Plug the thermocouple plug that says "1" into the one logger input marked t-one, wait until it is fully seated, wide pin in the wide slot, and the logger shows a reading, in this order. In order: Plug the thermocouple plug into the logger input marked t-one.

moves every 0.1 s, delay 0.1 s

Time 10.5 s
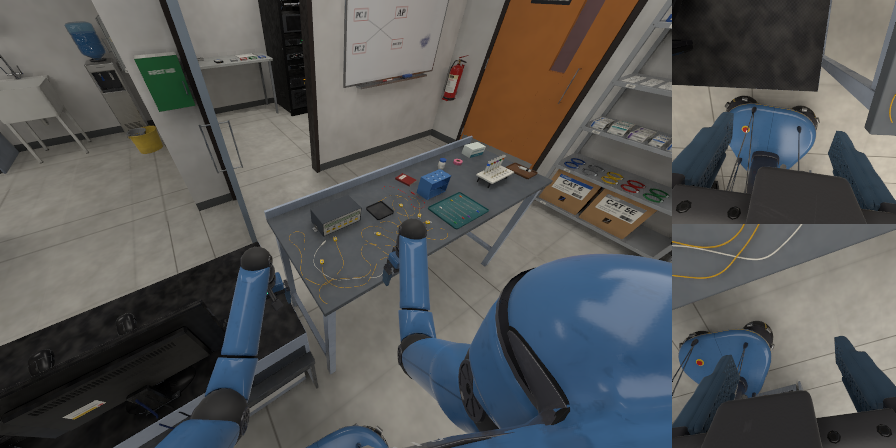C544 R553688376500600500591500540094e545653300 L447688349500600500591500540094e445645271

hold
B501498500
B503492500
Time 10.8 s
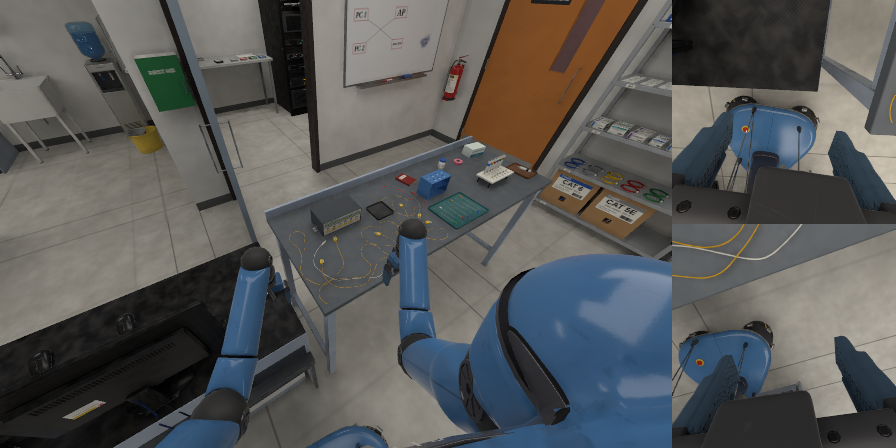C544 R553688376500600500591500540094e545653300 L447688349500600500591500540094e445645271

B506485500
B509477500
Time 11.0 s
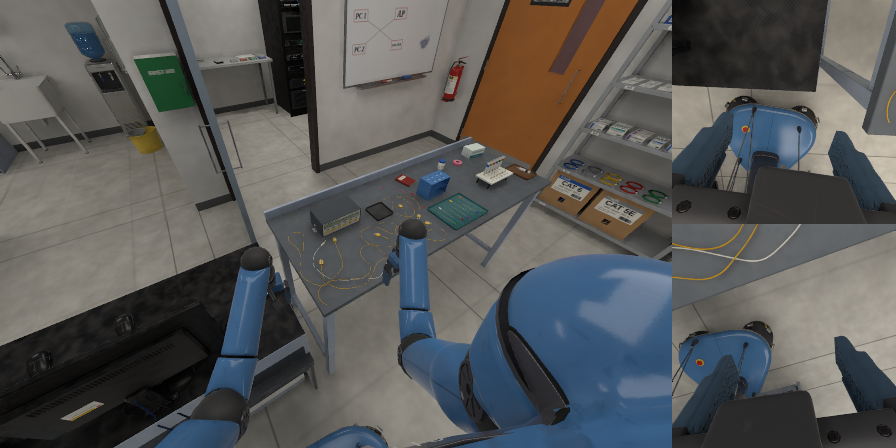C544 R553688376500600500591500540094e546653300 L448688350500600500591500540094e445645271

B511470500
B514463500
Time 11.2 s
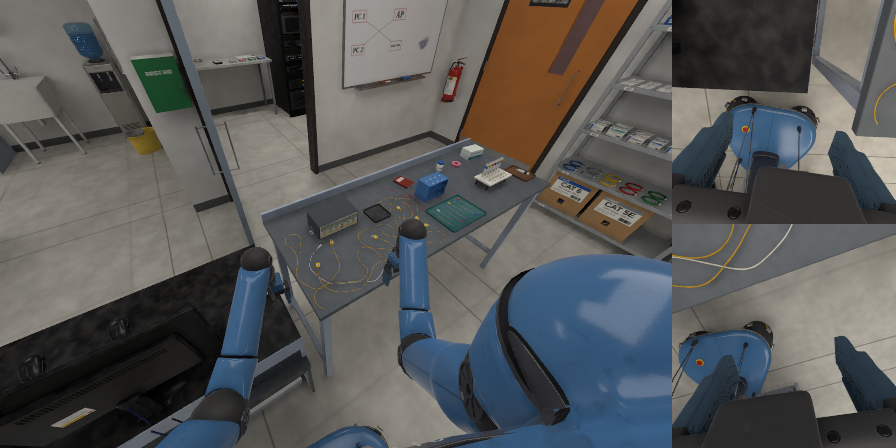C544 R553688376500600500591500540094e545653299 L447688350500600500591500540094e444645271

B517458500
B519452500
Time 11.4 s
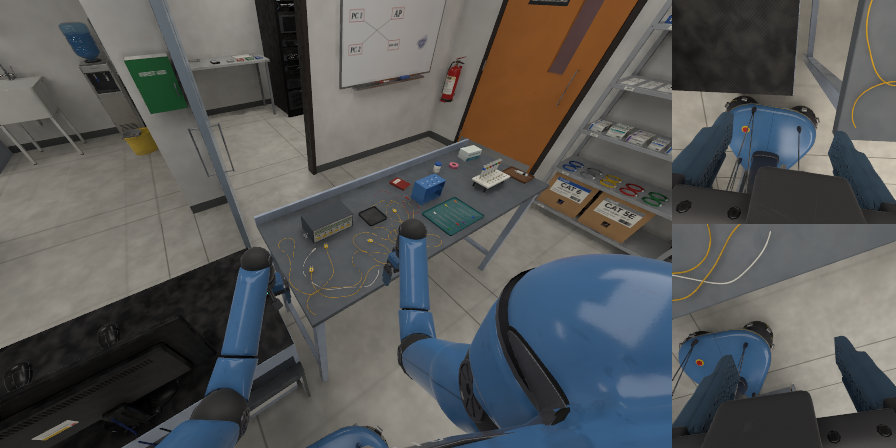C544 R553688376500600500591500540094e544653298 L447688350500600500591500540094e443645269

B520447500
B521443500
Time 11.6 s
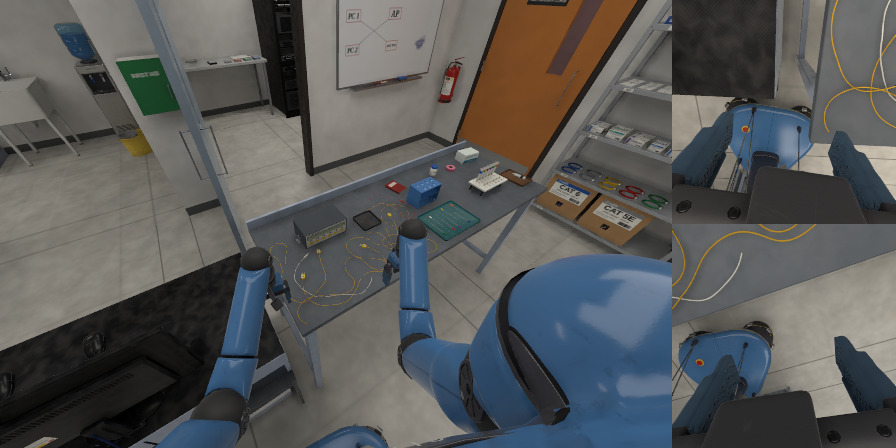C544 R553688376500600500591500540094e543653298 L447688350500600500591500540094e443645269

B523440500
B524437500
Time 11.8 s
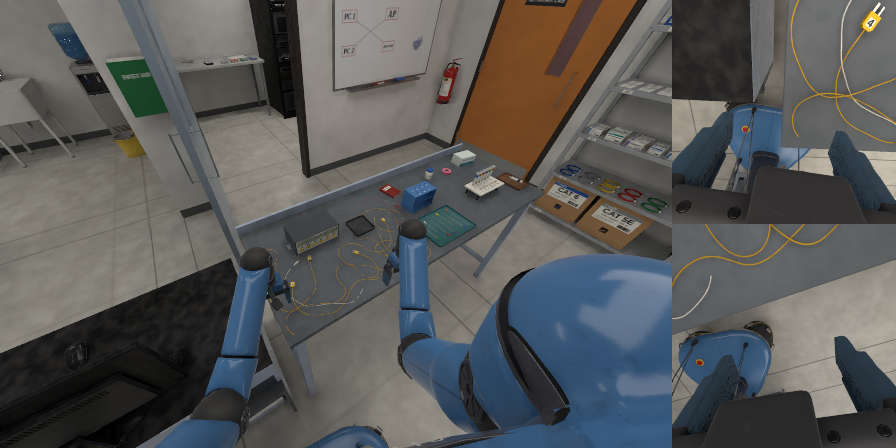C544 R553688376500600500591500540094e543653297 L447688350500600500591500540094e443645269

B525436500
B525435500
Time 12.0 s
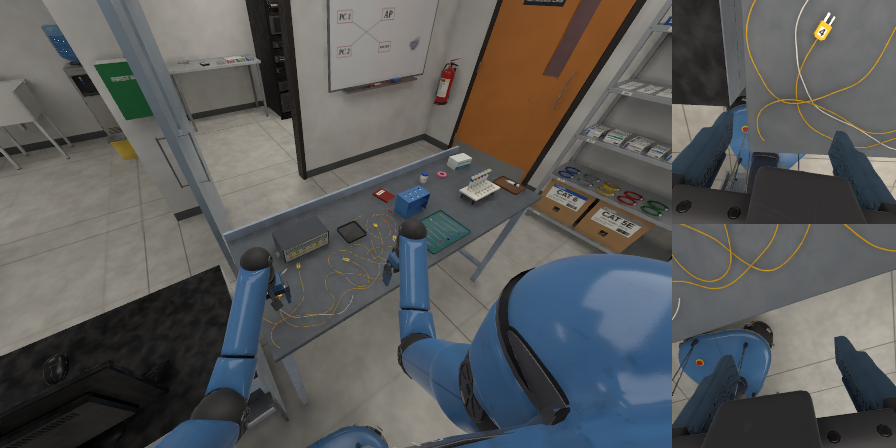C544 R553688376500600500591500540094e542653297 L447688350500600500591500540094e442645268

B525435500
B525436500
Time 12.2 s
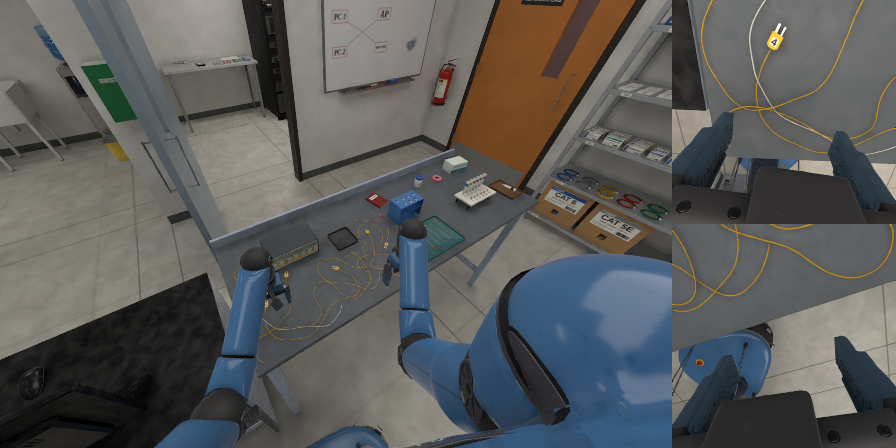C544 R553688376500600500591500540094e542653297 L447688349500600500591500540094e442645268

B524438500
B522441500
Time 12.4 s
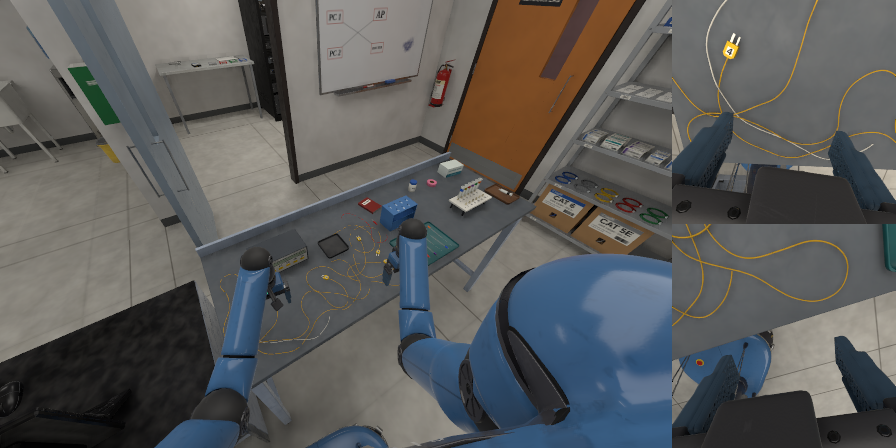C544 R553688376500600500591500540094e542653297 L447688349500600500591500540094e442645268

B521445500
B520450500
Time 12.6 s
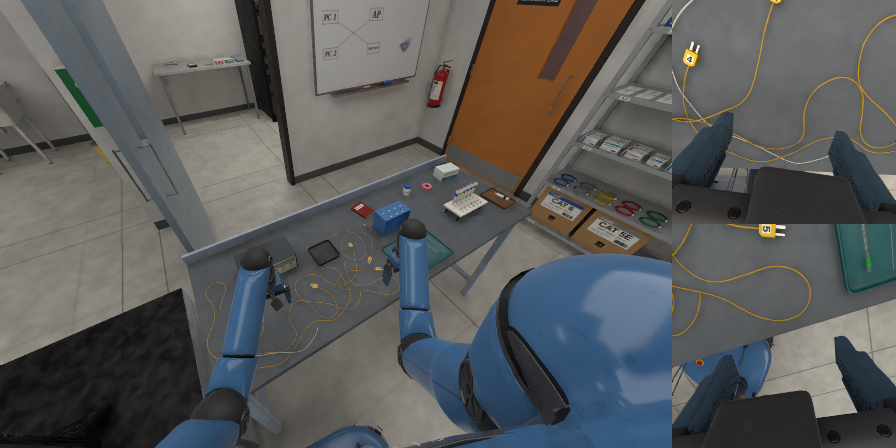C544 R553689376500600500591500540094e542653297 L447688349500600500591500540094e442645268

B518454500
B515460500
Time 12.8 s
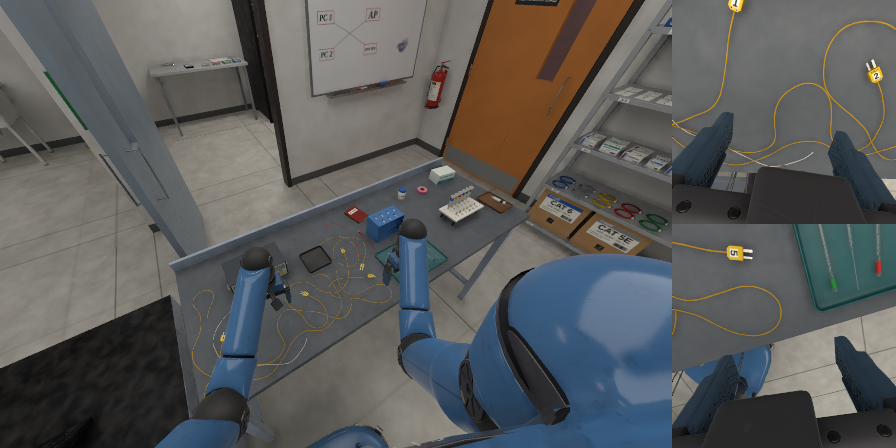C544 R552689376500600500591500540094e543653297 L447688349500600500591500540094e442645269

B513467500
L499499498 B510474500
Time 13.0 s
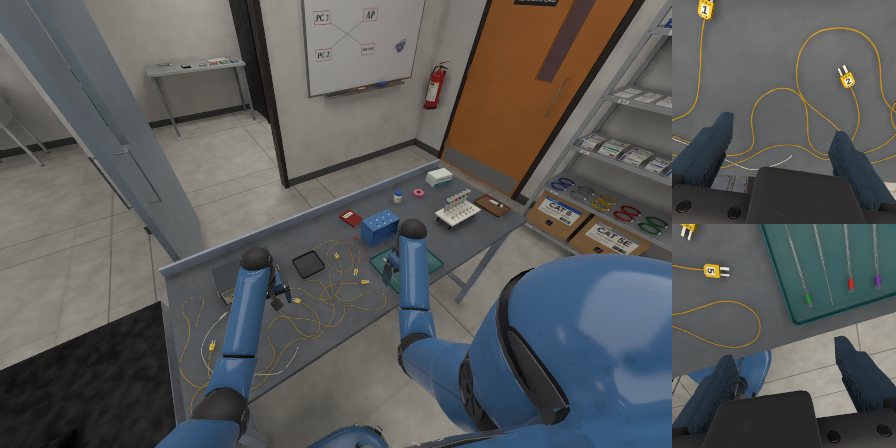C544 R553689375500600500591500540094e543653297 L447688349500600500591500540094e443645269

B507480500
B504488500
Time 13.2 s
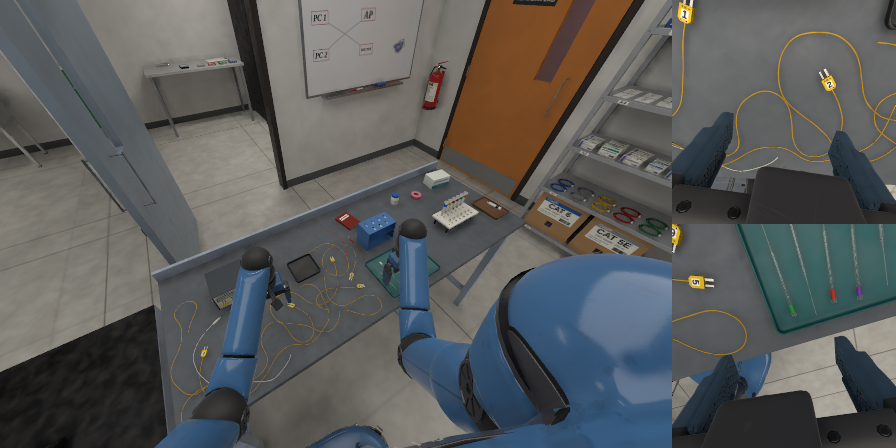C544 R552689375500600500591500540094e544653298 L447688349500600500591500540094e443645269

B502495500
hold
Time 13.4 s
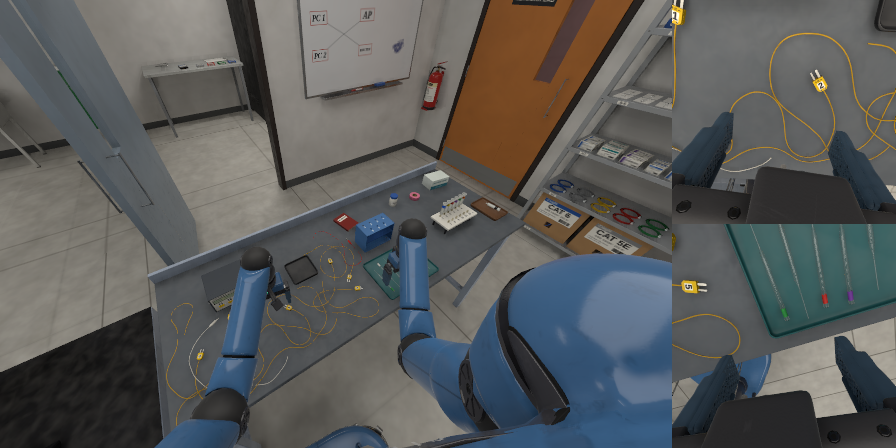C544 R552689376500600500591500540094e544653299 L447688349500600500591500540094e444645270

hold
hold
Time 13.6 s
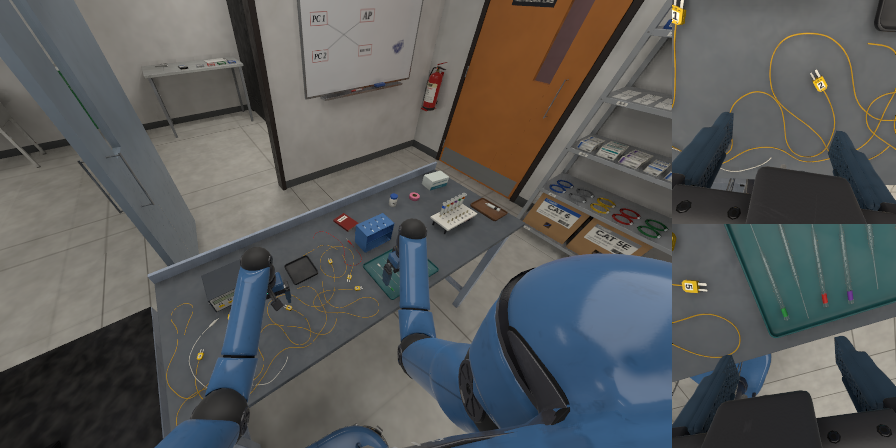C544 R553688376500600500591500540094e545653300 L447688349500600500591500540094e445645271

hold
hold
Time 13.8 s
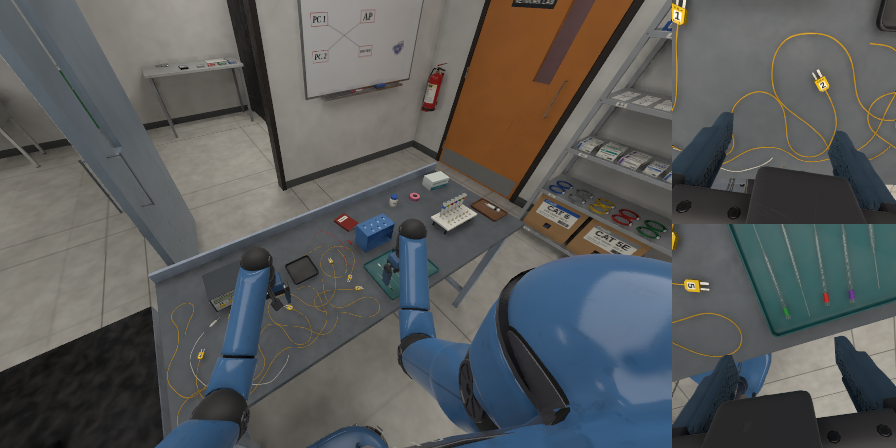C544 R553688376500600500591500540094e546653300 L447688350500600500591500540094e445645271

L494500501500501500460
L483500501500502500460
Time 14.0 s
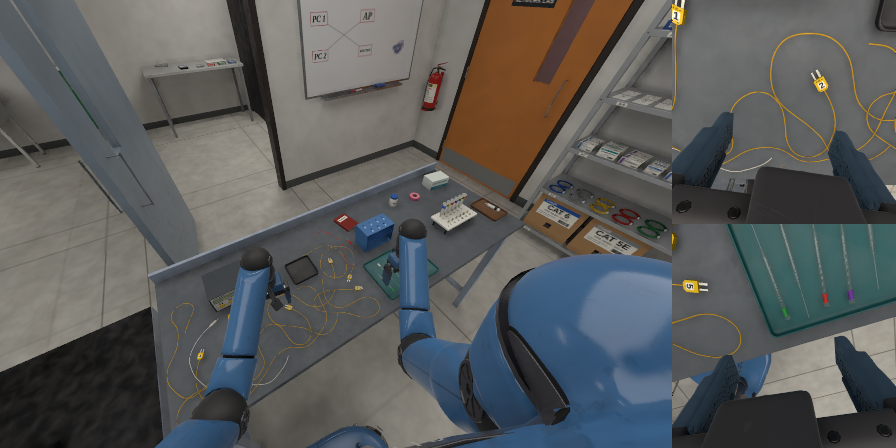C544 R553689376500600500591500540094e545653299 L447688349500600500592500540094e444645271

L469501502500504500460
L458501504500506500500
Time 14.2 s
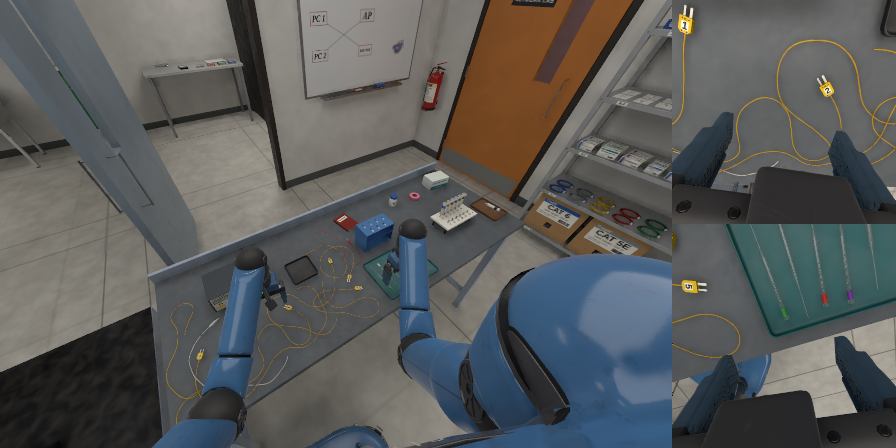C544 R553689376500600500591500540094e545653300 L442688350500600500592500538090e443645271

L452503505500506500467
L451506505500507500500
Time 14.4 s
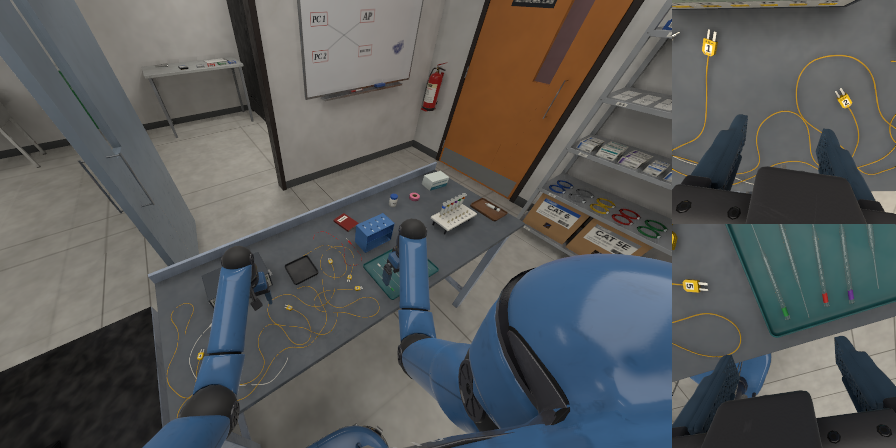C544 R553688376500600500591500540094e545653300 L432689351500600500594500534061e440644272

L453510505500507500500
L456514505500506501500
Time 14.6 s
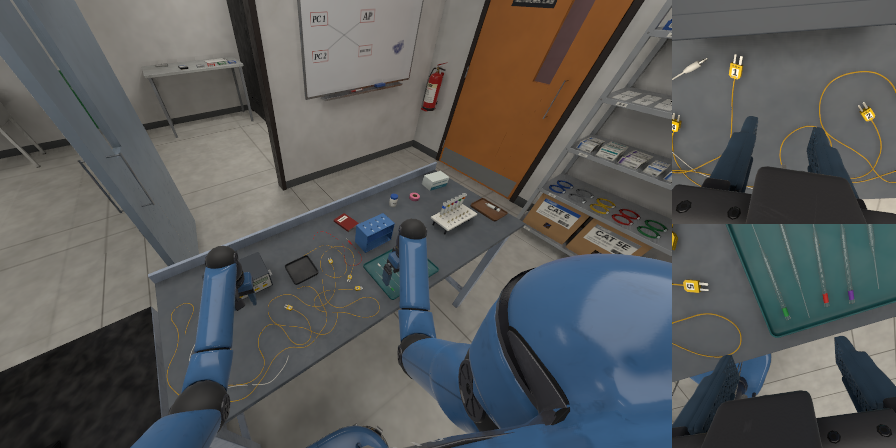C544 R553688376500600500591500540094e545653300 L421691352501600500596499528050e435643274

L463515504501505501500
L472514502501505500500
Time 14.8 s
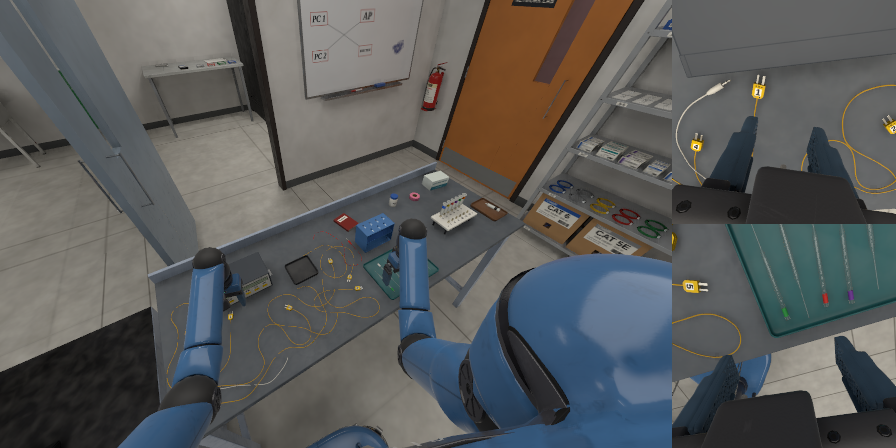C544 R553689376500600500591500540094e545653300 L412694353500600499597500524050e431641275

L482511501500503500500
L490507500500502501500
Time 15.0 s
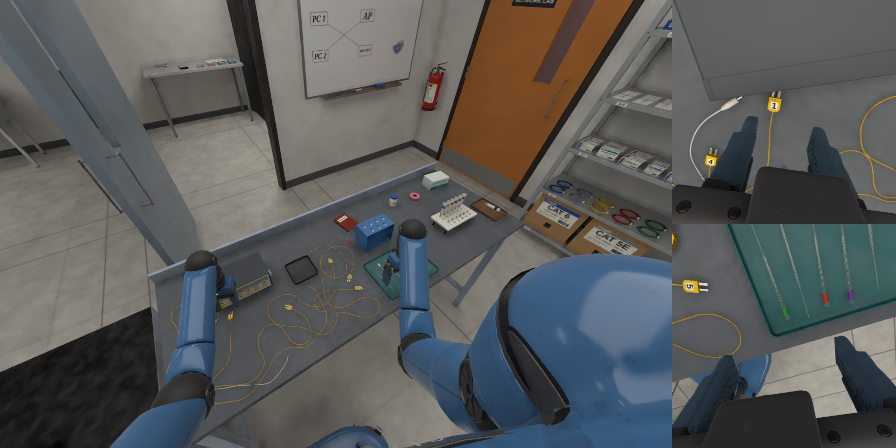C544 R553688376500600500591500540094e545653300 L406697354501600500598499521050e428640276

L496503501
hold
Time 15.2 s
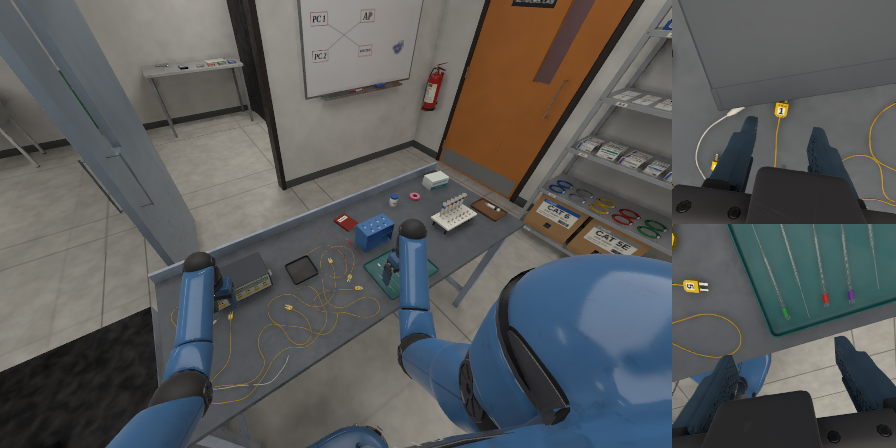C544 R553688376500600500591500540094e545653300 L405699354500600500598500520050e427639277

hold
hold
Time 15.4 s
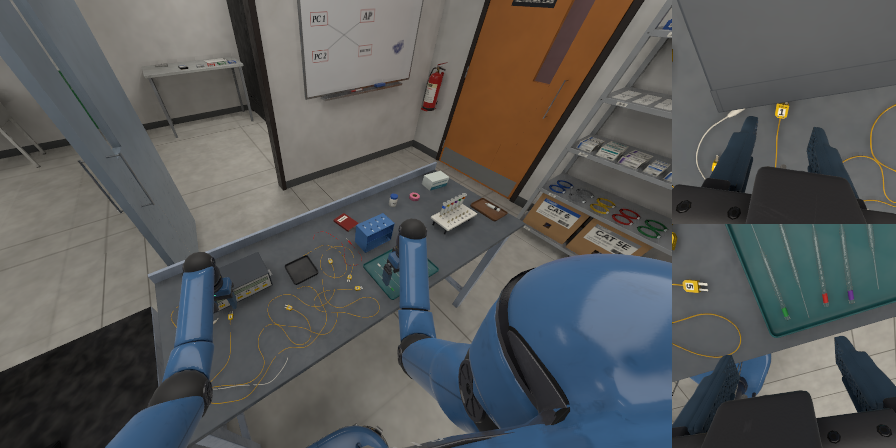C544 R553689376500600500591500540094e545653300 L404699354500600500598500520050e427639277

L500506497500500500484
L500515495
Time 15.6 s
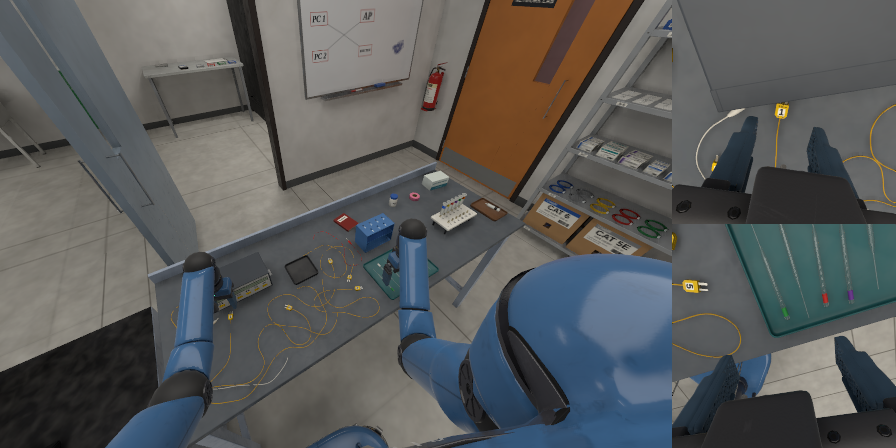C544 R553689376500600500591500540094e545653300 L404699354500600500598500520050e427639277

L500523493
L500527493
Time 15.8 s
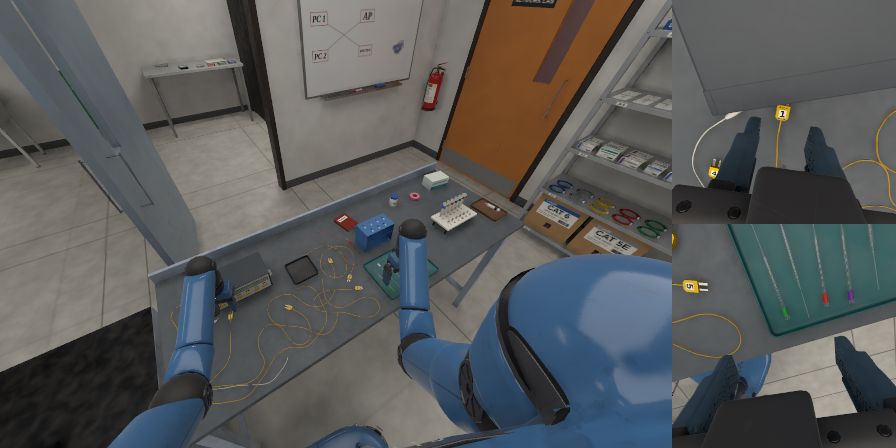C544 R553688376500600500591500540094e545653300 L405703353500600500598500520037e427640276

L500526495
L500521497
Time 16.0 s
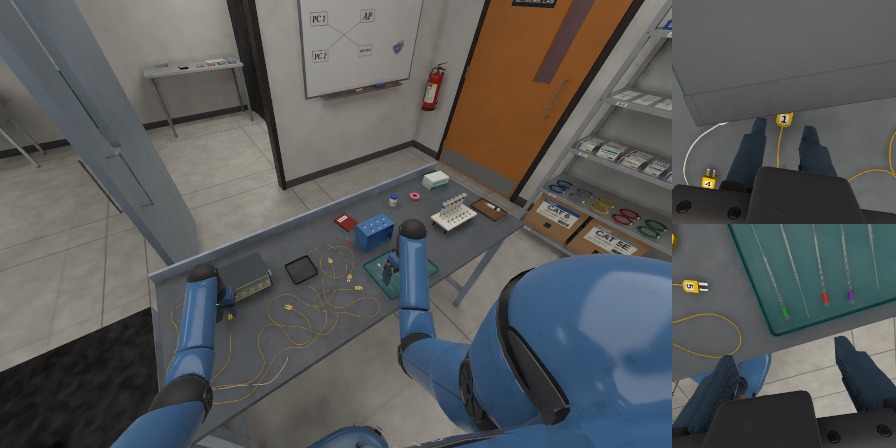C544 R553688376500600500591500540094e545653300 L405710351500600500598500520034e427640275

L500514499
L500508500
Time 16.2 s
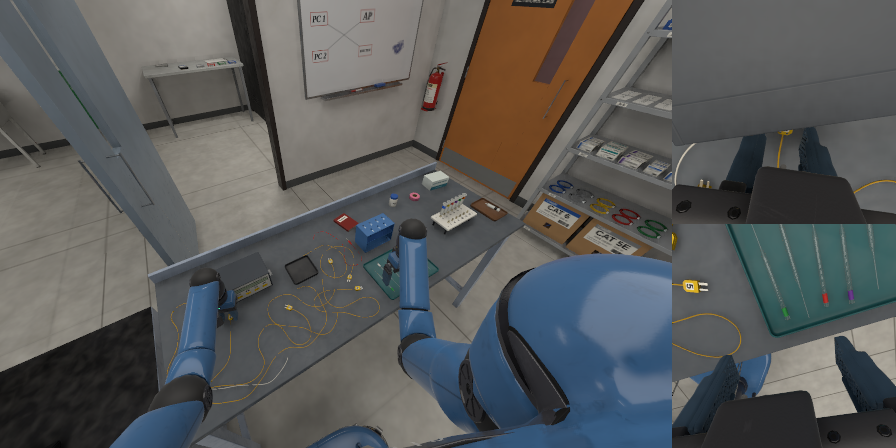C544 R553688376500600500591500540094e545653300 L405714351500600500598500520034e427640275

L500503500
hold
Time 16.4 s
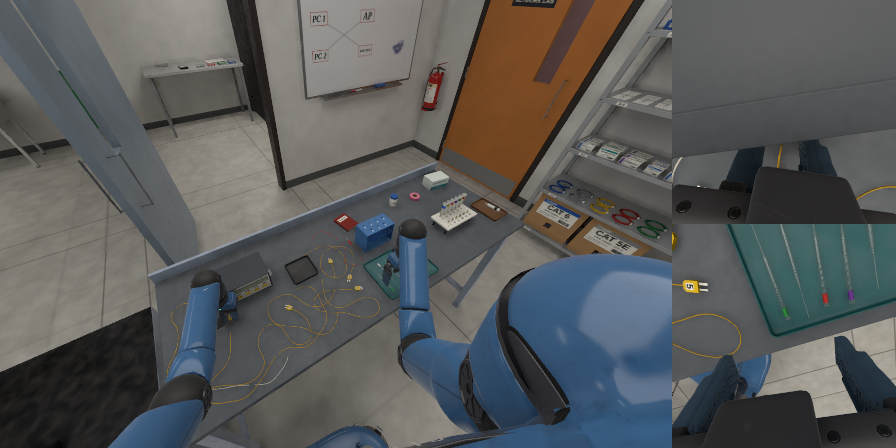C544 R553688376500600500591500540094e545653300 L404715351500600500598500520034e427640276

hold
L500500500500499500466
hold
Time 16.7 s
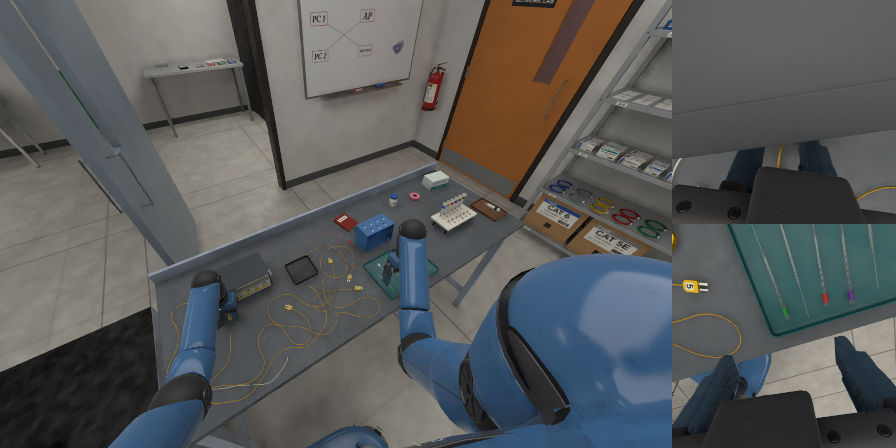C544 R553688376500600500591500540094e545653300 L404715351500600500598500520034e427640276

hold
hold
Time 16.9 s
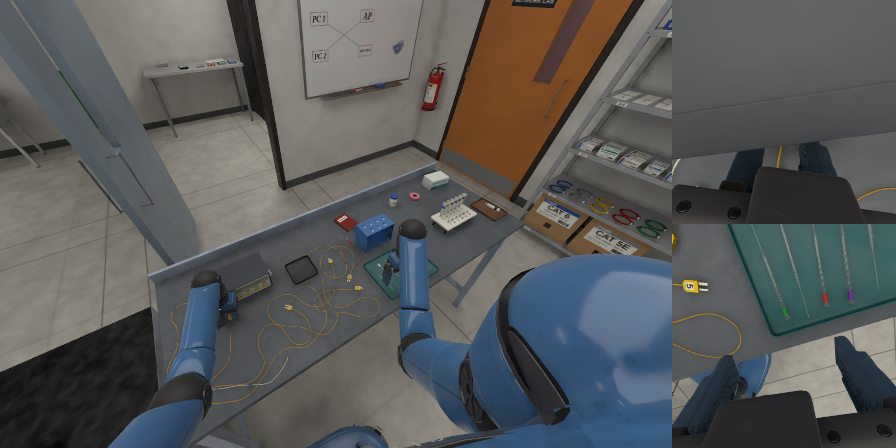C544 R553688376500600500591500540094e545653300 L404715351500600500598500521034e427640276

hold
hold
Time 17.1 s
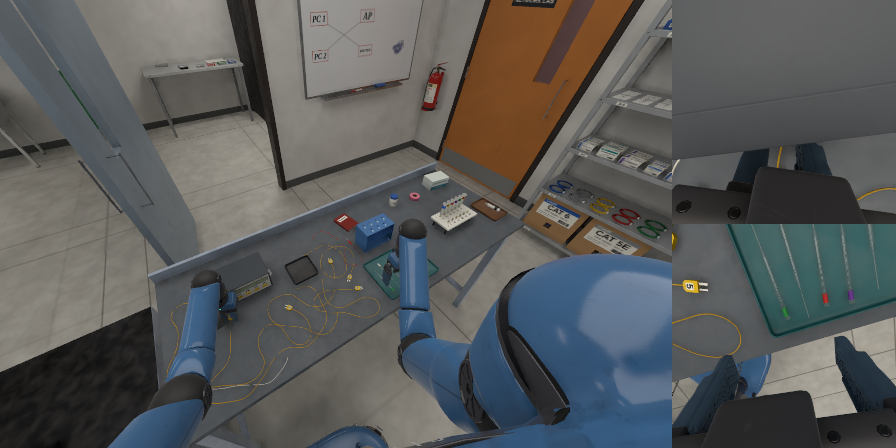C544 R553688376500600500591500540094e545653300 L404715351500600500598500521020e427640276

hold
hold
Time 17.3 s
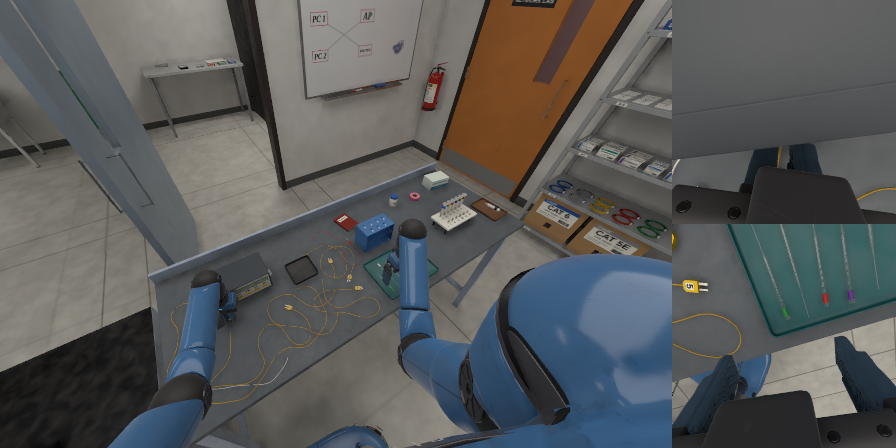C544 R553688376500600500591500540094e545653300 L404715351500600500598500521015e427640276

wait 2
L500495499500499500500
L500491499500497500500
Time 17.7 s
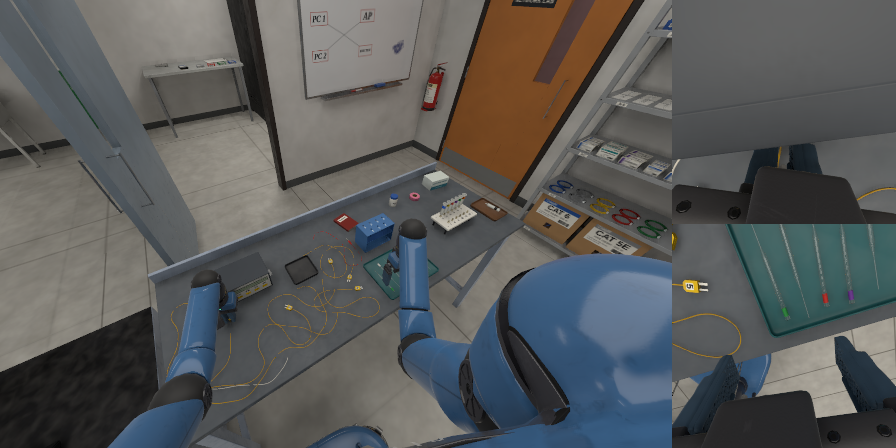C544 R553688376500600500591500540094e545653300 L404715351500600500598500521015e427640276

L499490500500491500500
L498491500500486500500
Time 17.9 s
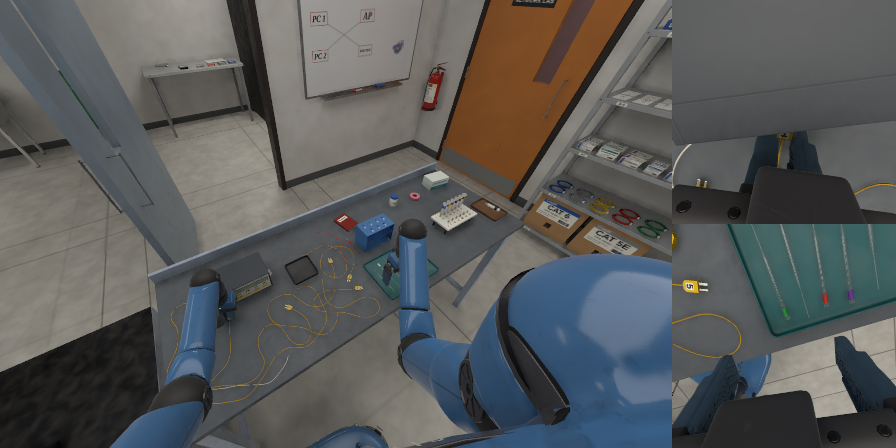C544 R553688376500600500591500540094e545653300 L404713351500600500597500524015e427640275

L496492501500485500500
L494495501500486500500
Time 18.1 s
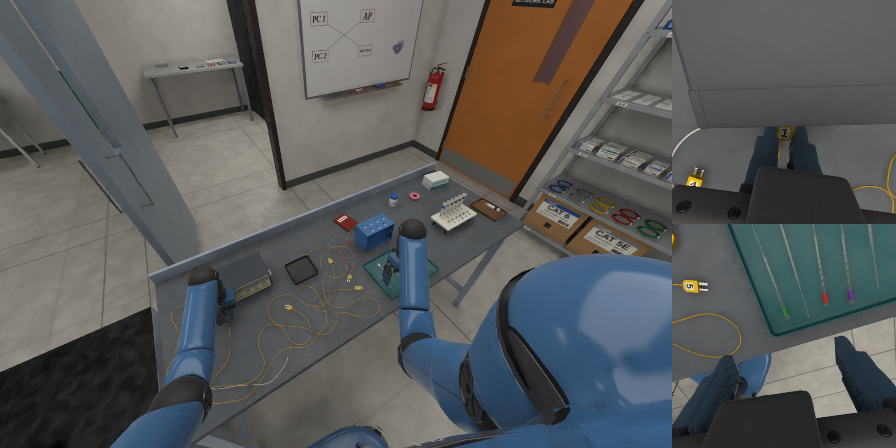C544 R553688376500600500591500540094e545653300 L404711351500600500593500535015e427640275

L494496503500488500500
L495499503500491500500
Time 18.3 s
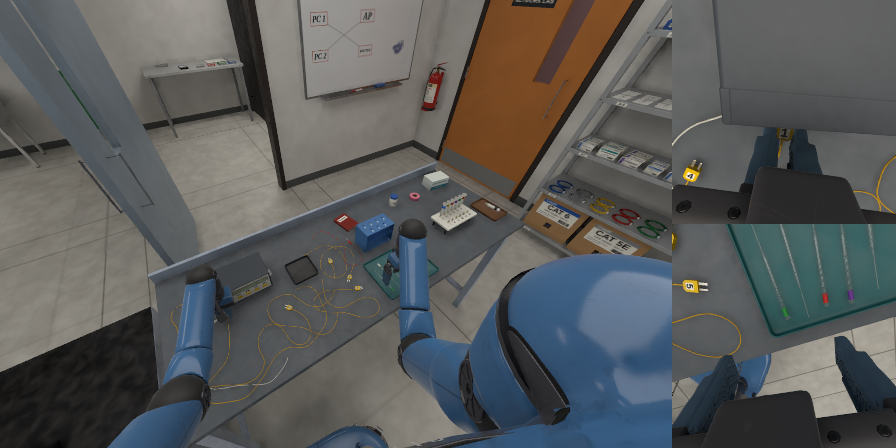C544 R553688376500600500591500540094e545653300 L402710351500600500589500545015e426640275

L497500503500494500500
L498500502500497500500
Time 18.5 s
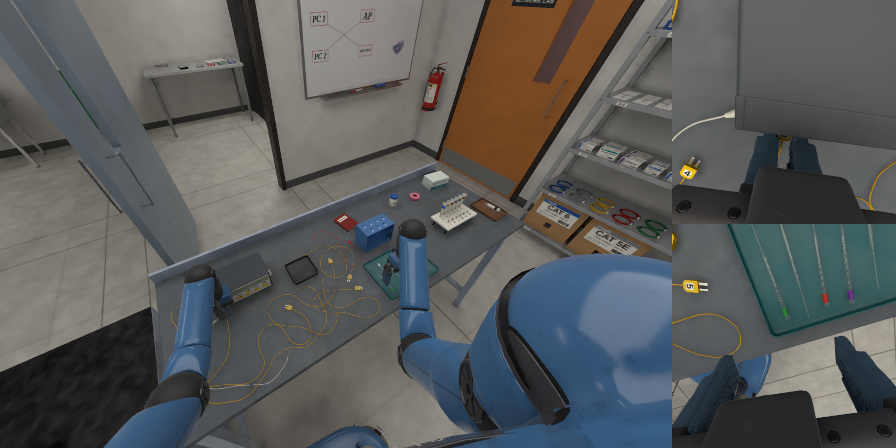C544 R553688376500600500591500540094e545653300 L401710352500600500586500550015e426639276

hold
L500500500500499500500
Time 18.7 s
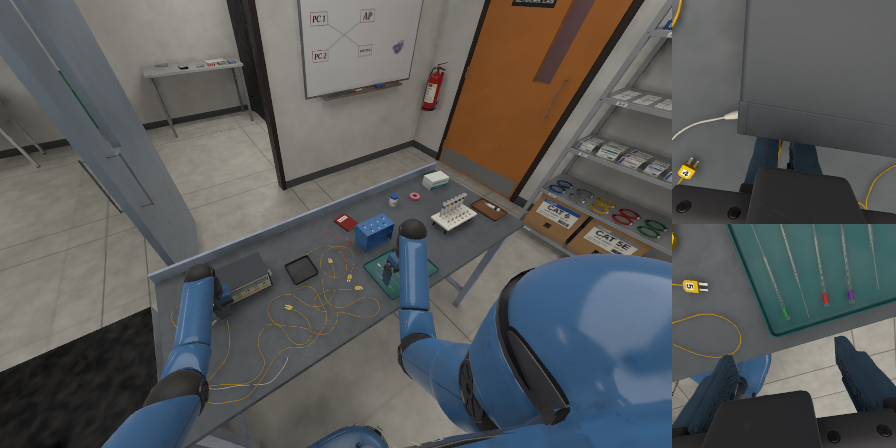C544 R553688376500600500591500540094e545653300 L401710352500600500586500552015e425638277

hold
hold
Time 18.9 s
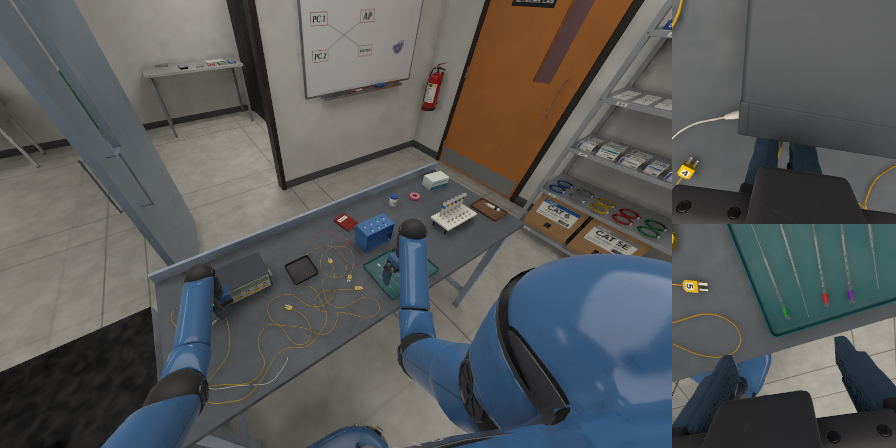C544 R553688376500600500591500540094e545653300 L401710353500600500585500552015e425638277

L500499500
L498499501
L497498502
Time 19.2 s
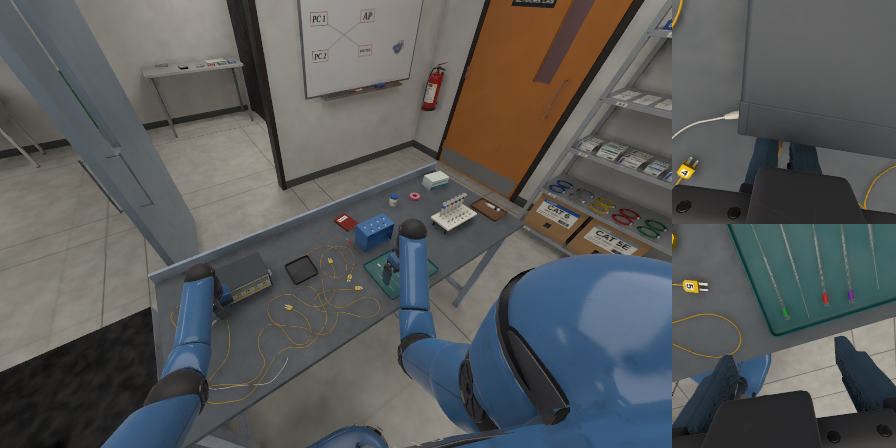C544 R553688376500600500591500540094e545653300 L401710353500600500585500552015e425638277

L497499503
L497499504
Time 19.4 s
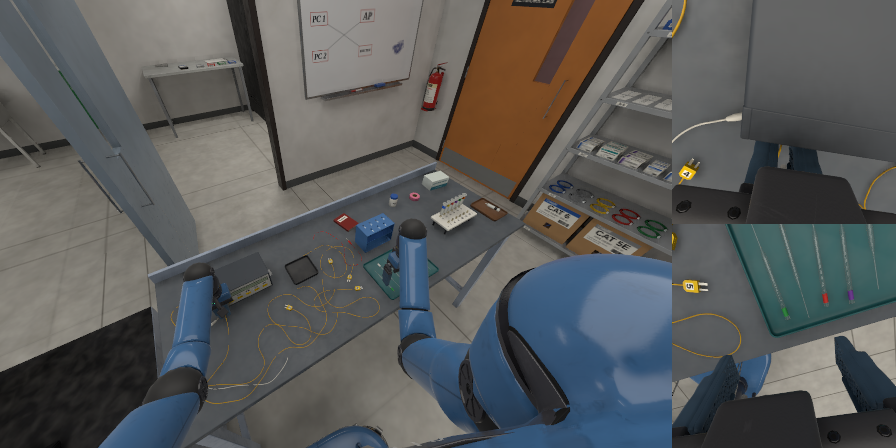C544 R553688376500600500591500540094e545653300 L400710353500600500585500552015e425638278

L497499505
L497500505
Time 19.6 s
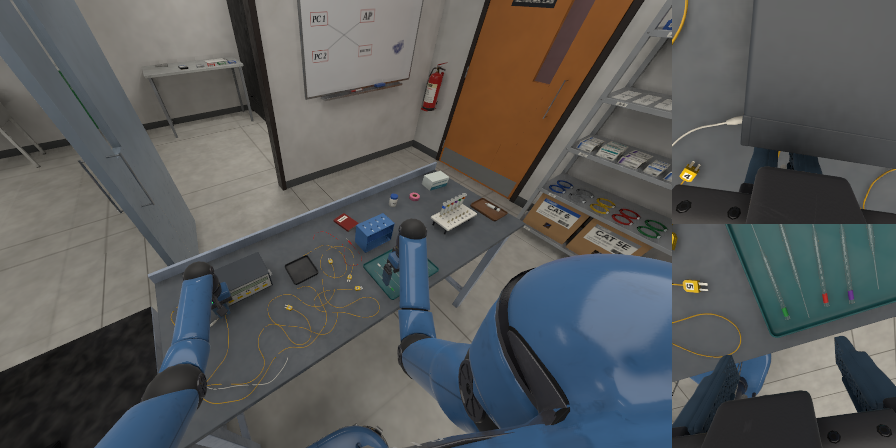C544 R553688376500600500591500540094e545653300 L400710354500600500585500552015e424637279

L497500505
L497499505
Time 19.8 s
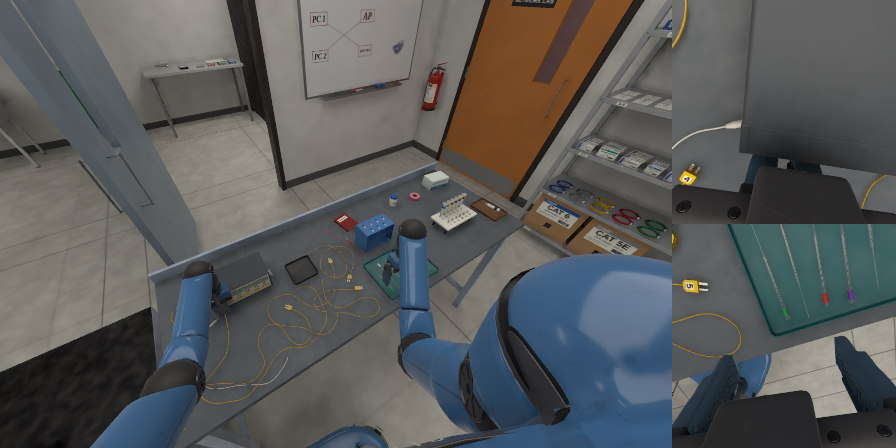C544 R553688376500600500591500540094e545653300 L399710355500600499585500552015e424635281

L496499505
L496499505
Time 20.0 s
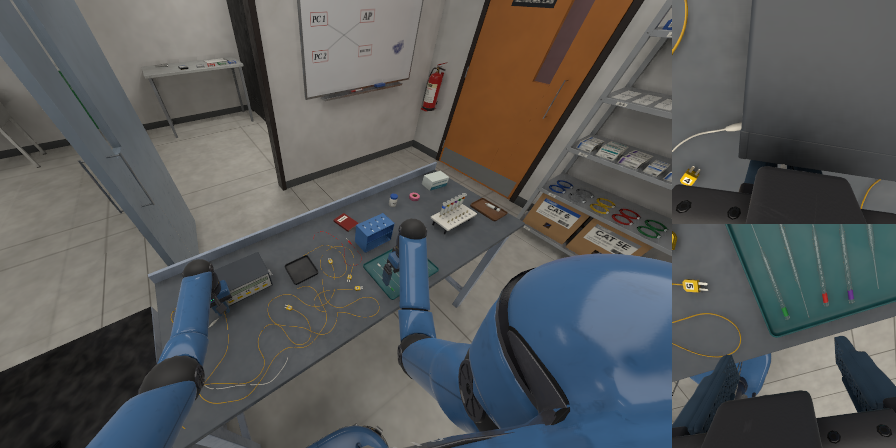C544 R553688376500600500591500540094e545653300 L399710356500600499585500552015e423634282

L496499506
L495499507
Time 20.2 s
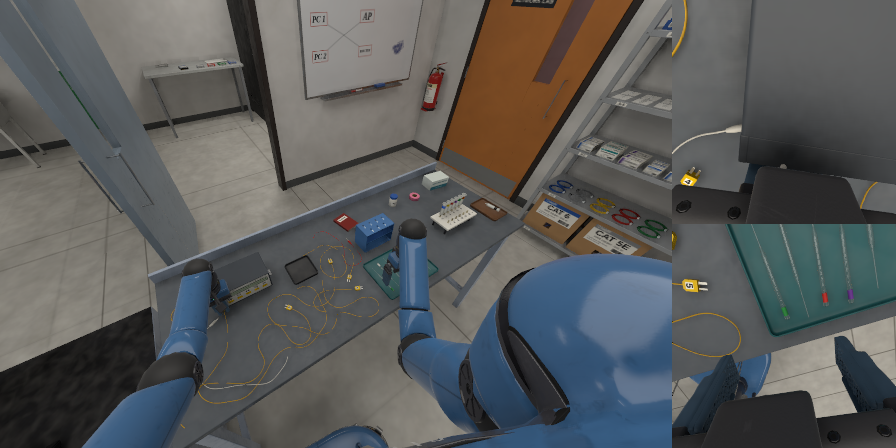C544 R553688376500600500591500540094e545653300 L398710357501600499585500552015e422633283

hold
hold
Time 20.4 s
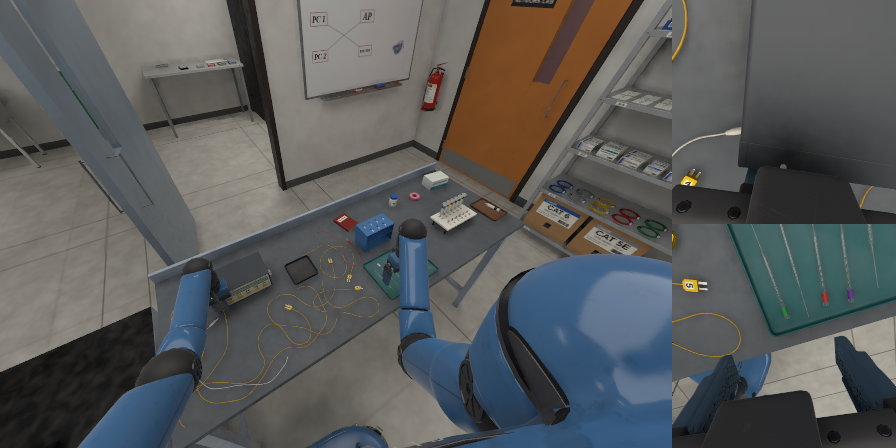C544 R553688376500600500591500540094e545653300 L398710357501600499585500552015e422631285

L499499501
L500499498
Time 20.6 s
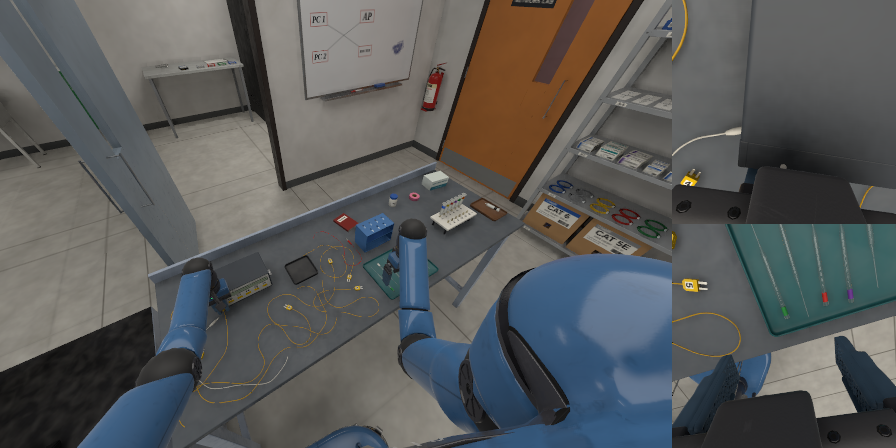C544 R553688376500600500591500540094e545653300 L398710357501600499585500553015e422631285

L501499498
hold
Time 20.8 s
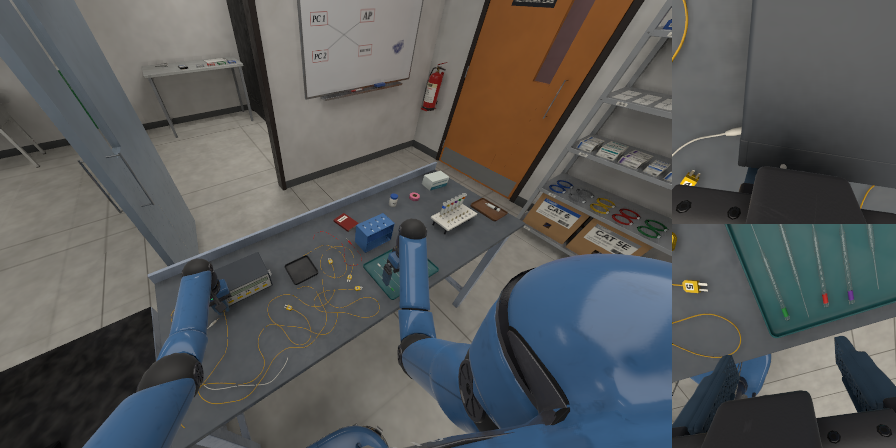C544 R553689376500600500591500540094e545653299 L398710356500600500585500552015e423633282

hold
L500499499500500500529
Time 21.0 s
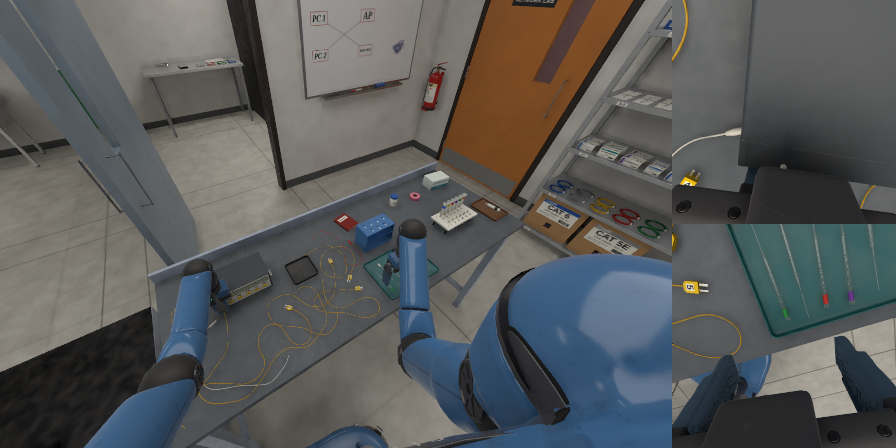C544 R553689376500600500591500540094e545653299 L398710356500600500585500552015e423633282

L500499500
hold
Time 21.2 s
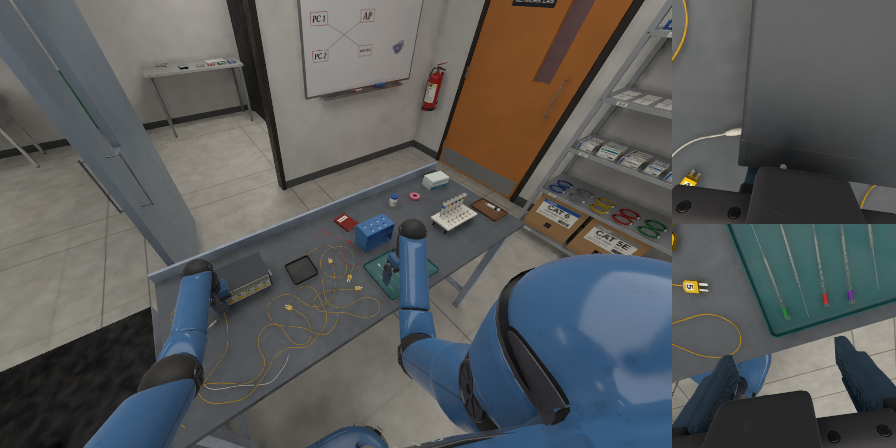C544 R553689376500600500591500540094e545653300 L398710357500600500585500552015e423633282

L500498499
L501494498
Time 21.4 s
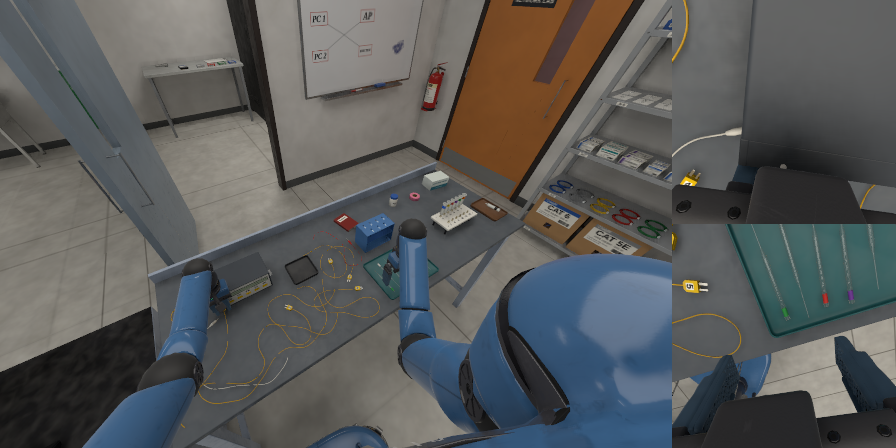C544 R553688376500600500591500540094e545653300 L398710357500600500585500552035e423633283

L502488497
L504477494
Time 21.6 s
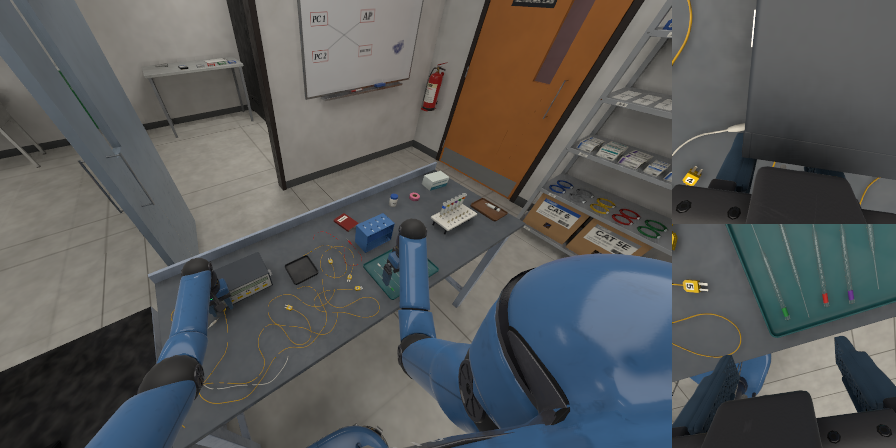C544 R553688376500600500591500540094e545653300 L398708356500600500585500552044e423634282

L507469489
L509468486
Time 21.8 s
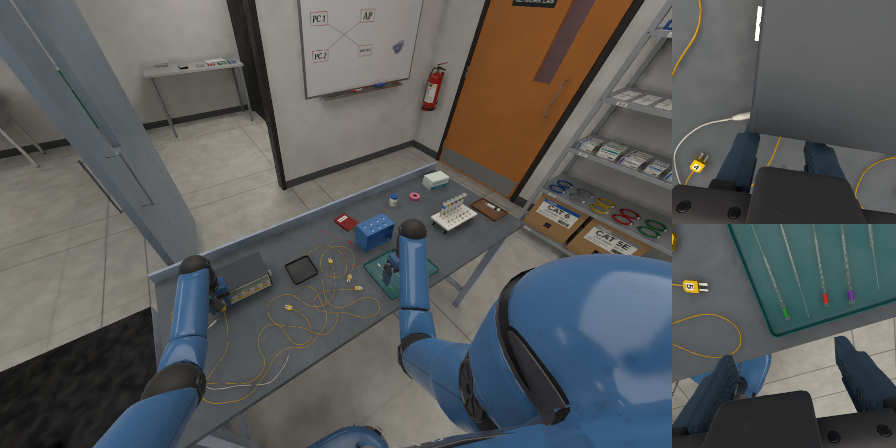C544 R553689376500600500591500540094e545653299 L399702355500600500585500552044e424636279

L509473485
L506481488
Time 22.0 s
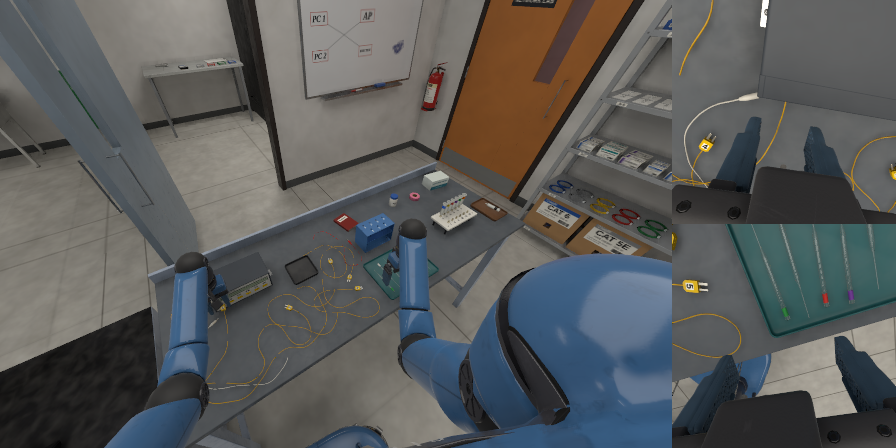C544 R553689376500600500591500540094e545653300 L401695352500600500585500552044e425639276

L504489493
L502495497
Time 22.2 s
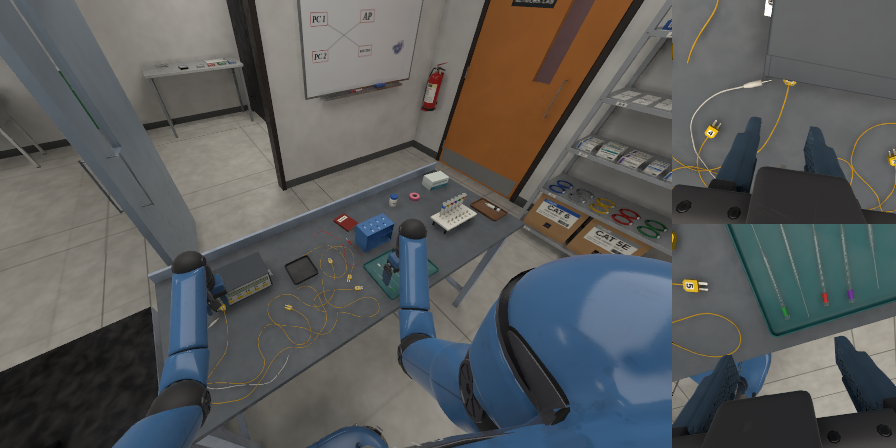C544 R553688376500600500591500540094e545653300 L402692350500600500585500552044e426642274

hold
hold
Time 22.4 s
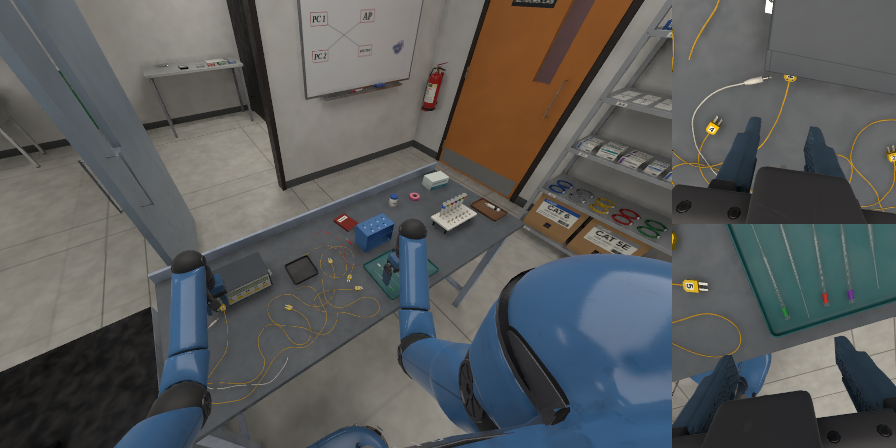C544 R553688376500600500591500540094e545653300 L403691349500600500585500552044e427642273

hold
hold
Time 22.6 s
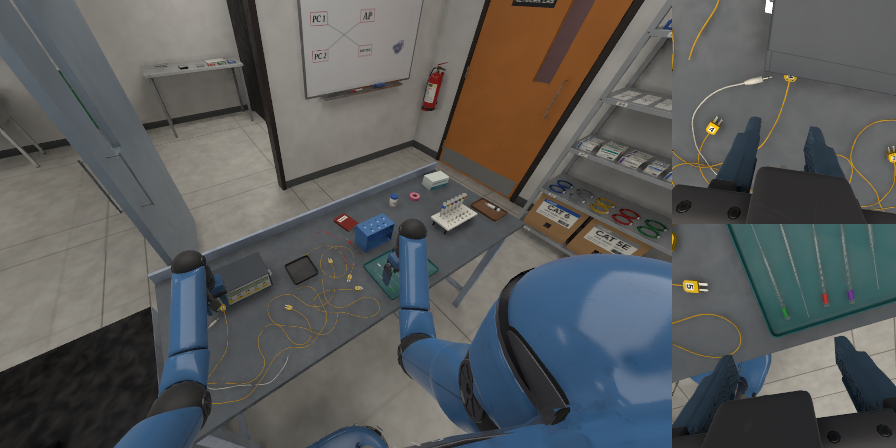C544 R553689376500600500591500540094e545653300 L403691349500600500585500552044e427642273

hold
hold
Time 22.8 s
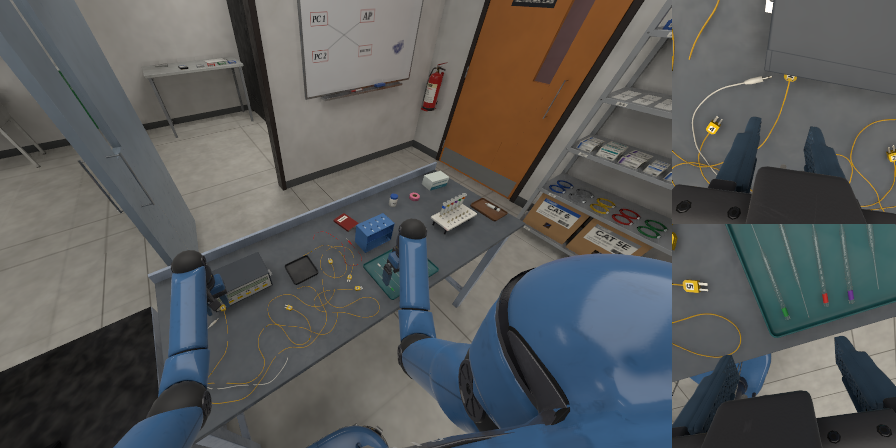C544 R553688376500600500591500540094e545653300 L403691349500600500585500552044e427642273

hold
hold
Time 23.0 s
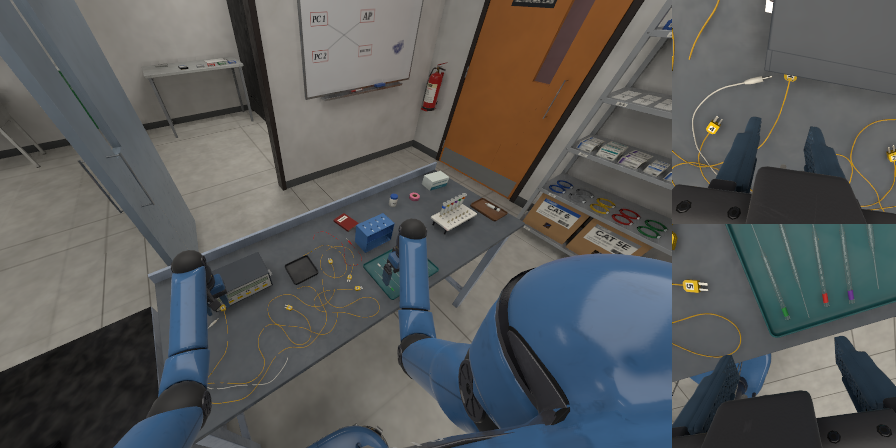C544 R553688376500600500591500540094e545653300 L403691349500600500585500552044e427642273

hold
hold
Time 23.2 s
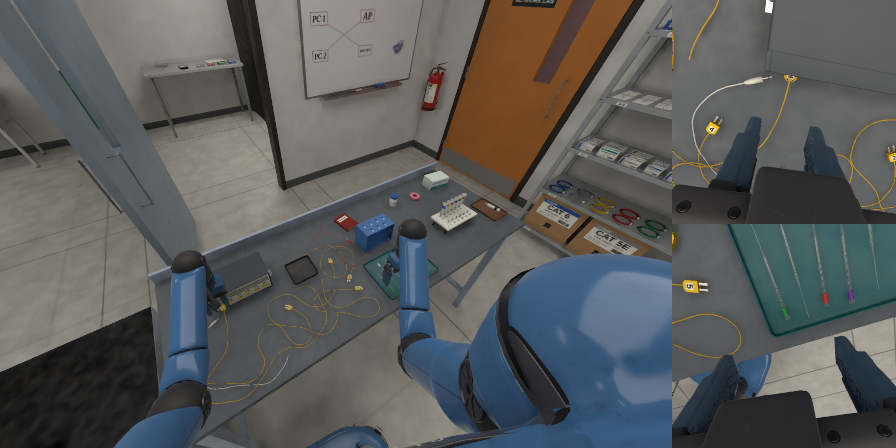C544 R553689376500600500591500540094e545653300 L403691349500600500585500552044e427642273

hold
hold
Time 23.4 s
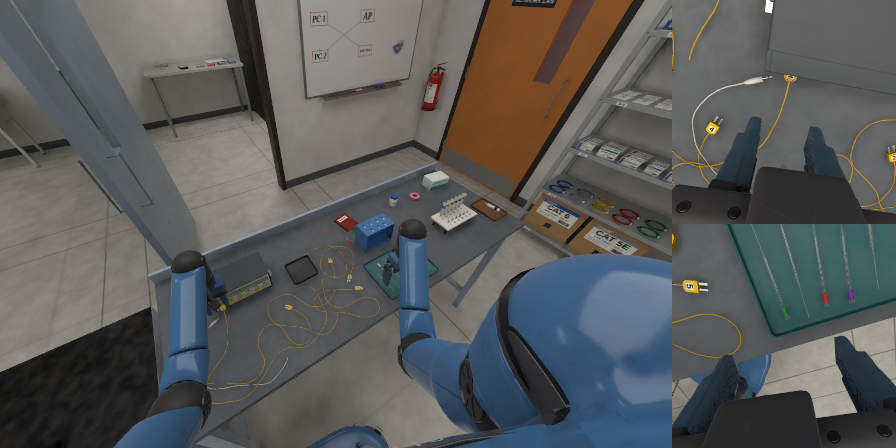C544 R553688376500600500591500540094e545653300 L403691349500600500585500552044e427642273

hold
hold
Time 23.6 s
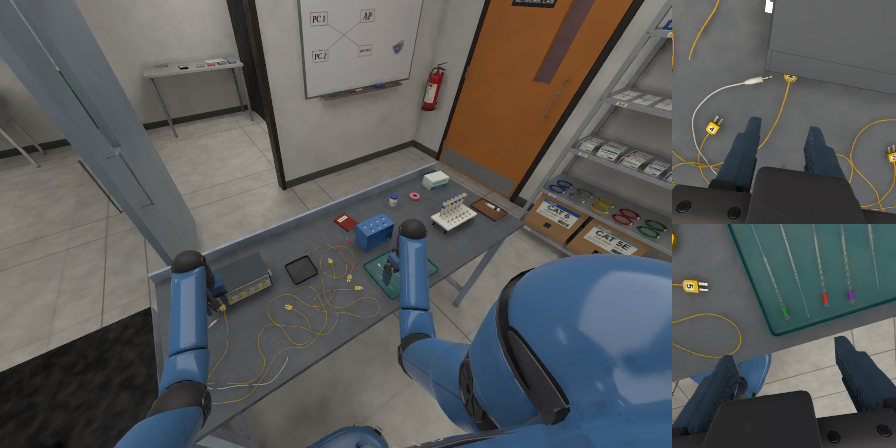C544 R553688376500600500591500540094e545653300 L403691349500600500585500552044e427642273

hold
hold
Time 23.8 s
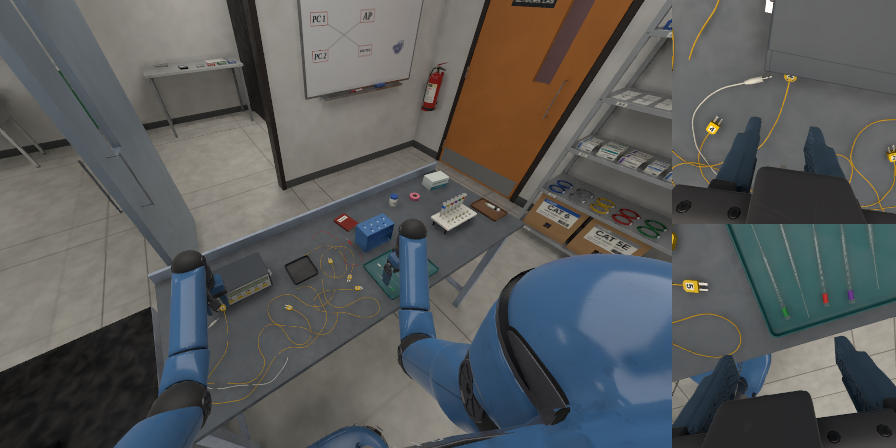C544 R553688376500600500591500540094e545653300 L403691349500600500585500552044e427642273

done
